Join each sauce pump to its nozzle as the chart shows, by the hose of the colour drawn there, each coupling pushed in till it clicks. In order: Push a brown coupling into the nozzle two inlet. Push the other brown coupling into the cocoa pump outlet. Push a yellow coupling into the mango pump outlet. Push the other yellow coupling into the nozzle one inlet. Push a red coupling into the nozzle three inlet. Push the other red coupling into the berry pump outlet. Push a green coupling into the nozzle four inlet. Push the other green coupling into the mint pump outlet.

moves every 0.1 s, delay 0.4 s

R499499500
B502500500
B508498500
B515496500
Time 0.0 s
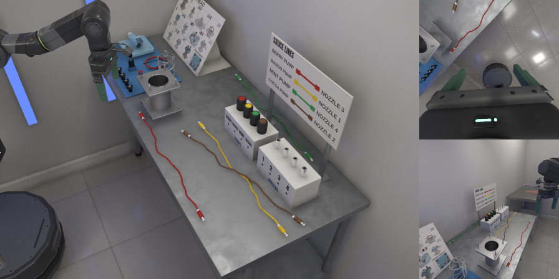C544 R412702512500600500485500401110e324670523

B523495500
B531493499
B539492499
B545490500
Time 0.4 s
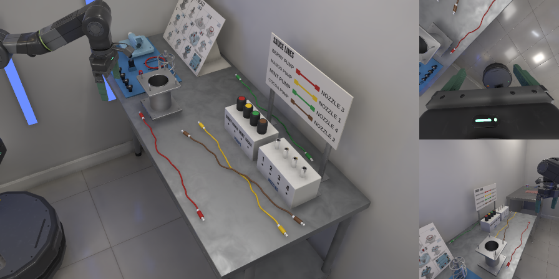C544 R415702512500600500485500401110e328670522

B550489500
B555487499
B560487499
B564486500
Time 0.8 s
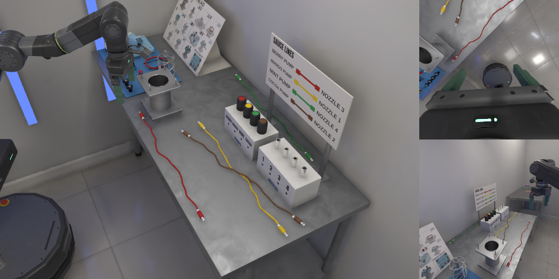C544 R431702508500600500484500401110e343670519

B567485500
B569484499
B570484499
B570484499
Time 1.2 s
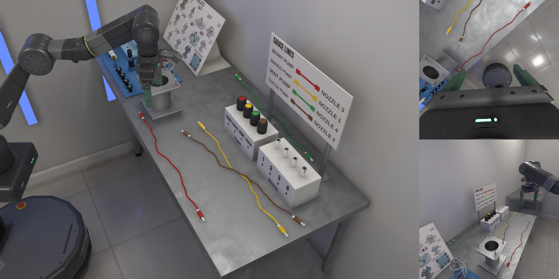C544 R457702503500600500484500401110e369670514

B570485499
B569485499
B566485499
B563486500
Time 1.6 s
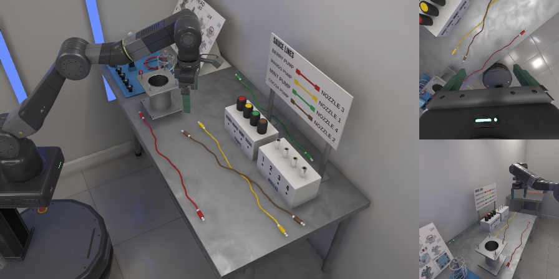C544 R487702496500600500484500401110e399670507

B559487500
B554488499
B549489499
B543490499
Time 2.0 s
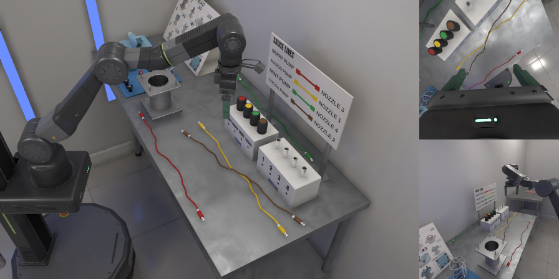C544 R515702489500600500484500401110e427670501

B536492500
B528494500
B521495500
B514497500
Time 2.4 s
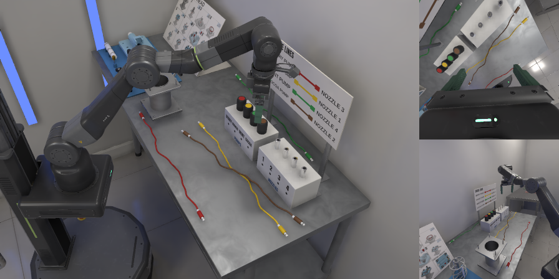C544 R537702484500600500484500401110e449670496

hold
hold
hold
hold
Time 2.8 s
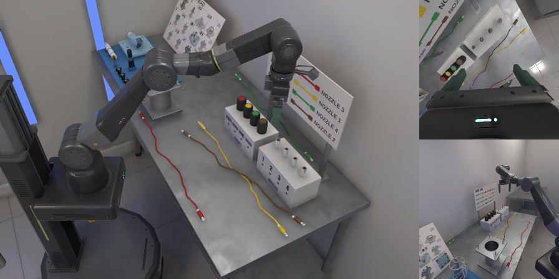C544 R546702482500600500484500401110e457670494

hold
R494499491500502500460
R487498480500504499460
R481498468500506499460
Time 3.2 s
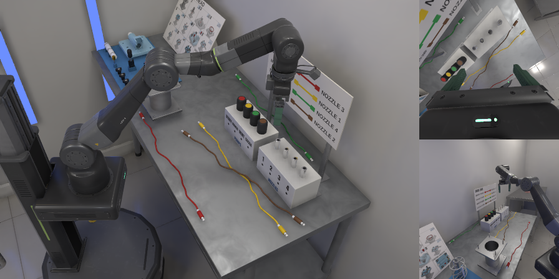C544 R547702483500600500484500401110e459670494

R478499460500508499500
R479499451500509499460
R484500446499510499460
R498505446499511499462
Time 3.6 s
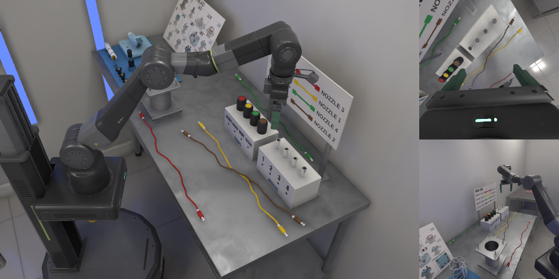C544 R544702477501600500480500402110e456667492

R513513451499511499500
R522529465499510499500
R524543480499510499500
R522550491499511498500
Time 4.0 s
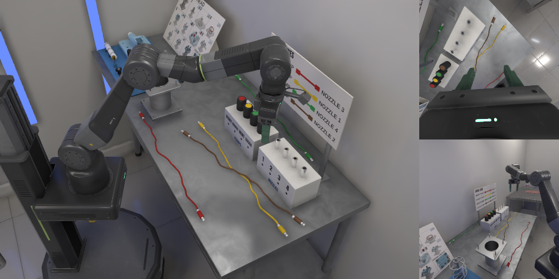C544 R536702456502600499466500406055e448661484

R521553496499511498500
R521554498499510498500
R522555499499510499500
R521554498499510499500
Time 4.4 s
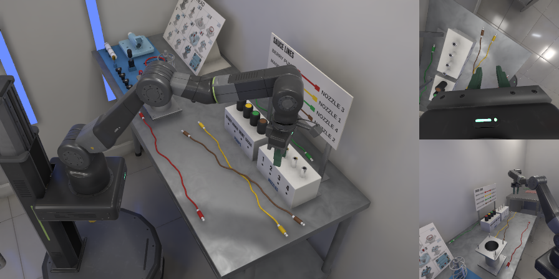C544 R547719442503600498450500413032e459671476

R521553498499511499500
R520552498499511498500
R518551498499510498500
R514544498499508499500
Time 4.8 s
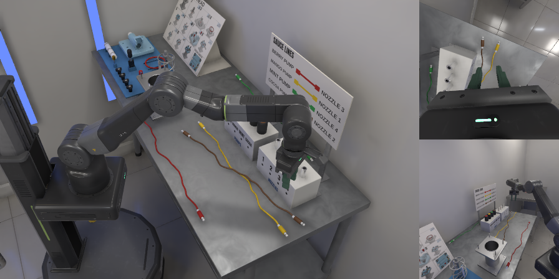C544 R556743441504600496437500422032e467681475

R510535498499506499500
R505523499499504499500
R501513500499503499500
R500506500
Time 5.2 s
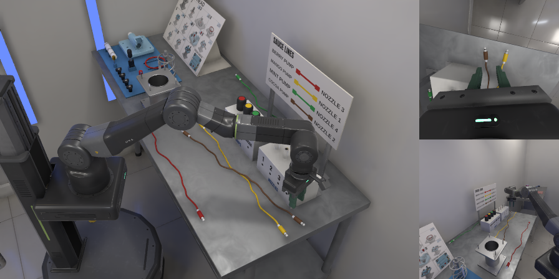C544 R564763439505600495427500431032e473691474

hold
hold
hold
hold
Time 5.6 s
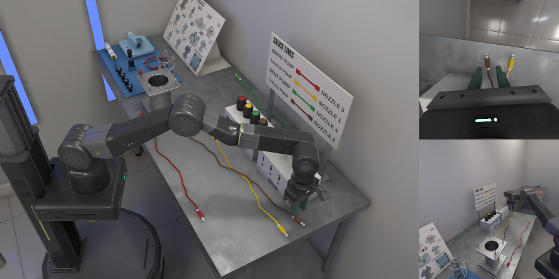C544 R566772439505600493423500436032e477697474

hold
R498498501
hold
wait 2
R499499501
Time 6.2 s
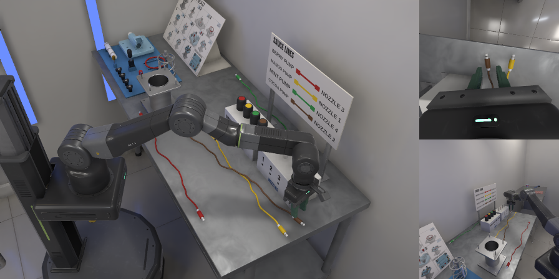C544 R566772439505600493423500436032e477697474

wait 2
R500509501503498502496
R502519501505497504500
R502526500504497504500
R501524501503497503500
R500517501
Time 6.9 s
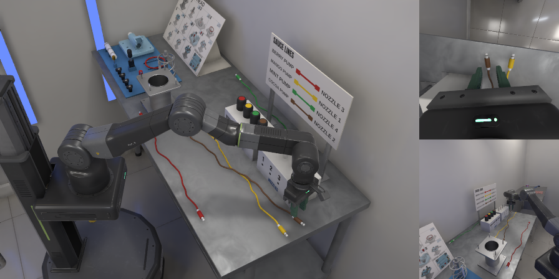C544 R566772439505600494424500435032e477697474

R499511501
hold
hold
hold
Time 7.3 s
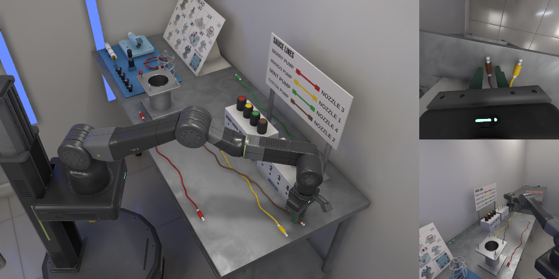C544 R567783439500600500427500432028e481707472

R499499500500500500472
hold
hold
hold
hold
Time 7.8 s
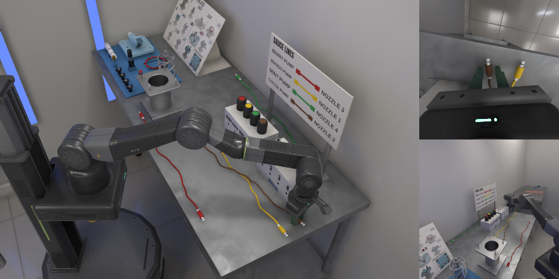C544 R567785439500600500427500432028e482708472

R499499501
hold
hold
R498489501500497500500
R496478501500493500500
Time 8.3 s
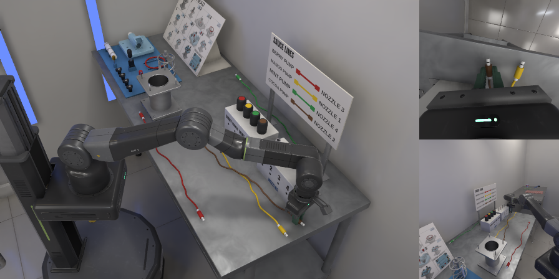C544 R567785439500600500427500432013e482709472

R488468503500485500500
R477467506500478500500
R464473510500473500500
R454483515501470500500
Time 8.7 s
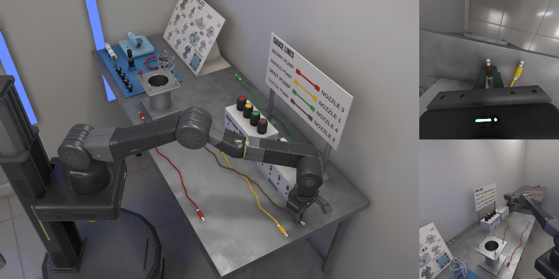C544 R567781439500600500430500429013e481706472

R451490521501469501500
R453494526500469501500
R459497533499469501500
R466498540500469501500
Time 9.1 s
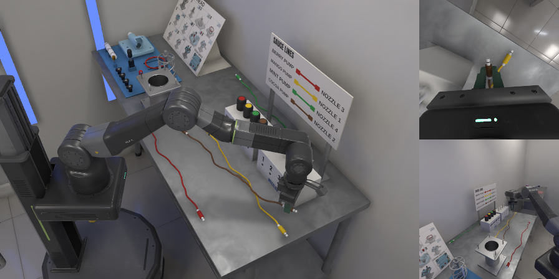C544 R556771442500600500456500410013e473691474

R478500546500470501500
R490502547500471501500
R502507540500475501500
R509511529501480500500
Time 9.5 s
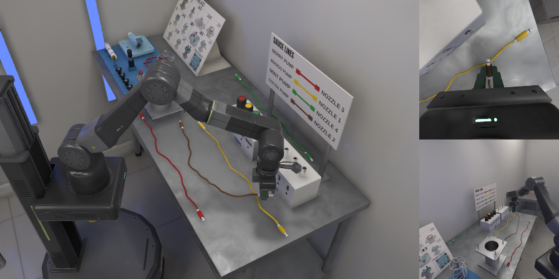C544 R537769455500600500502500400013e459671480

R511511517501489500500
R509508508
R505504503
R501501501500500499500
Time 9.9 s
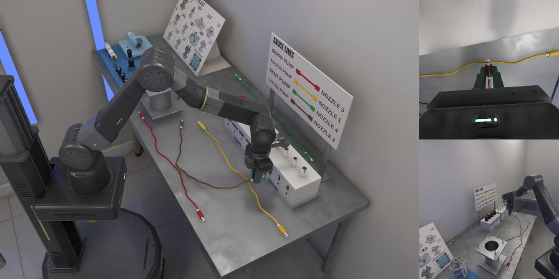C544 R535772474499600500544500410013e457668490

R499499500
hold
hold
hold
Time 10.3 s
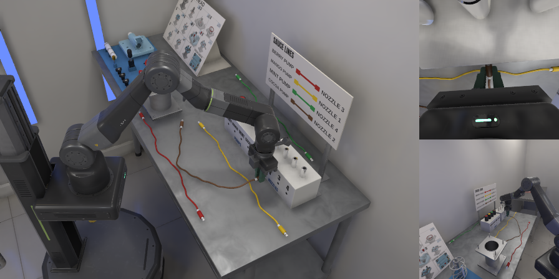C544 R538774476499600500546500411013e459670491

hold
R499499499
hold
hold
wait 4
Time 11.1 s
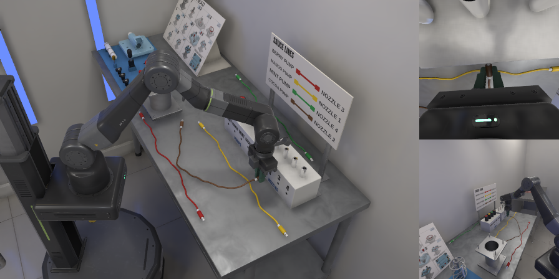C544 R538774476499600500546500411013e459670491

R500499501
R502500502
R504500502
R504499502
R504499502
R503499503
R503500503
R503499502
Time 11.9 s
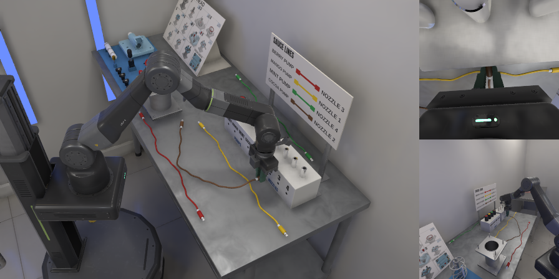C544 R539774476499600500546500411013e460671491

R504499502
R504499502
R505500503
R506500504
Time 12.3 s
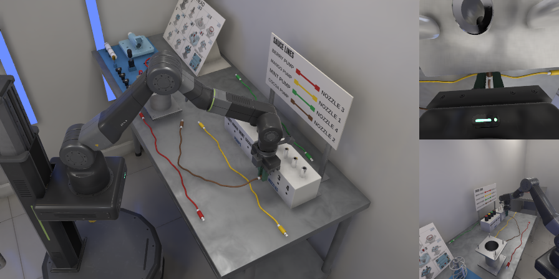C544 R541774478499600500546500411013e461672492

R506500504
R506500504
R507500504
R508500505
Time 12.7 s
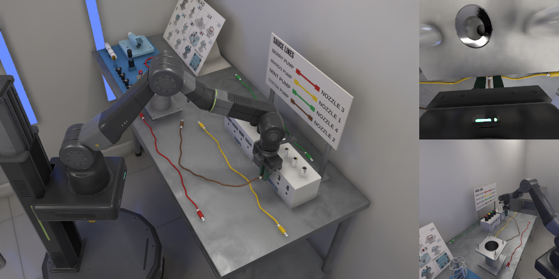C544 R543774478499600500546500411013e462674492

R509500505
hold
hold
R501500501
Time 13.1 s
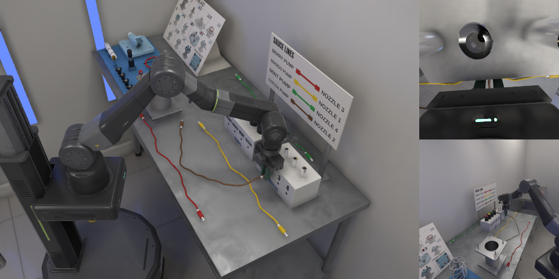C544 R543774479498600499546501411013e463675493

R497500499
R496500499
R496500499
hold
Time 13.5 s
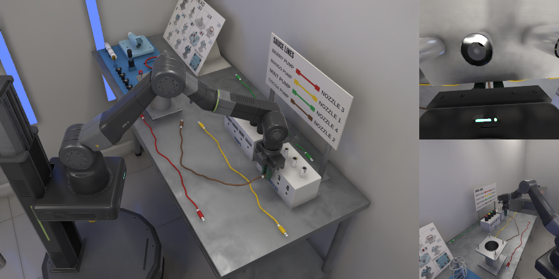C544 R544774479498600499546500411013e463675493

hold
R499499500500500500500
hold
hold
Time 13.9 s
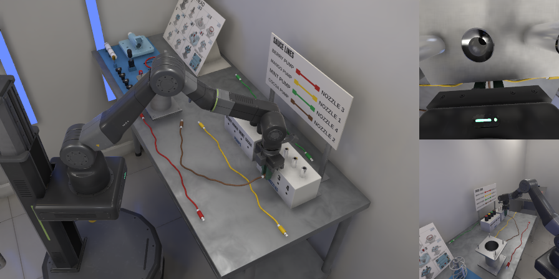C544 R544774479500600500546500411013e462674493

hold
R499499500
hold
hold
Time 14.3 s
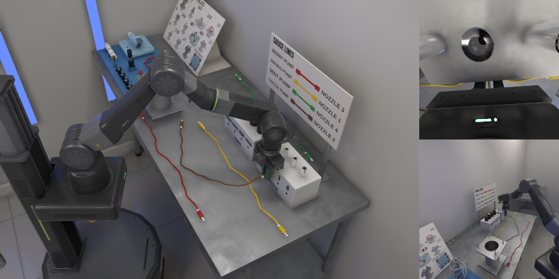C544 R544774479500600500546500411013e462674493

hold
R499499500500500500514
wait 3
R497497499
R491490497500500501500
R483481497500498501500
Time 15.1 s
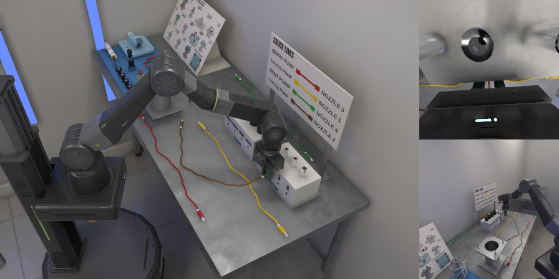C544 R544774479500600500546500411027e462674493

R474472500500494499500
R464468505501490498500
R457467512502488497500
R453471518502486497500
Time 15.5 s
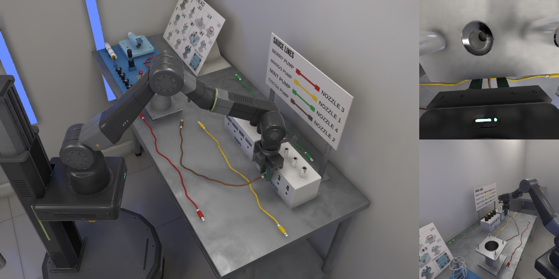C544 R543773479499600500546500411027e461672492

R451478526502486497500
R451486532503486498500
R453493538503486498500
R455497541503486498500
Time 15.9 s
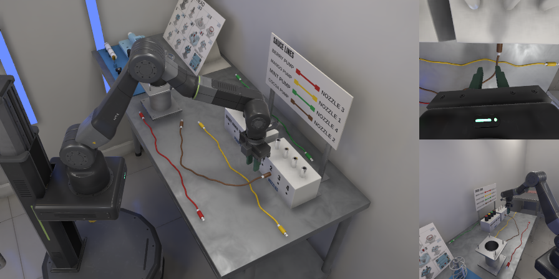C544 R529760481502600502557500418027e446659493

R456498543503486498500
R455499543503486498500
R455499542504486499500
R455499542504486499500
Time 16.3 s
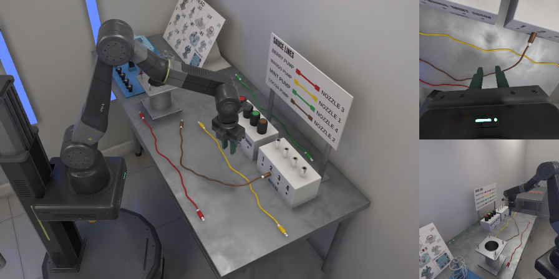C544 R509754494506600506573500432027e426647496

R456499543504486499500
R457501544504486499500
R460504545504486499500
R465510547504486499500
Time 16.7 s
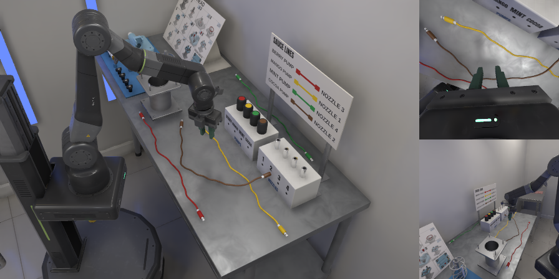C544 R487753515507599512587500451027e406641499

R475519548504486500500
R485527546504487500500
R493530537504489500500
R497527526503491500500
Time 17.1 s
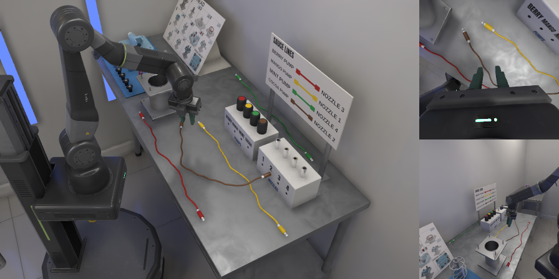C544 R472754532506598518595500468027e398640499

R500520515503494500500
R501514507502497500500
R500506502
hold
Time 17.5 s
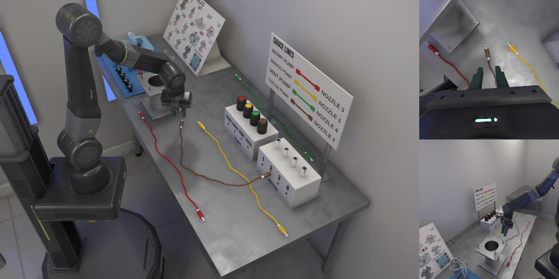C544 R464766552503597524599500488027e405642510

hold
R500500499
hold
hold
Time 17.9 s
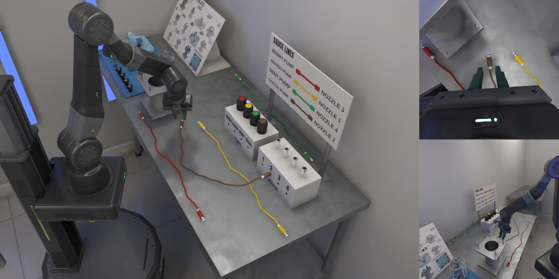C544 R464771555502597526600500492027e408644513

hold
R500500499
hold
hold
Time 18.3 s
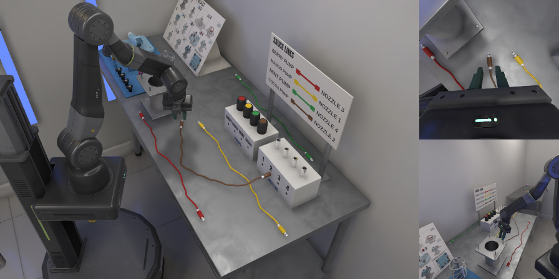C544 R464771555502597526600500492027e408644513

R500501500500499500500
R501510501500497500500
R501519503500496500500
R501525505500496500500
R500525506499497500500
R500519504500498500500
R500512502
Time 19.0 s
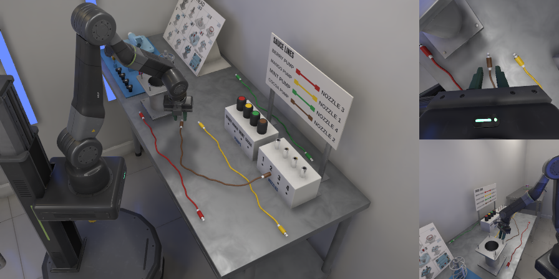C544 R465775555501597526600500495027e412645516

R500505500
R499501500
hold
R499499499500500500472
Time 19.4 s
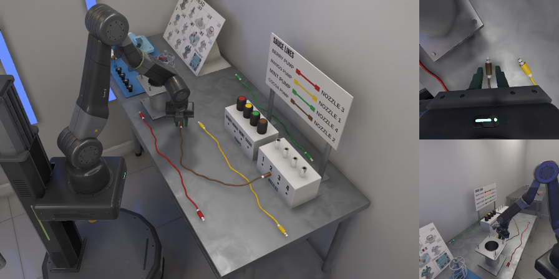C544 R465783557500597525600501499027e417649521

hold
hold
hold
hold
hold
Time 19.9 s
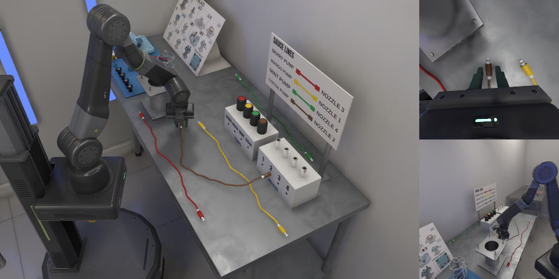C544 R465784558500597525600501499027e418649522

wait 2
R501489496500502499500
R504478491500506499500
R513471480500512500500
R524472470500518500500
R535480462500523500500
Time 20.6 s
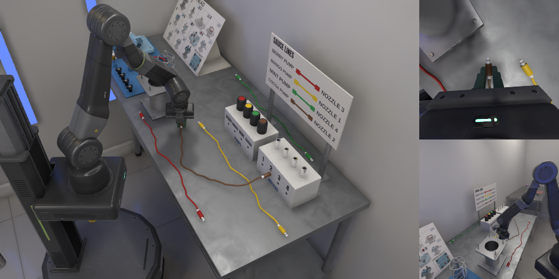C544 R465784558500597525600501499013e418649522

R542489457500525500500
R546494455500525500500
R547495455500526500500
R547496455499526500500
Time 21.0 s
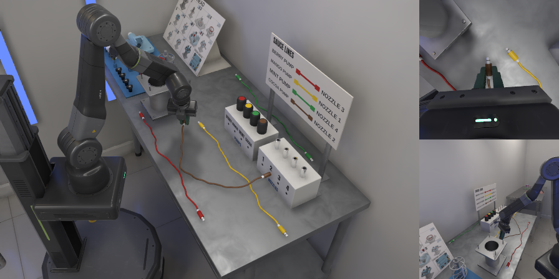C544 R470774550505597525598500482013e413645513

R547497455499525499500
R547498457499525499500
R546500460500524499500
R542505471500521499500
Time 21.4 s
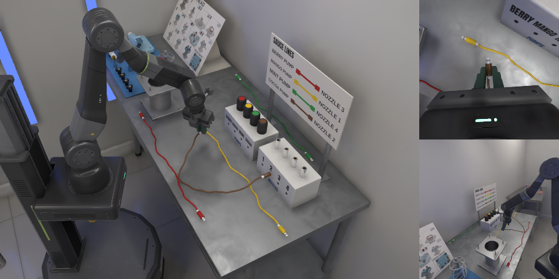C544 R489770531513597523585501447013e419646507

R535510483500517499500
R524511494499510500500
R514508501
R505504503
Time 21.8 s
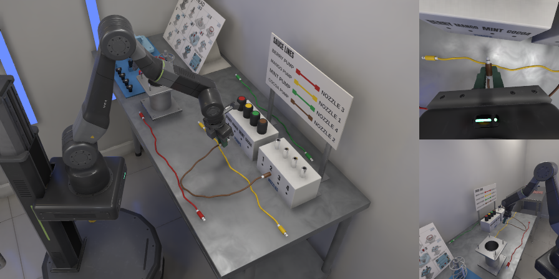C544 R512769511521597516557501418013e432651502

R500501501500500499500
R499500500
hold
hold
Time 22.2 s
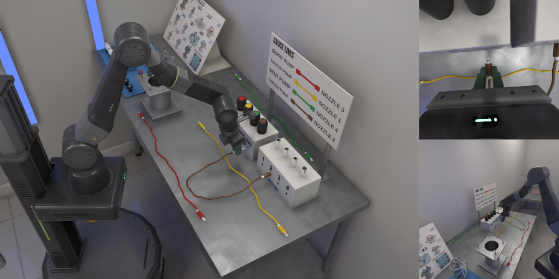C544 R521774509522597512547500411013e439655503

hold
hold
R498498500
hold
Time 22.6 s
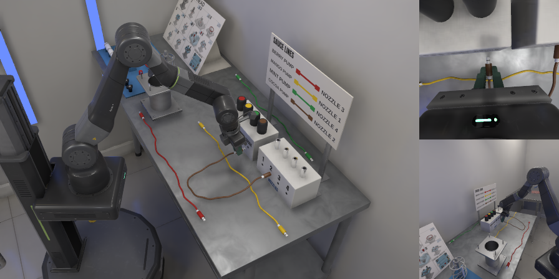C544 R521774509523597512546500411013e438655503

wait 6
R500500500
R503500501
R504500501
R504500502
R504499502
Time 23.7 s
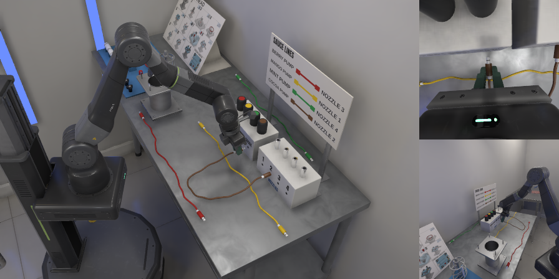C544 R521774509523597512546500411013e438655503

R504499502
R504499502
R504499502
R503499502
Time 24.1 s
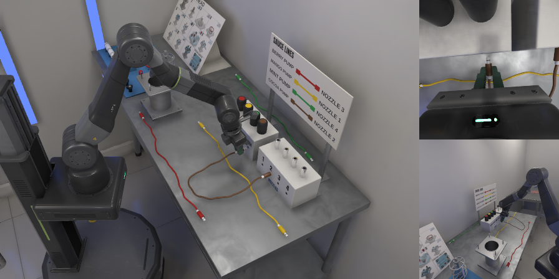C544 R522774510523597512546500411013e439656503

R504500503
R505500503
R506500503
R505500503
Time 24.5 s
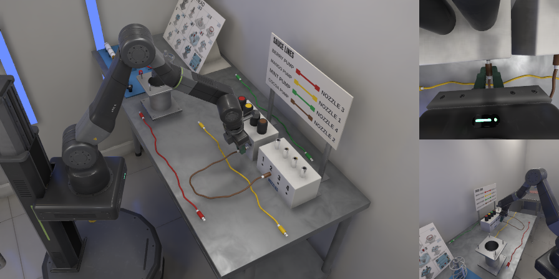C544 R524774511523597512546500411013e441656504

R506500503
R508500504
R509500505
R510501505
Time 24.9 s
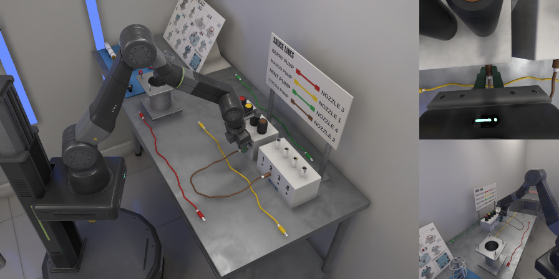C544 R526774512523597512546500411013e442657504

hold
hold
R502500501
R498501499
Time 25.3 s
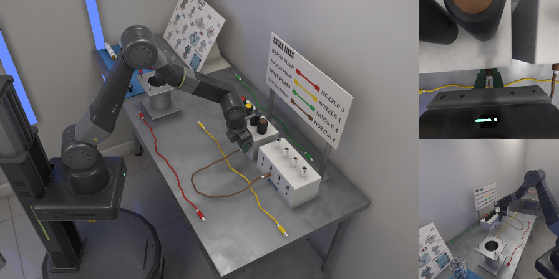C544 R527774512522597512546500411013e443658505

R497500498
hold
R497500499
hold
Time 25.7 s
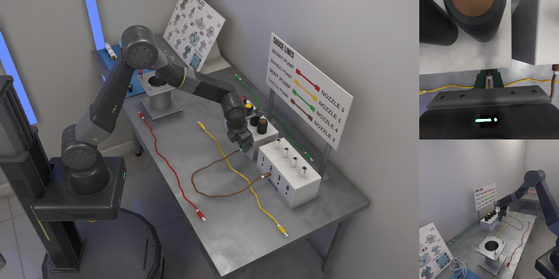C544 R527774512523597512546500411013e442658505

R497500499500500501514
hold
hold
hold
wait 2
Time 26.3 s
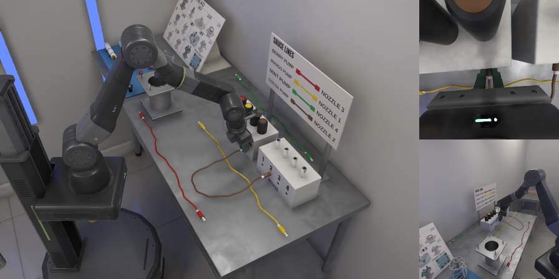C544 R527774512523596512546500411013e442657505

R499498499
R493491498500499500500
R486482498500496499500
R480478505500486499500
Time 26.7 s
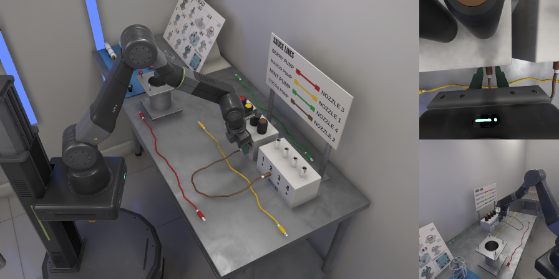C544 R526774512523597512546500411027e442657504

R477478514500477500500
R475481523500471501500
R474484529500469501500
R473488533500468500500
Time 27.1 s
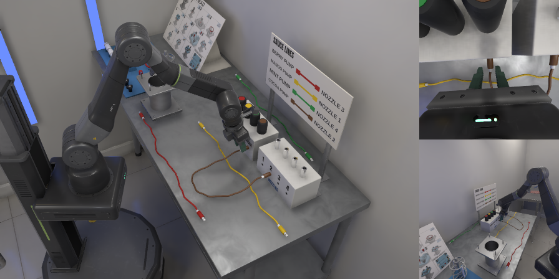C544 R523769512523596513551500414027e438655503

R472492534500467500500
R472497534500467500500
R472500533500468500500
R472502533501468501500
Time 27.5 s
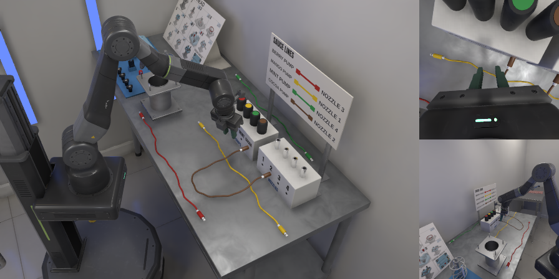C544 R512762522515597521582500443027e430650504

R472505532501468501500
R474510531500468500500
R476514528500470500500
R481516521500474500500
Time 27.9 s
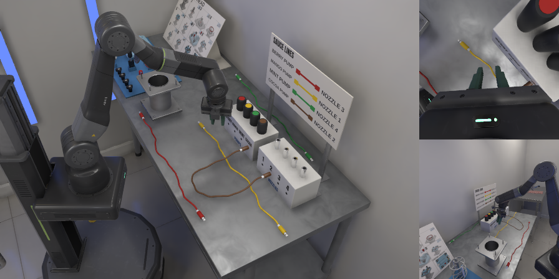C544 R501761537503597525599500488027e425649507

R486516514501479500500
R492513507501486500500
R496509503500492500500
hold
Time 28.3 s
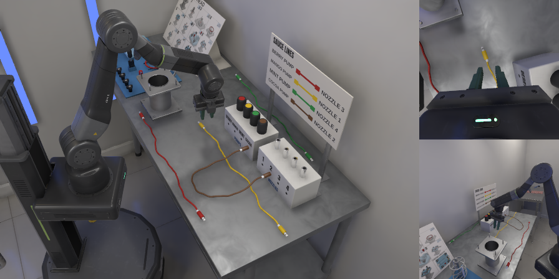C544 R490767551490597524593500537027e426651515

R499501500500499500500
hold
hold
hold
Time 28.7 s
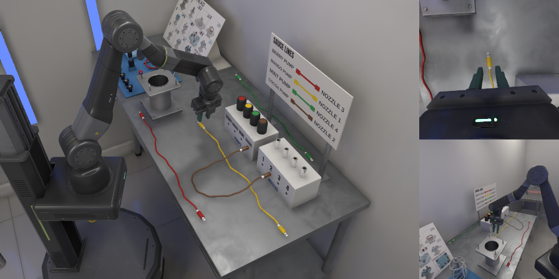C544 R487771553487597522586500551027e428653518

hold
R499509500500499500500
R498519502500498500500
R496526504500498500500
R496525505500498500500
R496519503
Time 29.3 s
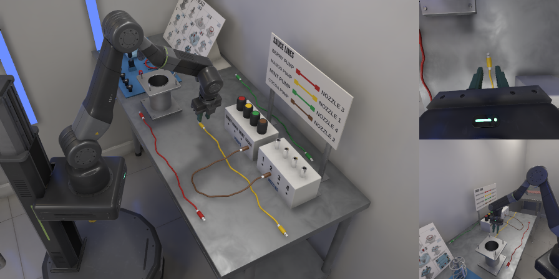C544 R488772553487597522586500551027e430653519

R497511502
R498504500
hold
hold
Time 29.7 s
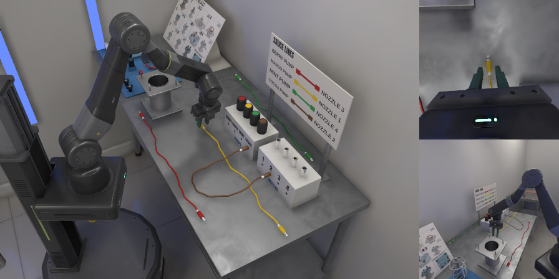C544 R487781555486597522585500553027e434657522

R499499500501500500472
hold
hold
hold
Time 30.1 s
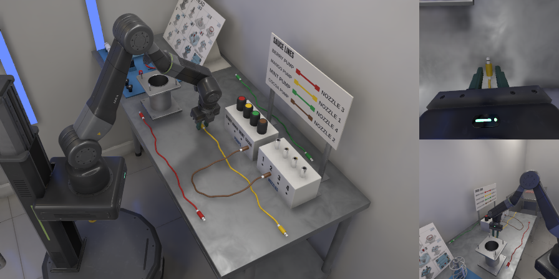C544 R486784556486597522584500554027e435658524

hold
hold
hold
hold
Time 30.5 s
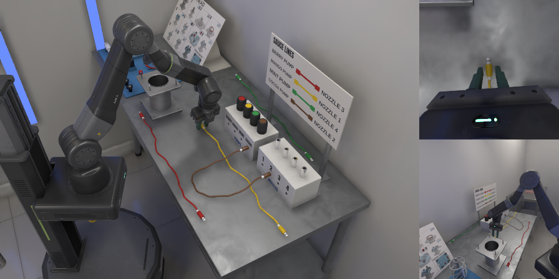C544 R486784556486596522584500554014e435658523

R501491497500503500500
R503483495500508500500
R505480492500517499500
R506481490500524500500
R508482487500529500500
R510484484500532500500
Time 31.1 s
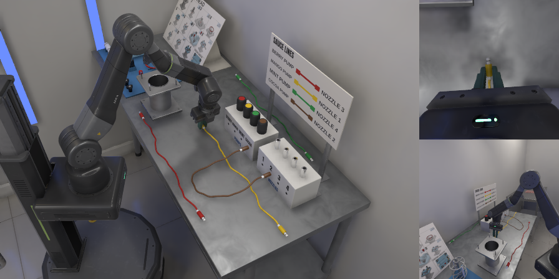C544 R486783556486596522585500552013e435658523

R512486482500533500500
R512489480500532500500
R512493479500532500500
R513494478500533500500
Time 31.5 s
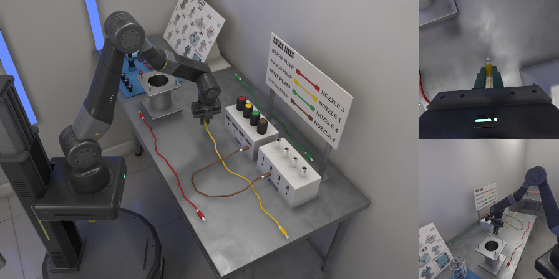C544 R489775552494596526598500522013e429653517

R514496478500533500500
R515497478500532499500
R516499479499532499500
R517501481499532500500
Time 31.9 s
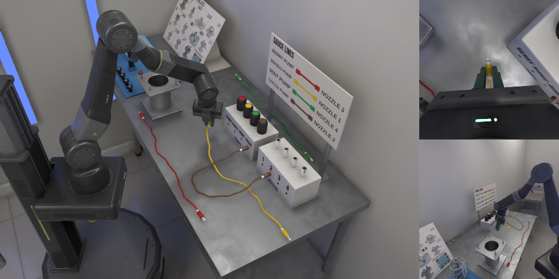C544 R495771543507596526597500474013e425650512

R516504487500528500500
R515506493500523500500
R512508499500513500500
R509507502500505499500
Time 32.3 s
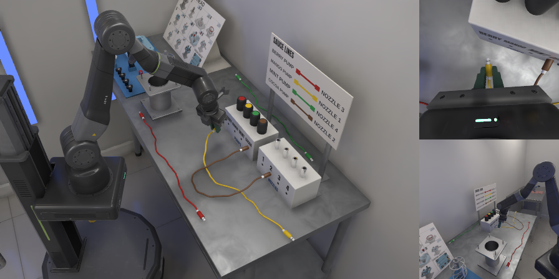C544 R502770533519596518569500428013e426649510

R505504502
R501501500
hold
hold
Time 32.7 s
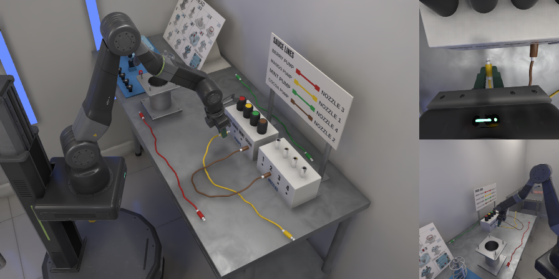C544 R508772531523597513547500412013e429651511

R499499500
R501499501
R503498501
R504499501
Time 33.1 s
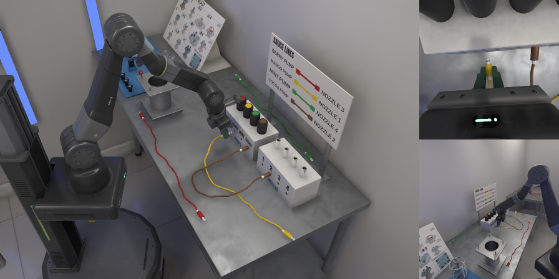C544 R509774531524596512546500411013e431652512

R504499502
R503499502
R503499502
R504499502
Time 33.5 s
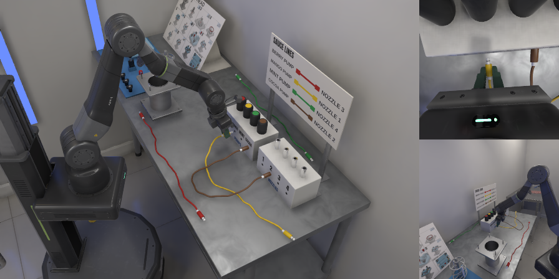C544 R511774532524596512546500411013e431653513

R504499502
R504499502
R504499502
R505499503
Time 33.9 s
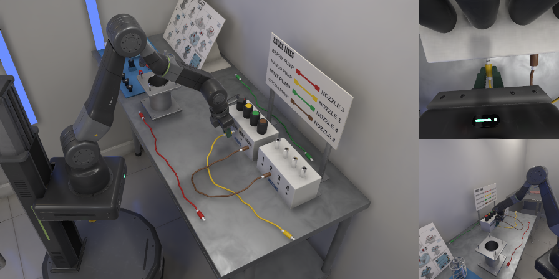C544 R512774533524596512546500411013e432653513

R506499503
R506499503
R507499504
R508499504
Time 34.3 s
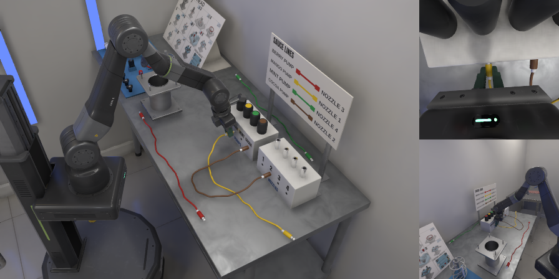C544 R514774534523597512546500411013e434654514

R509500505
hold
hold
R501499501
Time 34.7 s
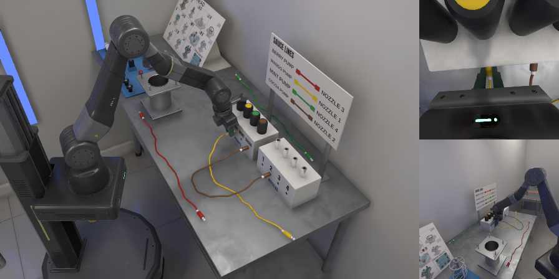C544 R515774534522597512546500411013e435655514

R497499499
R496499498
hold
hold
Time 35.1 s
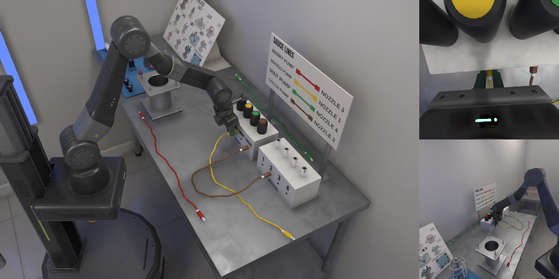C544 R516774535523597512546500411013e435655515

R499499499500500500500
hold
hold
hold
R499499499
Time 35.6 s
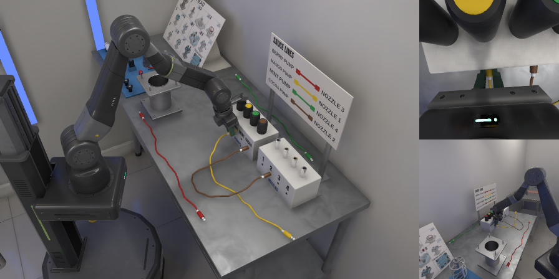C544 R516774535524596512546500411013e434655514

hold
hold
hold
R499499499500500500514
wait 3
R498497499
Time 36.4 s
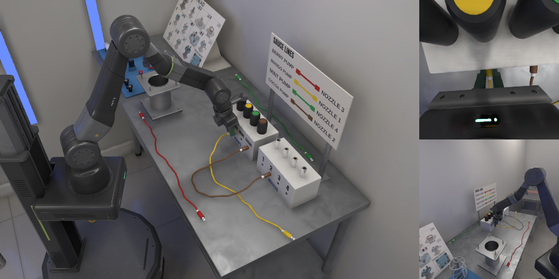C544 R516774535524596512546500411013e434655514

R492490495
R488480488500502500500
R493470479500507500500
R502465470500512501500
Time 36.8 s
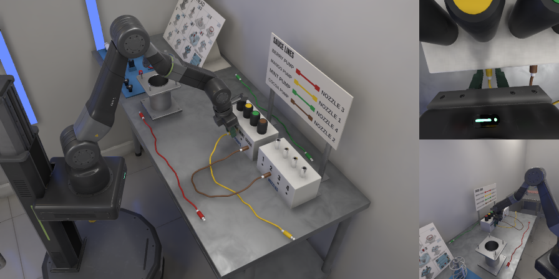C544 R516774534524596512546500411027e434655514

R511466460500515501500
R518471453500517500500
R521481448500518500500
R523490445500518500500
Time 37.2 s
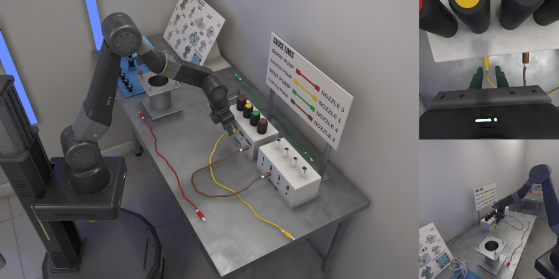C544 R513764528525596511540500408027e426649508

R524496444500517500500
R524498443499517500500
R523499443499517500500
R523499444500518500500
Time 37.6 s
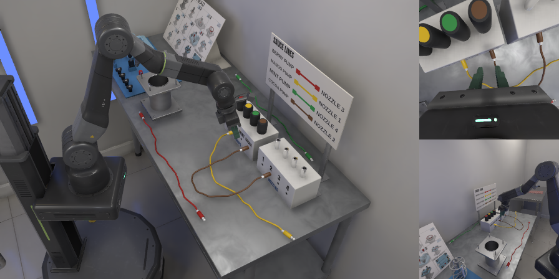C544 R519754511526596506519500402027e426648502

R523500444500518500500
R523500444499517500500
R523500444499517499500
R523501444499517499500
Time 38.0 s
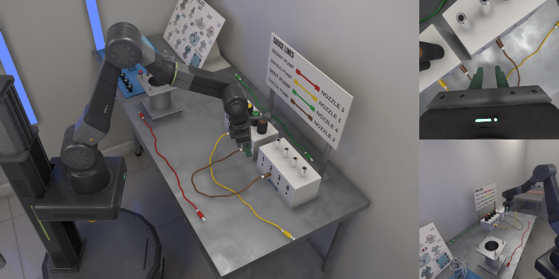C544 R531753483526597498490501400027e437653493

R522504444500518500500
R522510446500518500500
R520519451499517500500
R518527457499516500500
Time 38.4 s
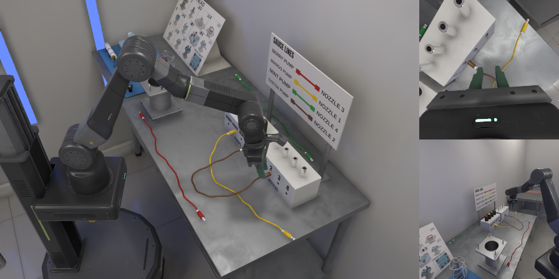C544 R540754462524597492468500405027e444658487

R514529467500513499500
R509527478500510499500
R505519489499507499500
R503512496499505500500
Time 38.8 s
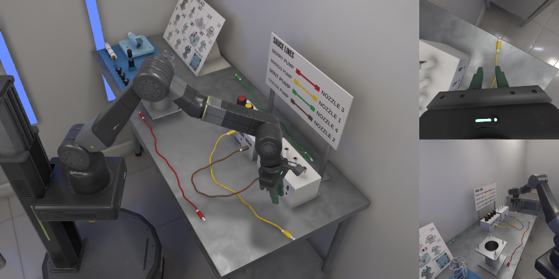C544 R549758439521597486445500417027e456668477

R501505500
hold
hold
hold
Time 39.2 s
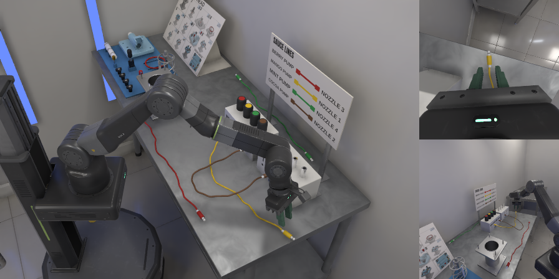C544 R554770428519597483432500427027e464678472

hold
hold
hold
hold
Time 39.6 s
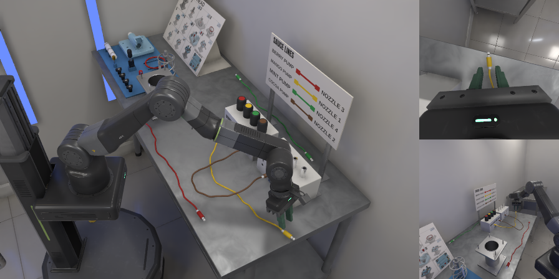C544 R555771428518597482431500428027e465679472

R501509499
R503519497
R504526496
R504524496500499499500
R502519497
R501511498
R500504499
hold
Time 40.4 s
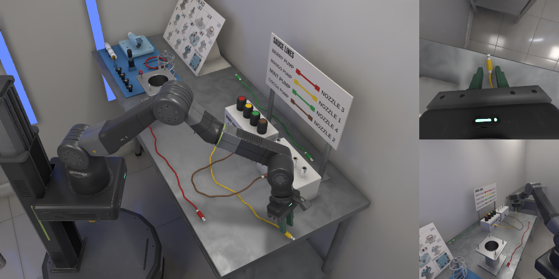C544 R556778427518597482431500428027e468684471

R499499500500500500472
hold
hold
hold
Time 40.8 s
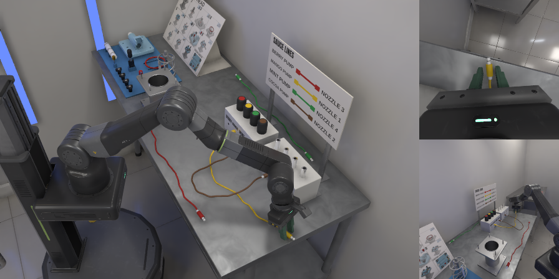C544 R557784425519597482431500427027e470687470

hold
hold
hold
hold
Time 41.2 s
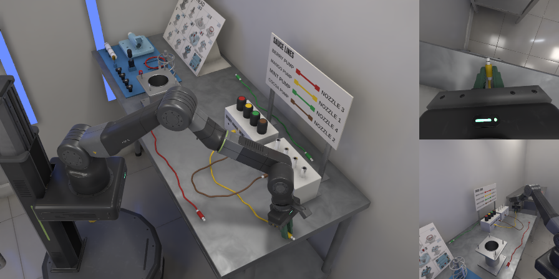C544 R557785425519597483431500427014e470687470

R497488503500498500500
R494476507500494500500
R489464516500486500500
R485460525500478500500
R480463538500474500500
R476472548500472500500
R473482555500471500500
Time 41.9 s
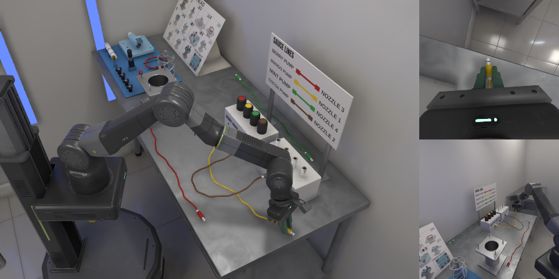C544 R555776428520597485439500421013e466680471

R471490557500470500500
R470497558500470501500
R470502557501471501500
R471508556501471501500
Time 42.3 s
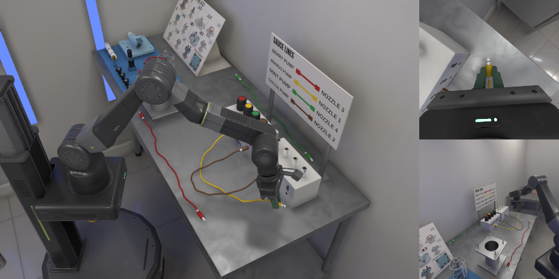C544 R547764444525596492471500404013e456668477

R474512553500472500500
R486517544500476500500
R499521532501481501500
R507518519501489501500
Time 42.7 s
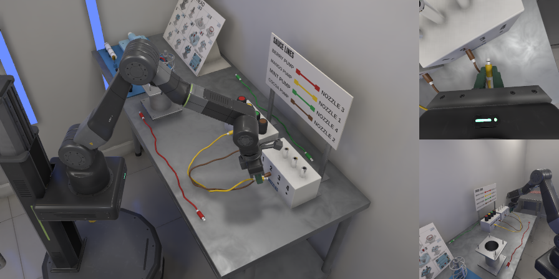C544 R535764469526597504514500401013e445658486

R507511509
R503504503
R501500501
hold
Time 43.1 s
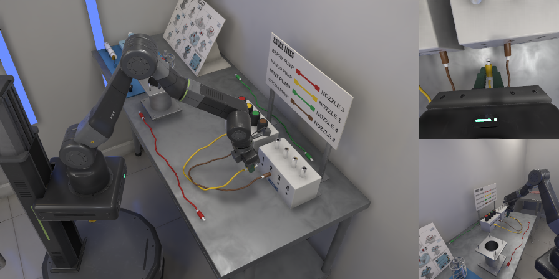C544 R532773487522597512546500411013e446659493

hold
hold
hold
R499499499
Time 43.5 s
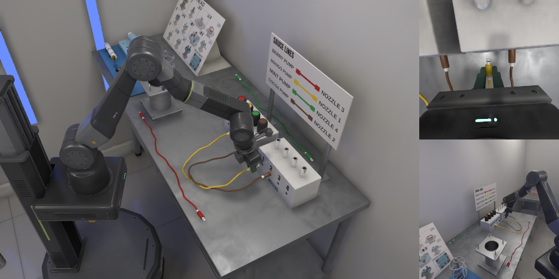C544 R533774488522597512547501411013e447660493

hold
R499499499
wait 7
R500500500
R502500501
R504499502
R504499503
R504499503
R504499502
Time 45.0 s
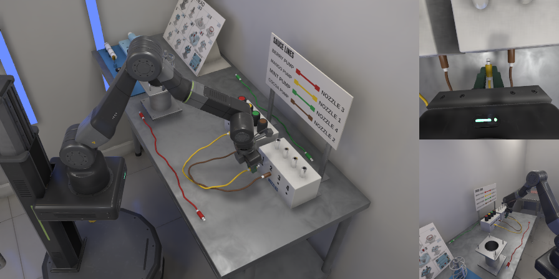C544 R533774487522597512546501411013e447660493

R503499502
R503499502
R504499503
R504499503
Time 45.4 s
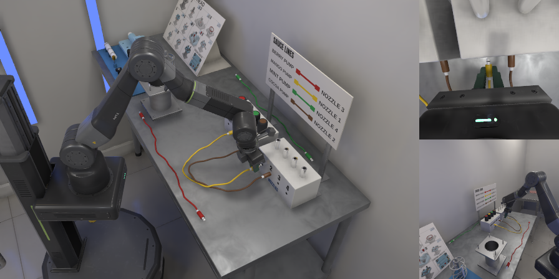C544 R535774488522597512546501411013e449661493

R505499503
R506499503
R506499503
R506499503
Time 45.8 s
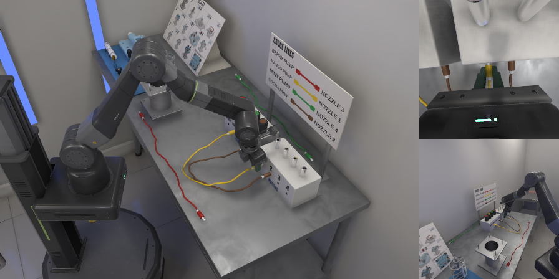C544 R537774489522597512546501411013e450662494

R507499504
R509499505500500498500
R509499505
hold
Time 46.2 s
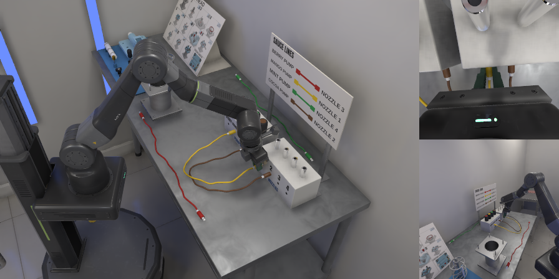C544 R538774490521597512546501411013e451663494

hold
R501499501
R497499499
hold
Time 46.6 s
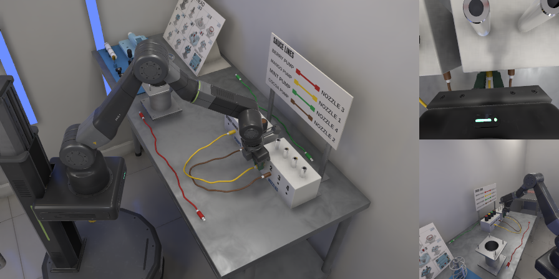C544 R539774490521597512547501411013e452664495

R497499499
hold
hold
R499499500500500500500
hold
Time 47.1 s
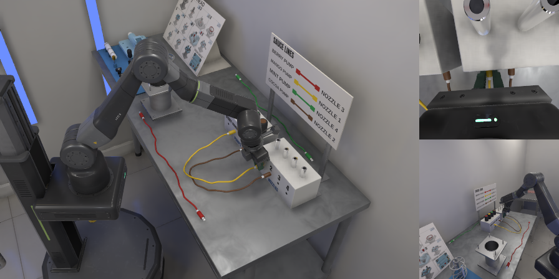C544 R539774490523597512546500411013e451663495

hold
hold
R499499500
hold
hold
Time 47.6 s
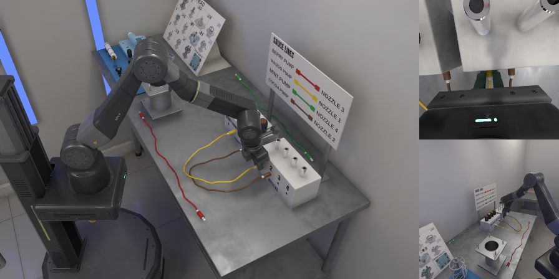C544 R539774490523597512546500411013e451663494

hold
R499499500500500500514
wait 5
R497498499
R491492495
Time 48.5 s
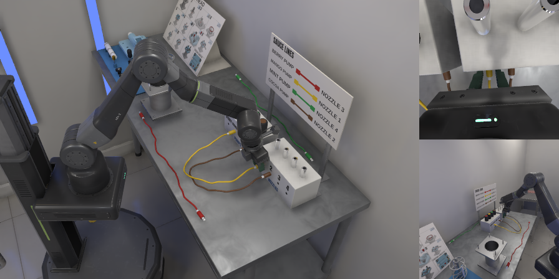C544 R539774490523597512546500411027e451663494

R483485490500503500500
R475483485500512500500
R469486480500520500500
R464490475500526500500
R460494472500529500500
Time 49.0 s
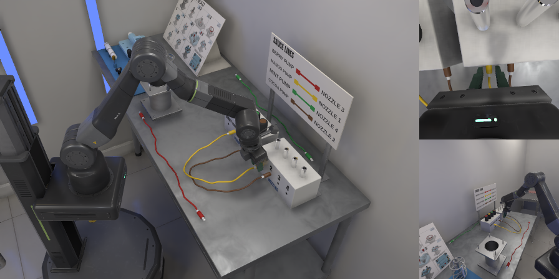C544 R536771488523597512545500411027e447660494

R459496472500529500500
R459497471500529500500
R459498470500530501500
R459499470500530501500
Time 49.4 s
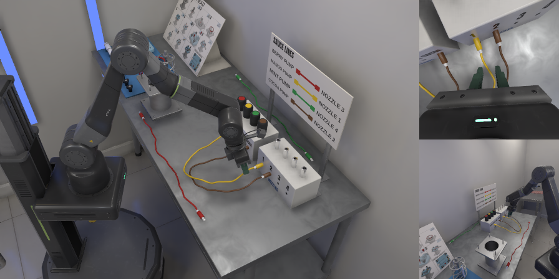C544 R523767480526597505516500401027e438654492

R459499469499529500500
R459499469499529500500
R461499470500529500500
R465501472500527500500
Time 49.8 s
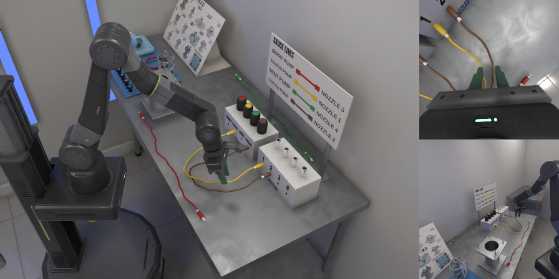C544 R503766466524597492467501406027e424646489

R476507476499523501500
R488512482499518501500
R497513489500512500500
R499509495500507500500
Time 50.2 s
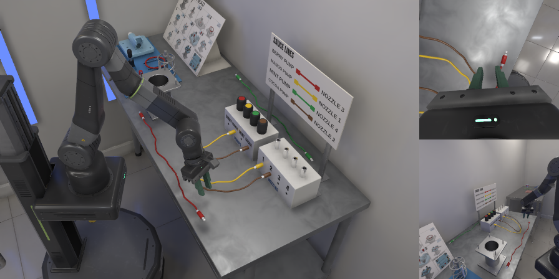C544 R489766454520597484435501424027e417644487

R499504499
hold
hold
R501510498501502500500
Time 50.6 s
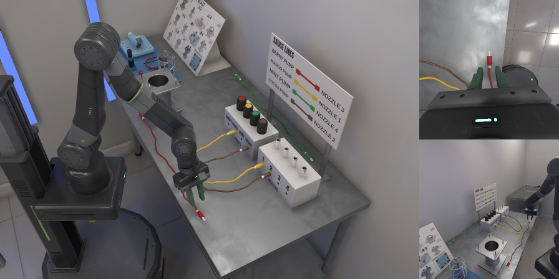C544 R484770448515597479419501441027e419645484

R502520496501504501500
R503526494501504501500
R503526495501503501500
R502520496
R501512498
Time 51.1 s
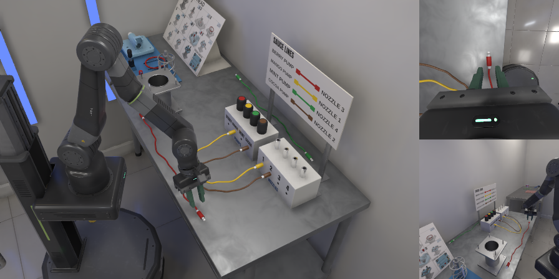C544 R484774447514597480417500444027e424647483

hold
hold
R499499500
R499500500500500500472
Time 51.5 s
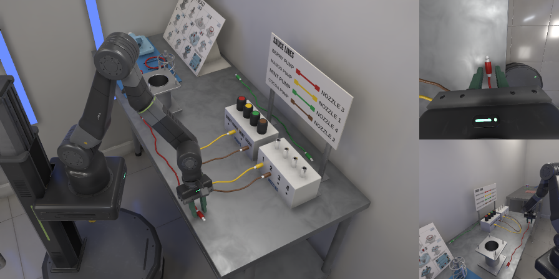C544 R486784445512597480415500447027e433651481

hold
hold
hold
hold
hold
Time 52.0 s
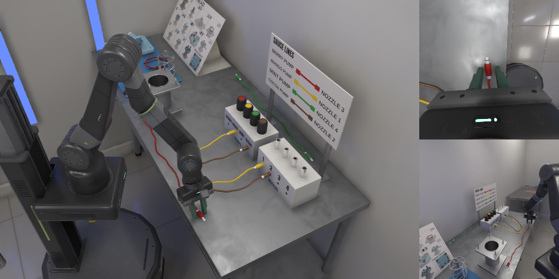C544 R485785445512597480415500447027e433651480

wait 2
R499490502500497499500
R500480505500493499500
R507474509500486500500
R518474511500479500500
R530479513500473500500
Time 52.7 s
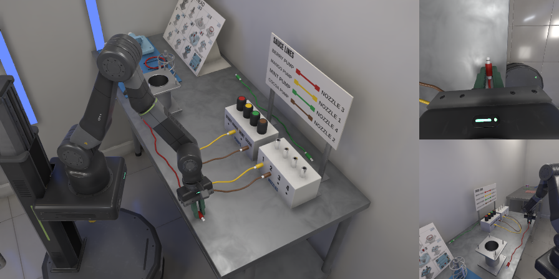C544 R485785445512597480415500447013e433651480

R539485513500471500500
R543491513500470500500
R544495513500469500500
R544496512500469500500
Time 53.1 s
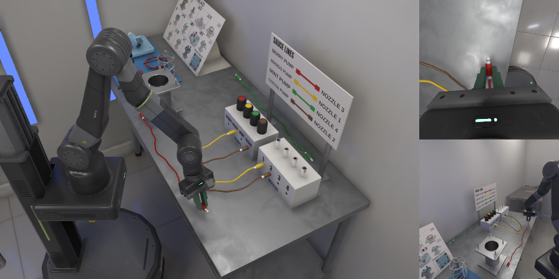C544 R489775448516597483427500431013e426648483

R544496512500470500500
R543497512500470499500
R542497513500469499500
R541499513500470500500
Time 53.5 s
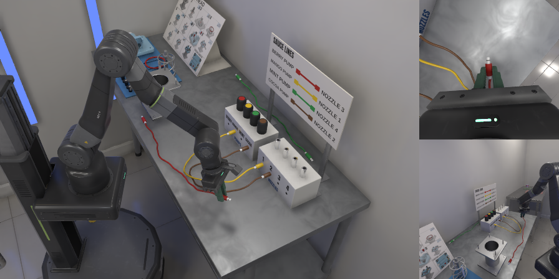C544 R507771453522597491464500407013e432650483

R539502514500471500500
R533506513500475499500
R525507510500481499500
R517507507500490499500
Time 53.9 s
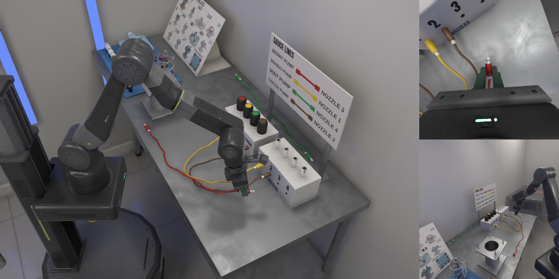C544 R526770458523597502508500400013e442657482

R510507505
R504504503500499500500
hold
hold
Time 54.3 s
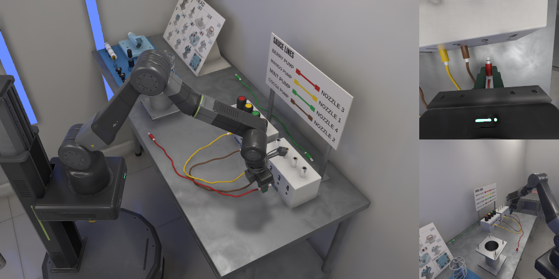C544 R542772464521597510545500411013e455667482

hold
hold
hold
hold
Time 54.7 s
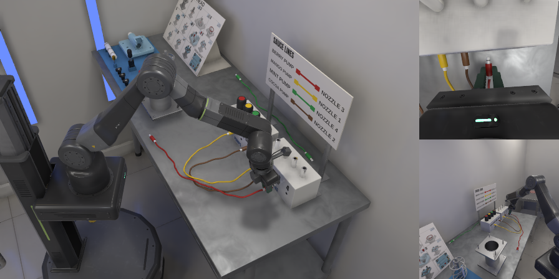C544 R544774465521597511547500412013e456668482

R501499501
R503498502
R504498502
R503499502
R503499503
R504499503
R504499503
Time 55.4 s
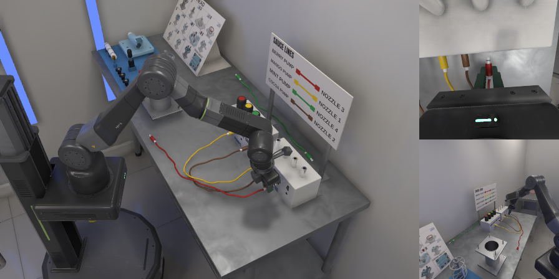C544 R545774465521597511547500411013e457668483

R504500503
R503499503
R504498503
R505498503
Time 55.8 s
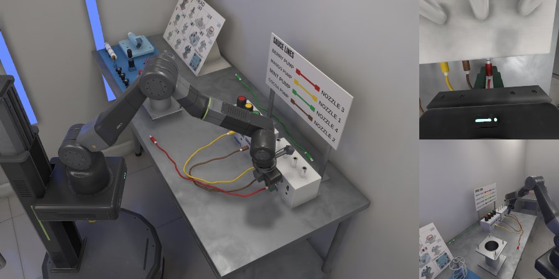C544 R547774466521597511547500412013e458669483

R506498503
R506498503
R507498503
R508498504
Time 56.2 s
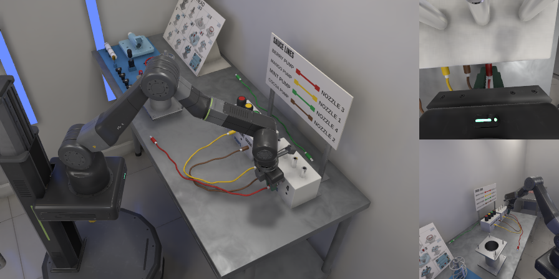C544 R548774467520597511547500412013e459671484

R509498505
R509499505
hold
hold
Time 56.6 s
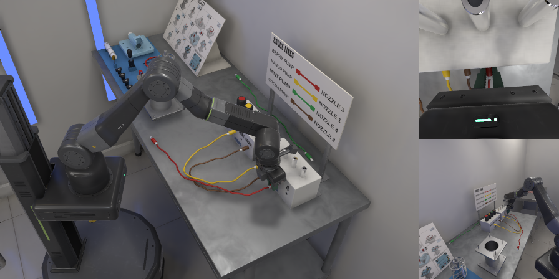C544 R549774467519598510547500412013e460672484

R502498501
R498498499
R497498499
hold
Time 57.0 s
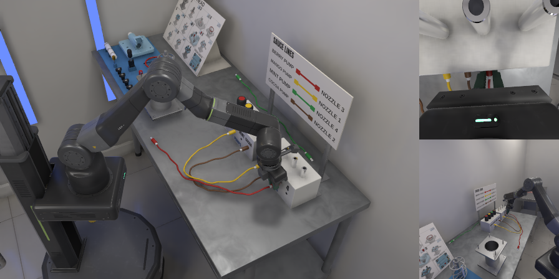C544 R550774468519598510547500412013e461672484

hold
R498498500500500500514
hold
hold
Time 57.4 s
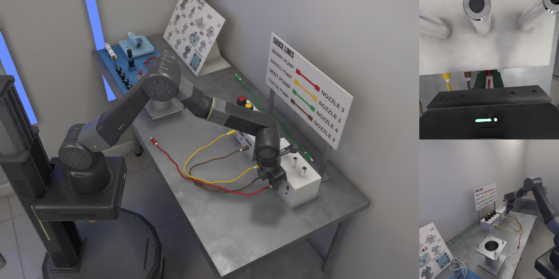C544 R550774468521597511547500411013e460671484

hold
R495495498
R489487497500499500500
R479478500501495499500
R468473509501487499500
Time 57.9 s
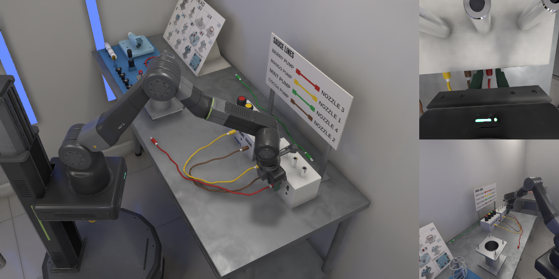C544 R550774468521597511546500411027e459671484

R458475519500481500500
R452481527500478500500
R448488532500477500500
R446494533500476500500
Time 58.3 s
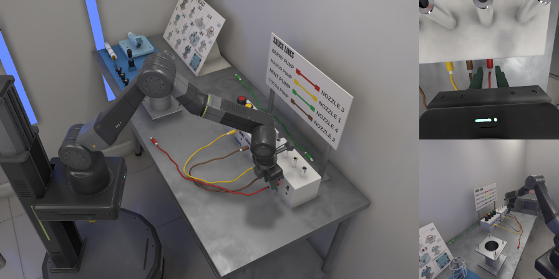C544 R545769467521597512549500413027e455666483

R446497534500476501500
R446499533500476501500
R445500533501476500500
R445500534501476500500
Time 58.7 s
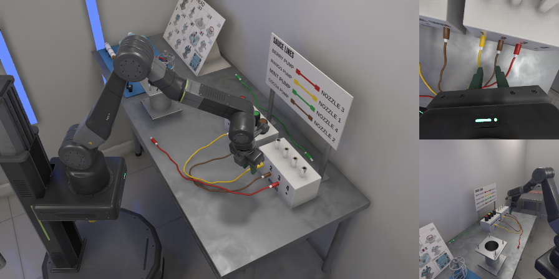C544 R526761477517597518573499432027e439654487

R445499533500476501500
R445499533500476501500
R445500533501476501500
R445500533501476500500
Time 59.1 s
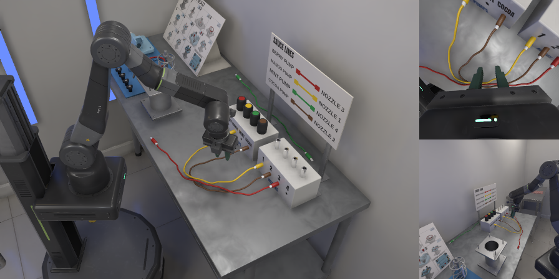C544 R500760494509597523594499466027e420645493

R445500532500476500500
R446501532500476501500
R447505531501477501500
R448509530501477501500
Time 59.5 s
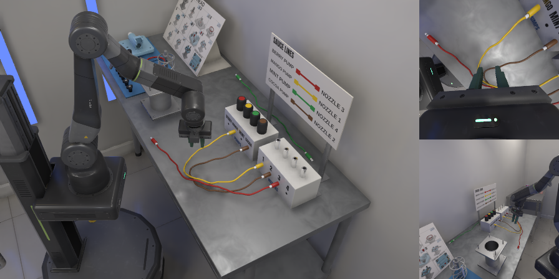C544 R477760508500597525600500501027e405641495

R454514527501479501500
R465518522501482501500
R478519515500487501500
R489516508500491500500
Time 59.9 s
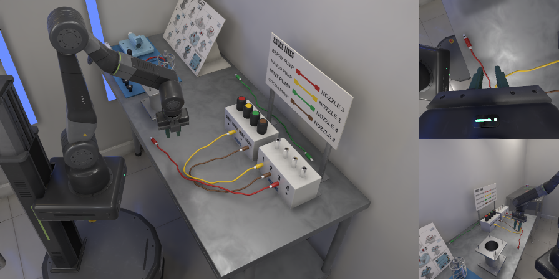C544 R457761520493597524595499531027e395639496

R496510503501495500500
R498504501
R500501500
hold
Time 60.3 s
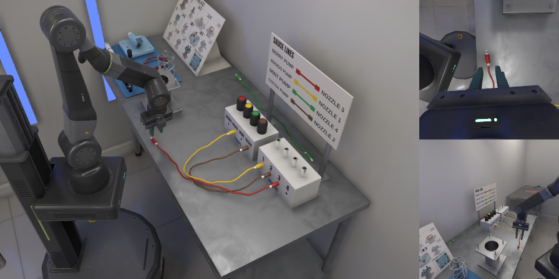C544 R441769530486597521583500556027e395639499

hold
hold
hold
R500500500
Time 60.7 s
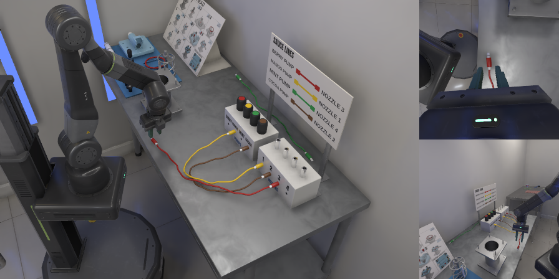C544 R440771530485597521581500558027e396640500

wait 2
R499510501
R498521503
R497527504
R496526505
R497519504
R497511502
R498505500
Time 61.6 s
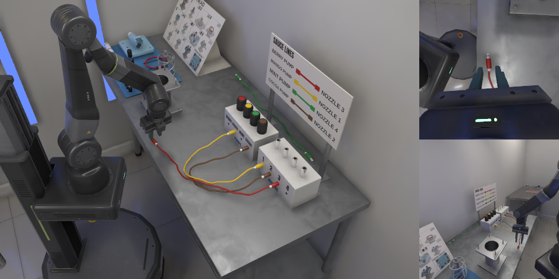C544 R440775531485597521581500558027e401641503

hold
hold
R500499500500500500472
hold
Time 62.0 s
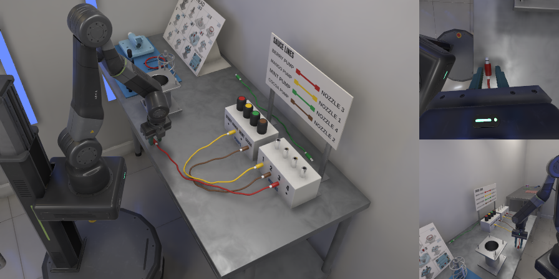C544 R439784533485597521581500558027e409643510

hold
R500500499
hold
hold
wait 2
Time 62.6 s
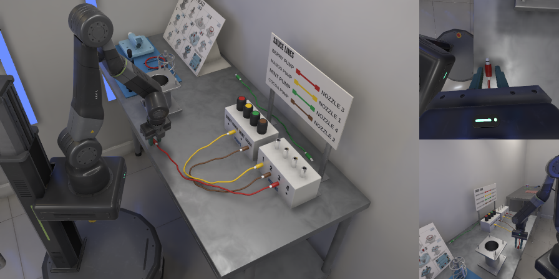C544 R439784533485597521581500558017e409643510

R502491498500503500500
R505482496500507500500
R512477496500514500500
R520477499501521500500
R529480502501526500500
R536485504500529500500
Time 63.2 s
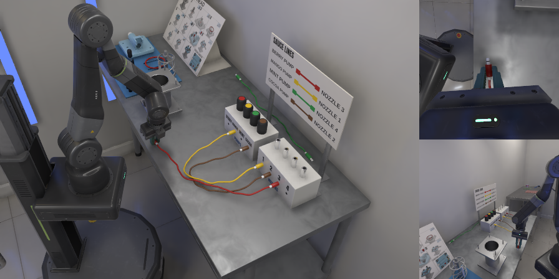C544 R439783533485597522582500557013e408643509

R540490506500530500500
R541494507500530500500
R541496507500530500500
R542497507500531500500
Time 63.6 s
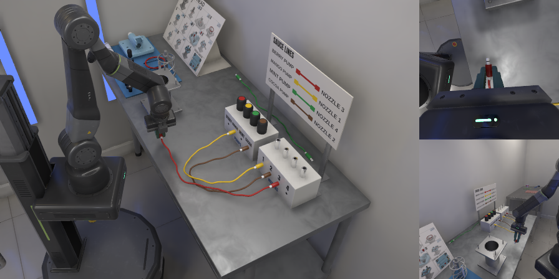C544 R447774532492596526595499531013e401640502

R542497507501531499500
R541497507501530499500
R540497506500530499500
R540498506500530499500
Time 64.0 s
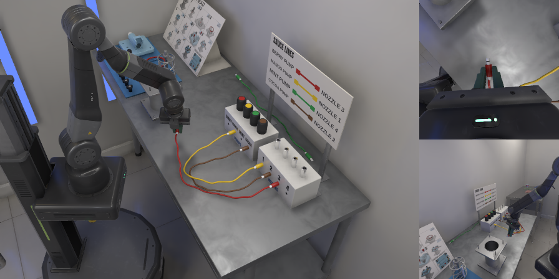C544 R465771535503596527599500487013e406642504

R539500507500530499500
R537502508500529500500
R531505507501524500500
R524508506501519499500
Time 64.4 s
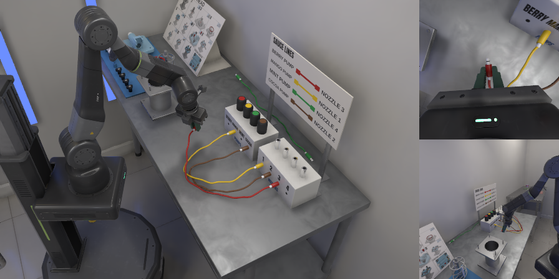C544 R485769538516596522580500440013e416645509

R516508505500511499500
R509507505
R504503502
hold
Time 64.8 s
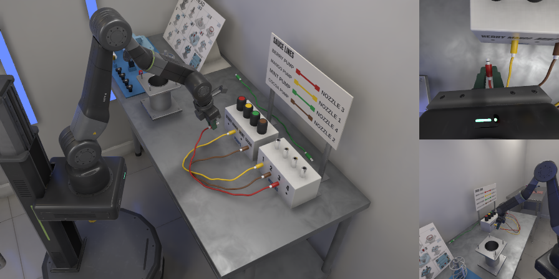C544 R499771541523596515555500416013e422649514

R499499499
hold
hold
hold
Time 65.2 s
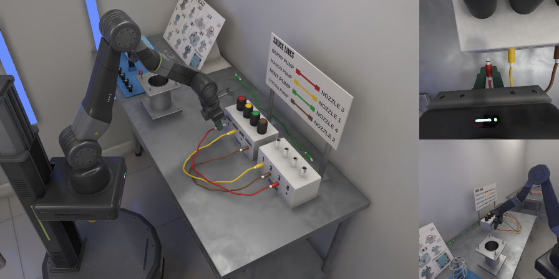C544 R504774543525596513546500411013e427652517

hold
R498498499
hold
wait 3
R500500499
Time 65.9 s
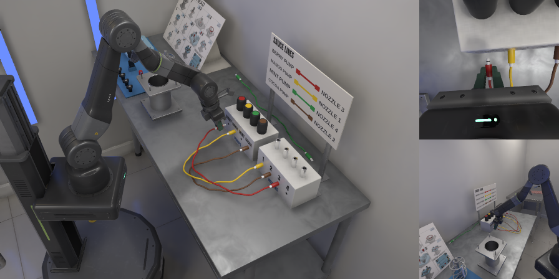C544 R504774543525596513546500411013e427652517

R502500500
R504499501
R504499502
R504499502
R504499502
R504499501
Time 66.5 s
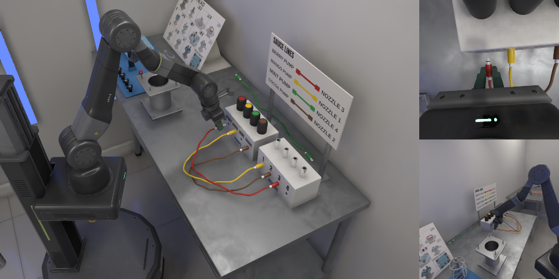C544 R505774543525596513546500411013e428652517

R504499501
R503499502
R503499502
R505499502
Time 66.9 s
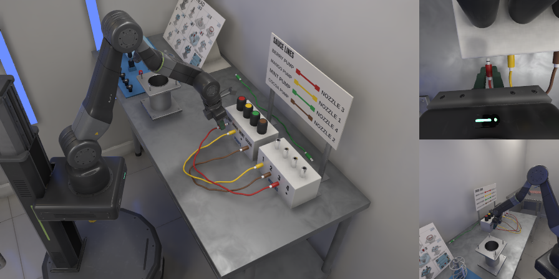C544 R506774544525596513546500411013e429653518

R506499503
R506499503
R506499503
R507499504
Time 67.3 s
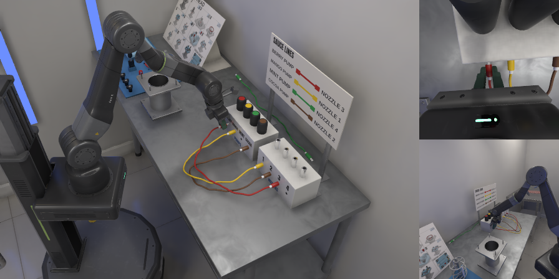C544 R508774545524596512546500411013e430654518

R509499504
R509499505
R508499504
hold
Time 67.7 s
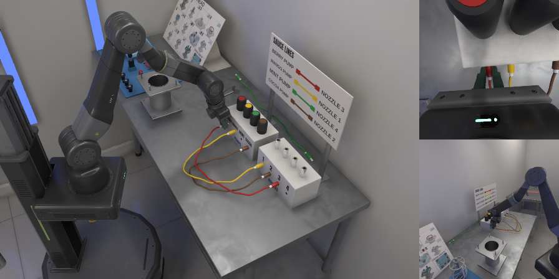C544 R509774545523596512546500411013e431654519

hold
R501499500
R498499498
R497499498
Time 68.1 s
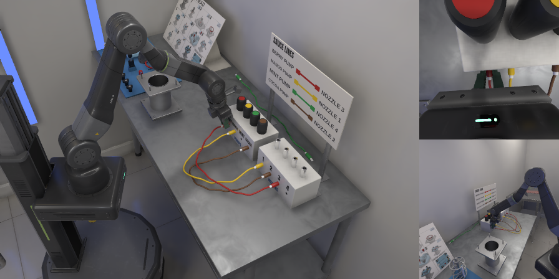C544 R510774546523597512546500411013e432655519

hold
hold
R497499498500500500514
hold
hold
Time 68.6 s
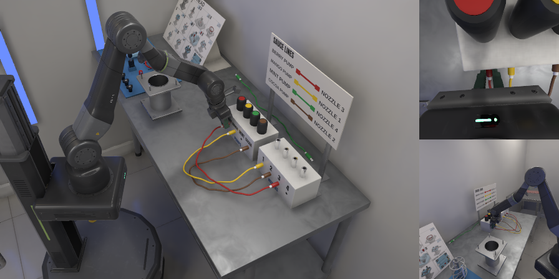C544 R510774546525596513546500411013e431654519

hold
R496495498
R489487497500499500500
R481483504500494500500
R475485520500485500500
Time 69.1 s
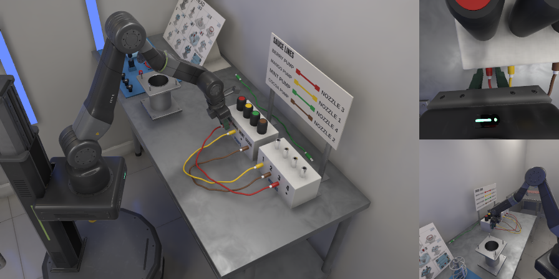C544 R510774545525596513546500411027e430654519

R479491537500478500534
R491496551500474501500
R502499558500473501500
R508500560500472500500
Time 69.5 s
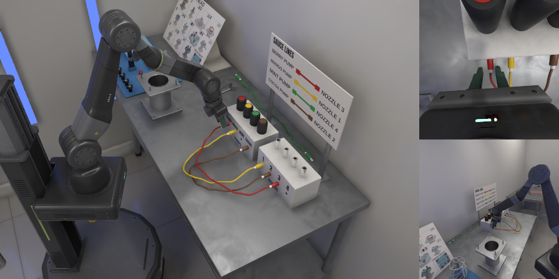C544 R504769547524596514552500415027e424650517

R510500559500472500500
R511500558500472500500
R513500558500473500500
R516501557500473500500
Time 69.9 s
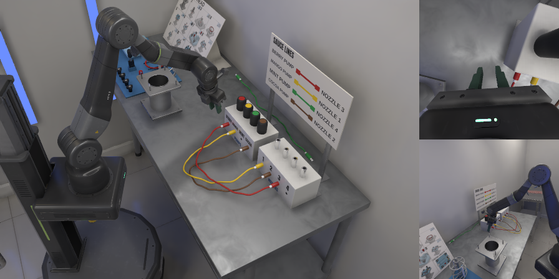C544 R502767569516596521580500440048e427655526

R519502554500473500500
R522504550501473500500
R522504545501476500500
R520504536500480500500
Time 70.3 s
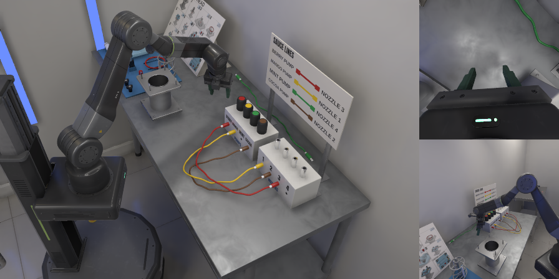C544 R506768591508597525596499473061e433663536

R515503526501485500500
R510502516501490500500
R506500508501495499500
R502499503
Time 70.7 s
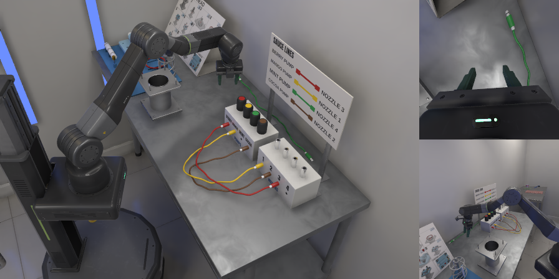C544 R516770613497597525599500512061e444681550

R500499500500500500500
R499499499
hold
B500504500
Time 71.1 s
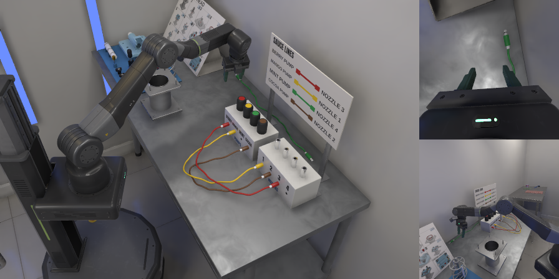C544 R521771622493597525596500528061e450693556

B500516500
B501529500
B501534500
B501527500
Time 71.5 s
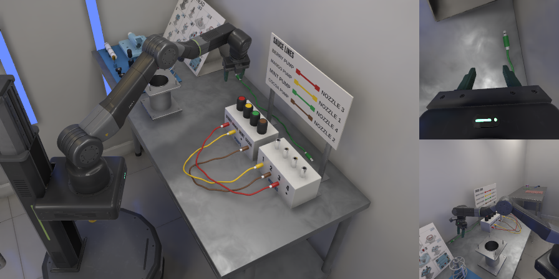C544 R521771622493597525596500528061e450694556

hold
hold
hold
hold
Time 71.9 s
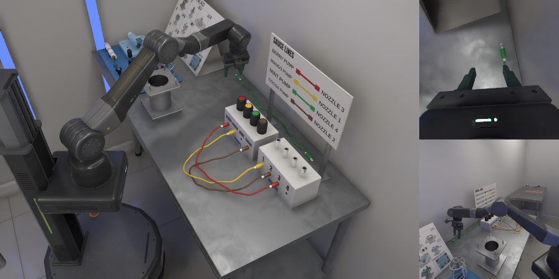C544 R521771634493597524596500528061e450694569

hold
hold
hold
R502509502500495500512
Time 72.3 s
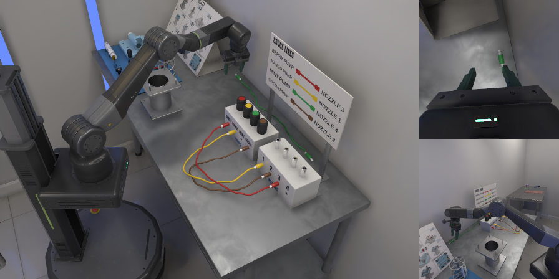C544 R521771634493597525596500528061e450694569

R505519505499491500500
R505526506499490499500
R502525506500491499500
R499519504
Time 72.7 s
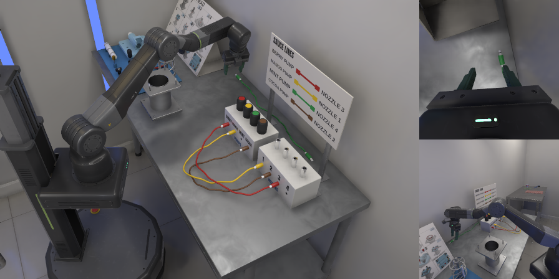C544 R521771635493597525596500529061e451696570

R498512502500498500500
hold
R499501499
R499499499
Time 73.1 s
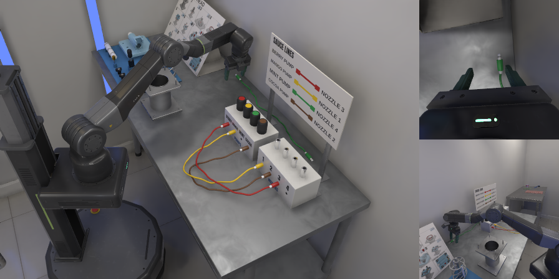C544 R523782638490597522591500542073e454706573

R499499499500500500460
R499498499500500500460
R499499499500500500460
R499498499500500500460
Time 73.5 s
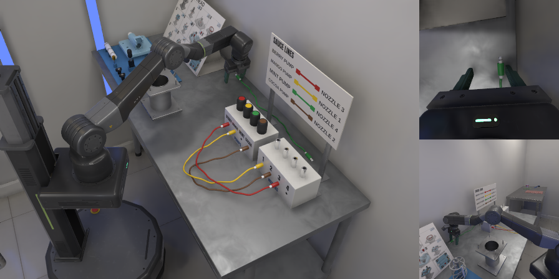C544 R523784638489597522591500542073e454707574

R499499499500500500460
R499499499500500500466
hold
hold
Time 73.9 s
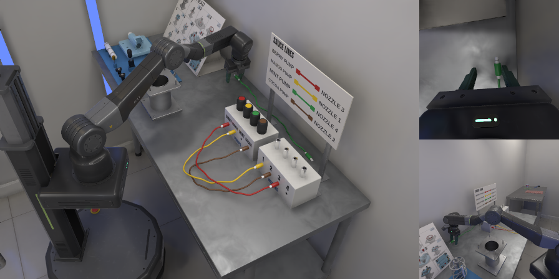C544 R523784638489597522591500542036e454707574

hold
hold
hold
hold
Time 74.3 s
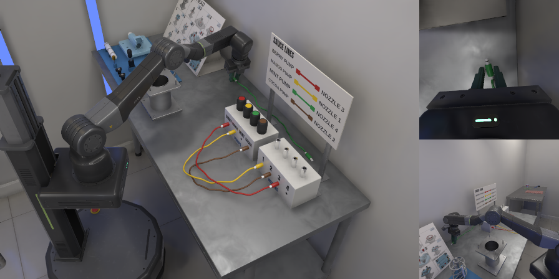C544 R523784638489597522591501542014e454707574

hold
hold
R499498499
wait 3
R500487497501501499500
R500474494501503499500
R497460489500505500500
R491454485499507501500
R482449480500509500500
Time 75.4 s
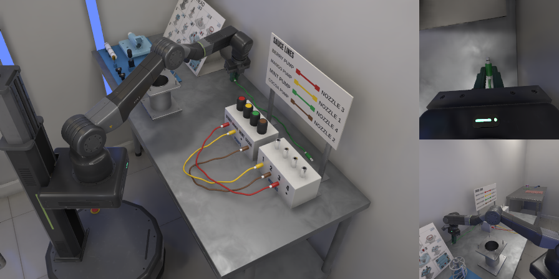C544 R523784638489597522591501542013e454707574

R473450474500509500500
R468452470500509500500
R468456467499510500500
R470456464499510500500
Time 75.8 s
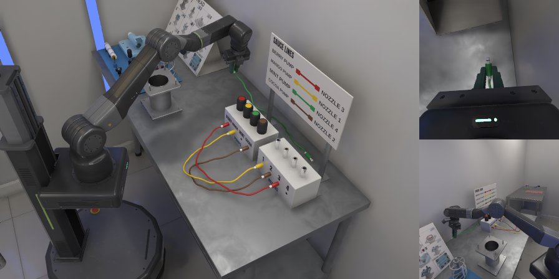C544 R521767634491597523594500534013e451695569

R473456462500510501500
R475456460500510501500
R476456459499510500500
R477456459499509500500
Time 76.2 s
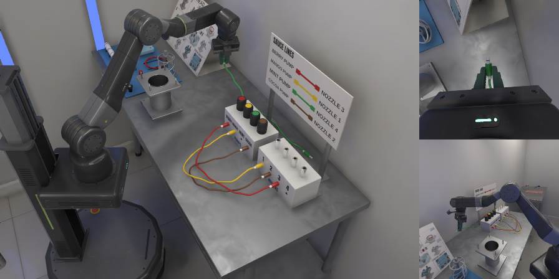C544 R506745619496597524598499518013e434666553

R477456459499509500500
R477457459500510501500
R478458457500510501500
R481463452499510500500
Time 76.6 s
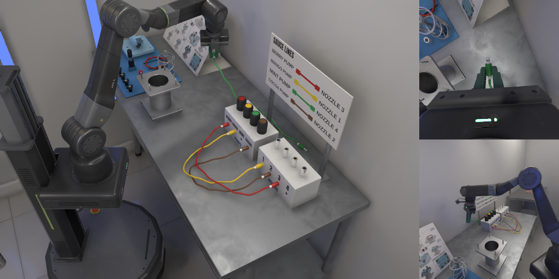C544 R497729604499597525600499505013e423654542

R483470447499510500500
R486478442499510501500
R489484439500510501500
R492489437499510500500
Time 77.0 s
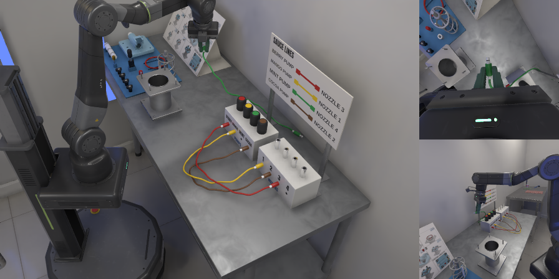C544 R488711586502597525600500491013e409644526

R494493436499509500500
R498498436499509500500
R503502437499510500500
R511509439499510500500
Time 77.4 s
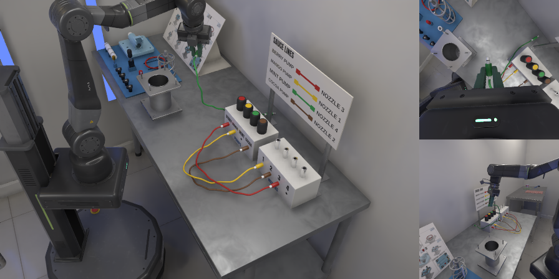C544 R482702558506597524597500474013e392639509

R518516442499510500500
R525523446499510500500
R529526449499510500500
R531528450499510500500
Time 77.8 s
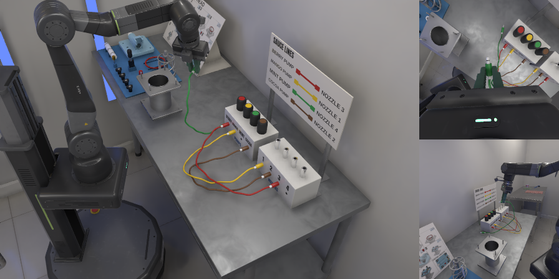C544 R482702535509597523593500462013e386638504

R531529450499510500500
R531529450499510500500
R531529450499510500500
R531529451499510499500
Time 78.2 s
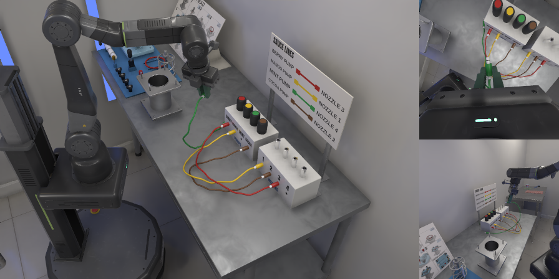C544 R492712512512597521586501449013e392639504

R531530452500510499500
R533532454500510499500
R534535456499510500500
R535538461499510500500
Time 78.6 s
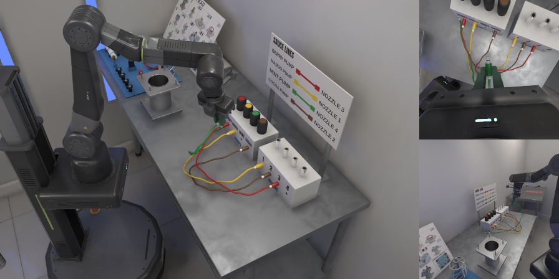C544 R506726488515597519576501436013e411642500

R536540465499510499500
R537542468499510499500
R538544471499509500500
R538544473500509500500
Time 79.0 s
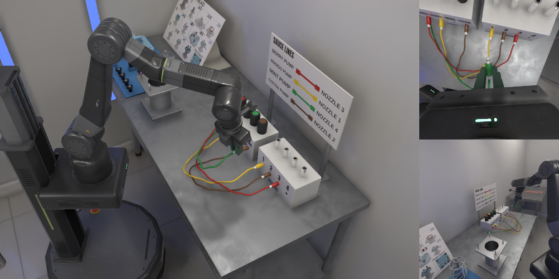C544 R518738472517597517567501426013e425647495

R537543476500509499500
R533538484499508499500
R529531493499507499500
R521521501
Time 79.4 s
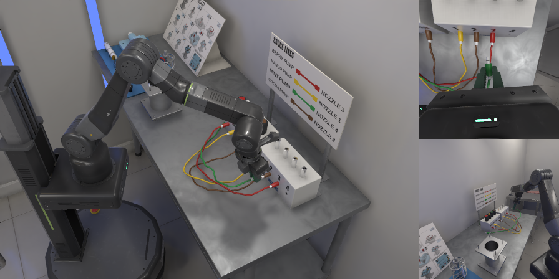C544 R534756458519597514556501417013e443658487

R512512503
R505505503
hold
hold
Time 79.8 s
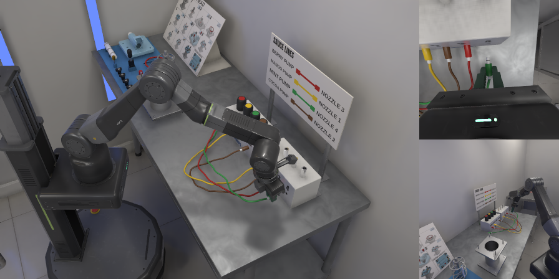C544 R547771452521597511547500412013e458672483

hold
hold
hold
R500499502
hold
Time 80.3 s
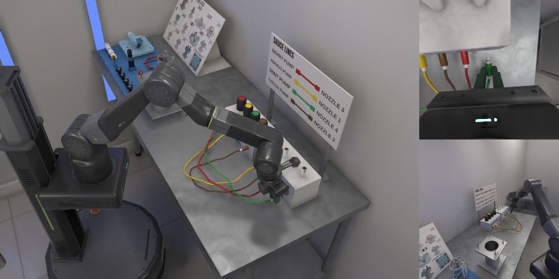C544 R549774453521597511547500411013e461675483

hold
hold
hold
hold
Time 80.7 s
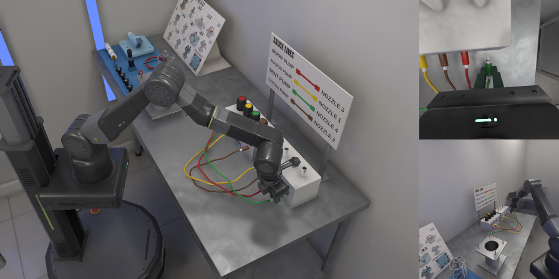C544 R550774454521597511547500412013e461675483

hold
R500499501
R502500502
R503500503
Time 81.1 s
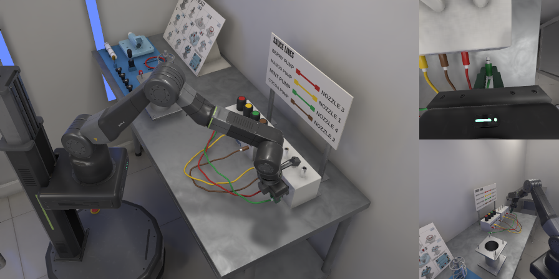C544 R550774454521597511547500412013e461675483

R504499503
R504499503
R504499503
R504499503
R503499503
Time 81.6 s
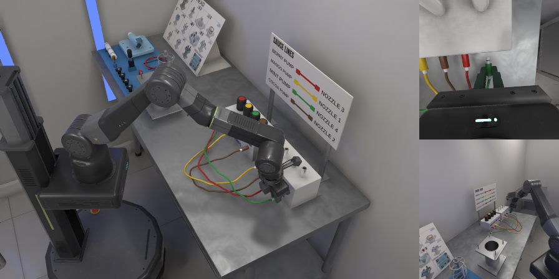C544 R551774454521597511547500412013e462676483

R503500502
R504499503
R504499504
R505499504
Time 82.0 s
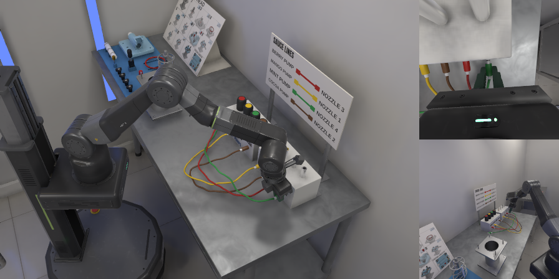C544 R553774455521597511547500412013e463677484

R506499504
R506499504
R507499505
R508499505
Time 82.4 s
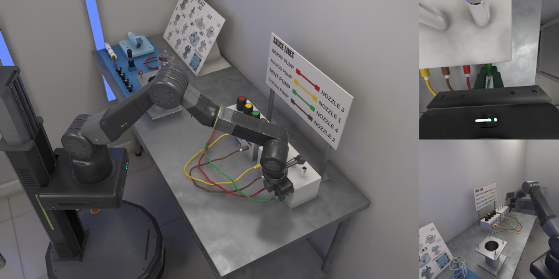C544 R554774456521597511547500411013e464678484

R508499505
hold
hold
R500499501
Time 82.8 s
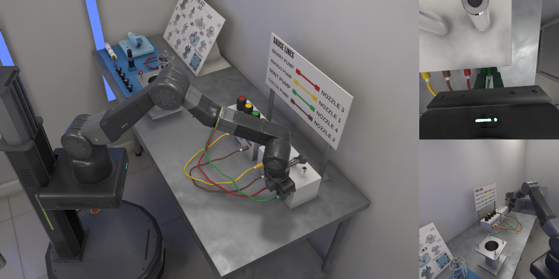C544 R556774457520597511547500412013e466680484

R497499500
R496499500
hold
hold
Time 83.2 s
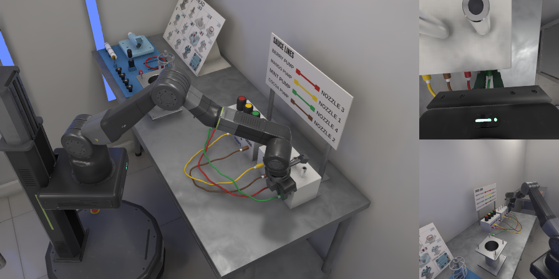C544 R556774457520597511547500412013e466680484

hold
hold
hold
hold
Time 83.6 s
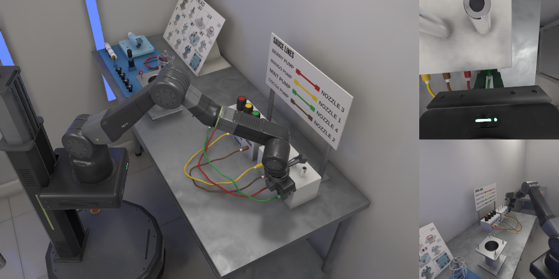C544 R556774457522597511546500411013e465679484

hold
hold
hold
R499499500500500500500
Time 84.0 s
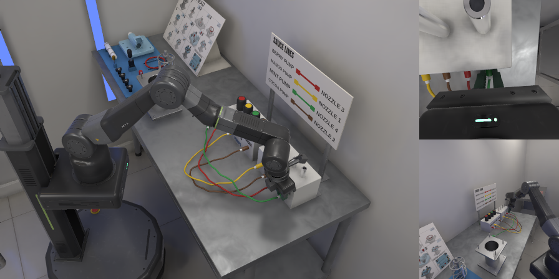C544 R556774457522597511546500411013e465679484

hold
hold
hold
R499499500500500500514
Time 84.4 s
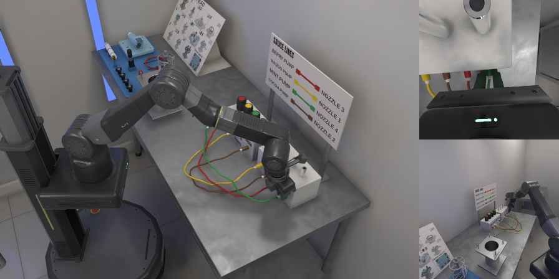C544 R556774457522597511546500411013e465679484

hold
hold
hold
hold
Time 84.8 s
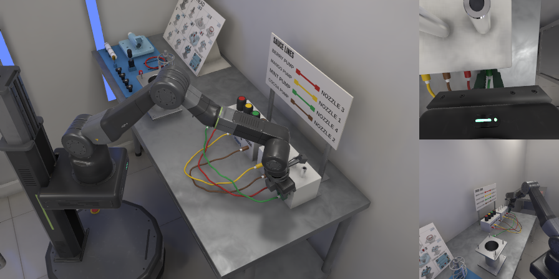C544 R556774457522597511546500411013e465679484

R499499501
R497497501
R490490498
R480482496500499501500
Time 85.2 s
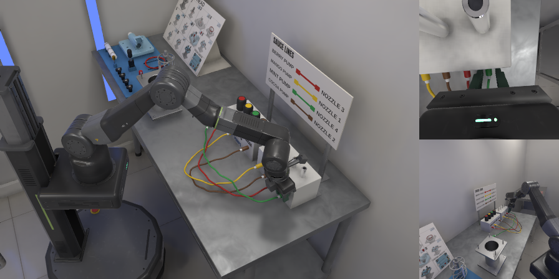C544 R556774457522597511546500411027e465679484

R469476501500495500500
R460475511500491500500
R455478523500488500500
R454484533500487500500
R457490542500487500500
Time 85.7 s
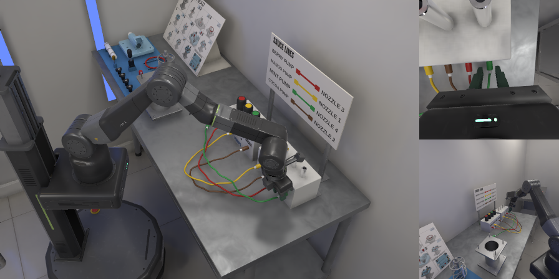C544 R552770456521597511547500412027e462675484

R461494549500488501500
R464497552500488501500
R466499553501487500500
R467499553501487500500
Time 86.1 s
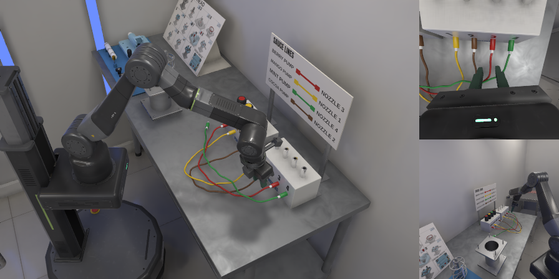C544 R532761466520597515562499422027e443658491

R468499552500487500500
R467499553500487500500
R467500553501487500500
R467499552501488500500
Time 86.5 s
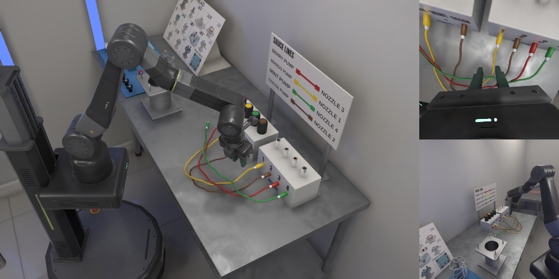C544 R519760486517597518574500433027e434652498

R468500552501488501500
R471501554501487501500
R476504555501487500500
R484507556501488500500
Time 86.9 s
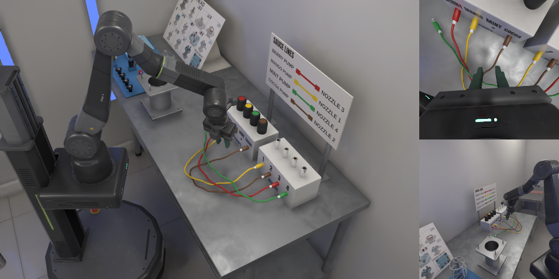C544 R503760512513597521587499450027e421646508

R492512553501488500500
R500516544501490500500
R503518532501492500500
R503516518501494500500
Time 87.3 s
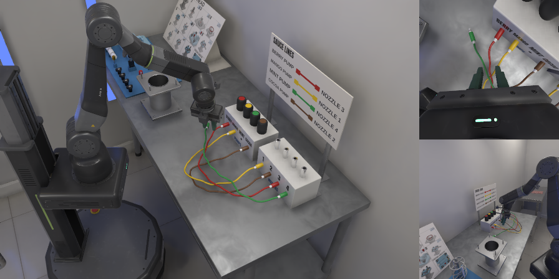C544 R493761532509597524594500465027e417644513

R501512508
R499506502500499500500
hold
hold
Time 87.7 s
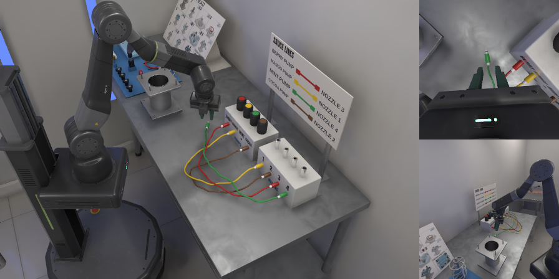C544 R492768551505597525598500479027e422647522

hold
hold
hold
R500499498
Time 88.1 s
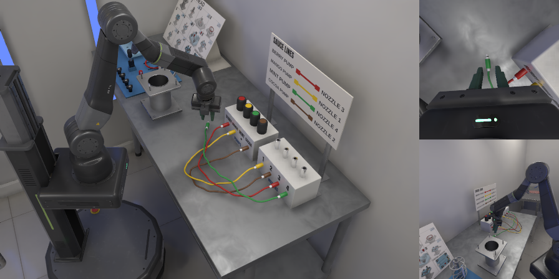C544 R492771553504597525598500482027e425649524

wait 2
R499500500
hold
R499502500499500500500
R498510502496499500500
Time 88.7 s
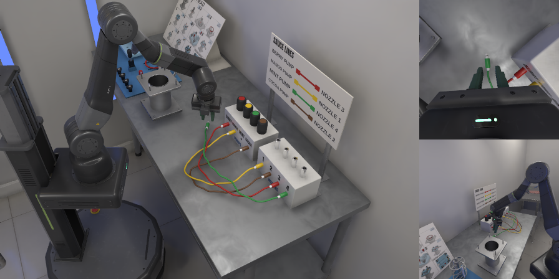C544 R492771553504597525598500482027e425649524

R497520504493498501500
R498526504492498502500
R499526504493498501500
R499519502496499500500
R499511501
R499504499
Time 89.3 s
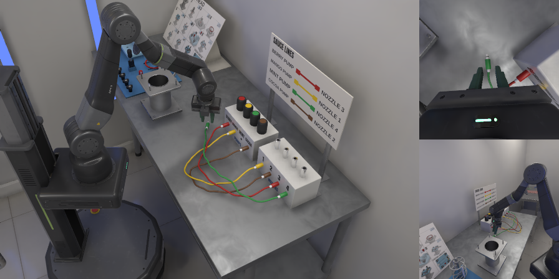C544 R492776554503598520599500484027e427651527

hold
hold
R499499500500500500472
hold
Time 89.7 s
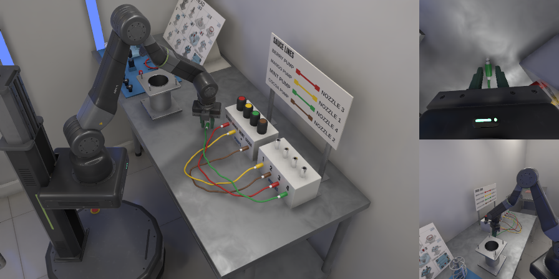C544 R492784555502599513599500485027e433655532

hold
hold
hold
hold
hold
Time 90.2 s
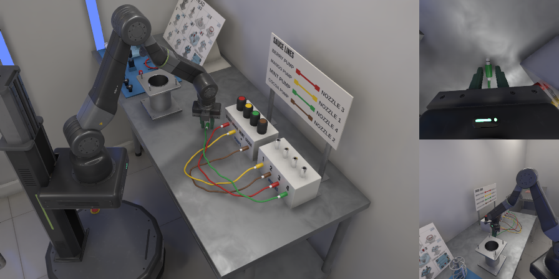C544 R492785555502599513599500485017e433655532

hold
R499489498501502500500
R500478495501505500500
R502468489502512499500
R506464482503520499500
R512465470504525499500
R519470460504527498500
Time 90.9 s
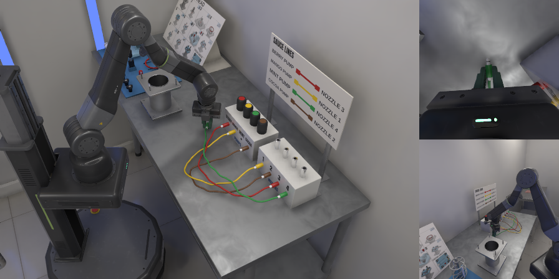C544 R492783555502599514599500484013e432654532

R522482453504528497500
R524494451504528497500
R524506452503527497500
R524515457502526496500
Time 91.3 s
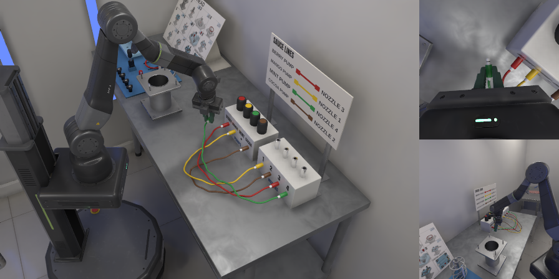C544 R496767545509598517589500454013e422647520

R524519472502522496500
R522520488501516497500
R517515499500509498500
R510509503
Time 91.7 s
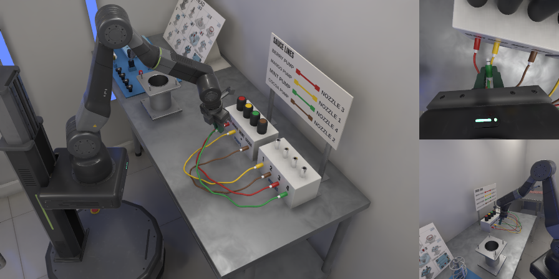C544 R505765527518597518567501426013e424647514

R504503502
hold
R499500500
hold
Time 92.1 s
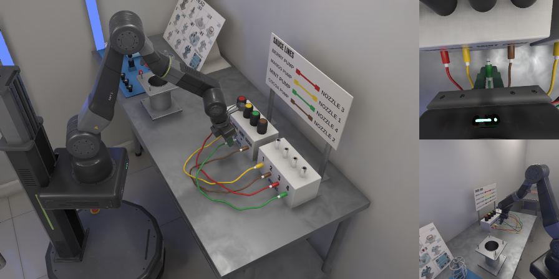C544 R514773520526596514547500411013e433651514

hold
hold
hold
hold
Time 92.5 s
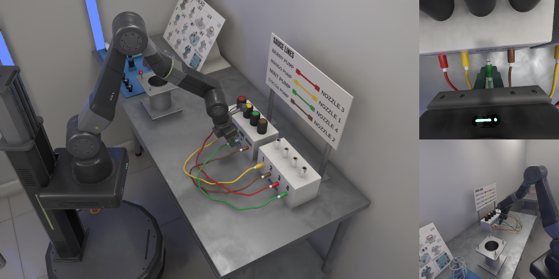C544 R515775520527595514546500411013e435652514

hold
R500499500
R502498501
R503498502
R503499503
R504500502
R504499502
R504499502
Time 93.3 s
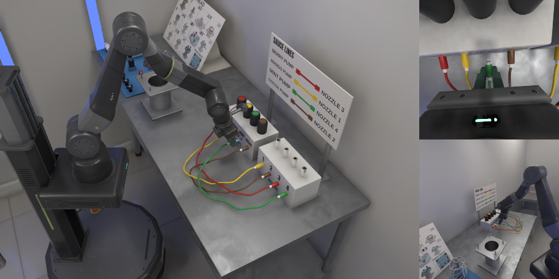C544 R516774521526595514546500411013e435652515

R503499503
R503499502
R504499502
R505499503
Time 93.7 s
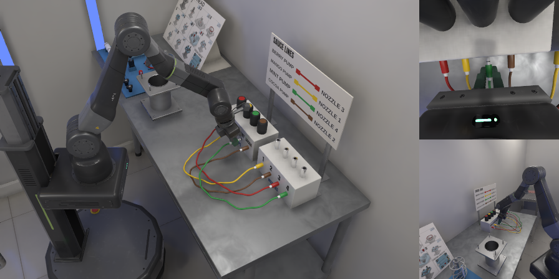C544 R519774522526595514546500411013e436653515

R505499503
R506499504
R506499503
R507499504
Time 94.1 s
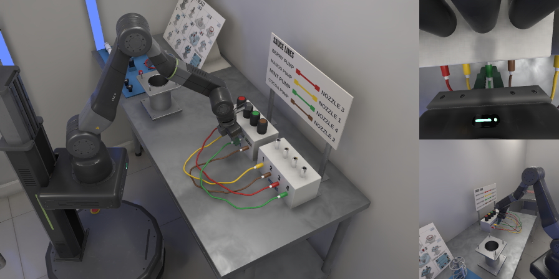C544 R520774523526596513546500411013e437654516

R508499505
R509499505
hold
hold
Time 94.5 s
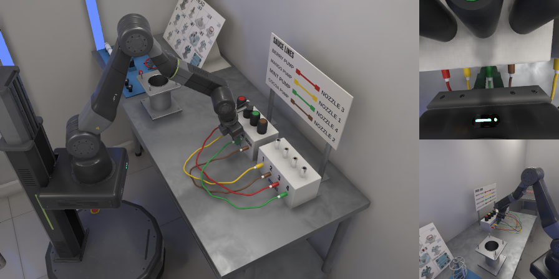C544 R521774523525596513546500411013e438655516

R501499501
R497499499
R496499498
hold
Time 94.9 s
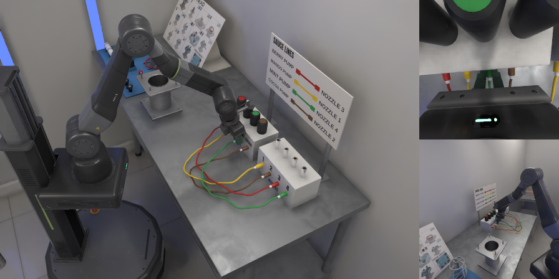C544 R522774524525596513546500411013e439655516

hold
R498499500500500500500
hold
hold
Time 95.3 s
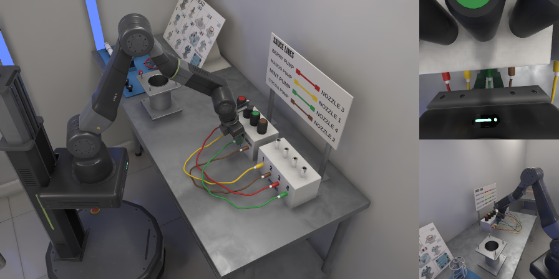C544 R522775524527595514546500411013e438655516

hold
R498499499500500500520
hold
hold
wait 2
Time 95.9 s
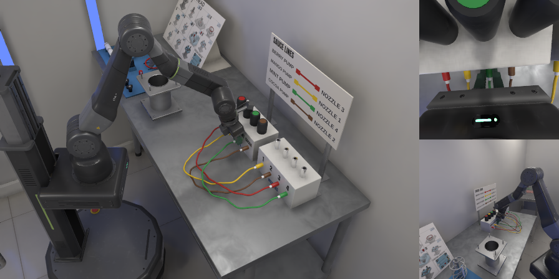C544 R522775524527595514546500411013e438655516

hold
R497496498
R491487495500500501500
R484477492
R478467488
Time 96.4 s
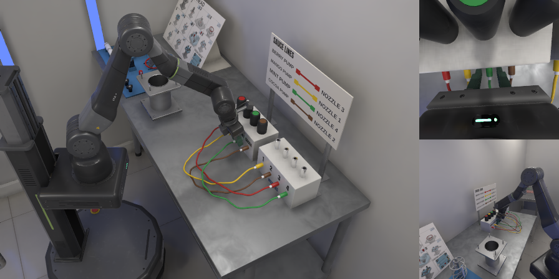C544 R521774524527595514546500411033e438655516

R473462486
R469460484
R469461483
R470463484
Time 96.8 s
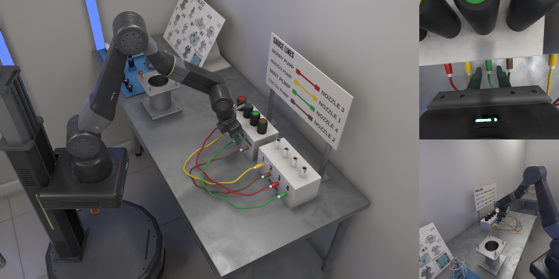C544 R517768521526596514546500411033e429649513

R473468486
R479475489
R486484493
R494493497
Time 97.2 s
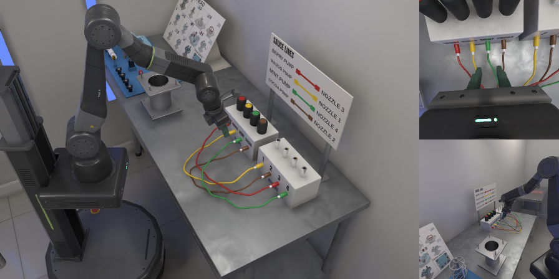C544 R506753515526595514546500411033e415643509

hold
hold
hold
hold
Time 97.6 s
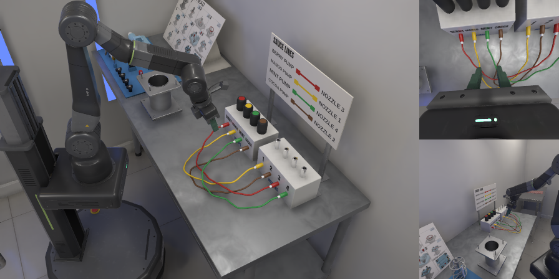C544 R496742510526596514546500411033e401640506

hold
R500500501
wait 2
R499499500
hold
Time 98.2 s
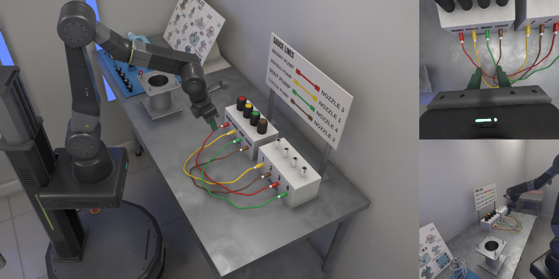C544 R497742510526596514546500411033e401640506

hold
hold
hold
hold
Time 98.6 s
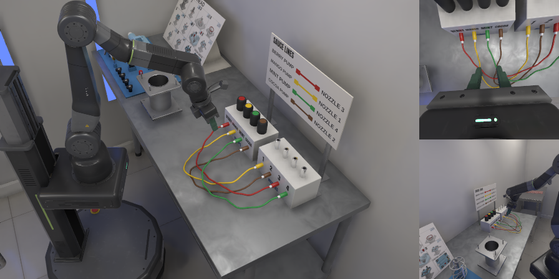C544 R497742511526596514546500411033e401640506

hold
hold
hold
hold
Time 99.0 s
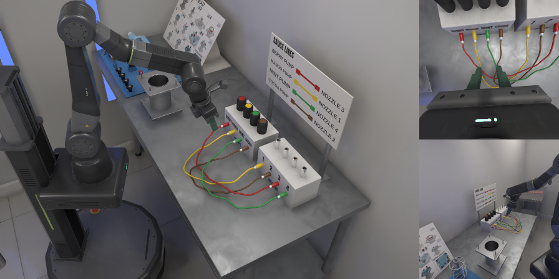C544 R497742511526596514546500411033e401640506

done
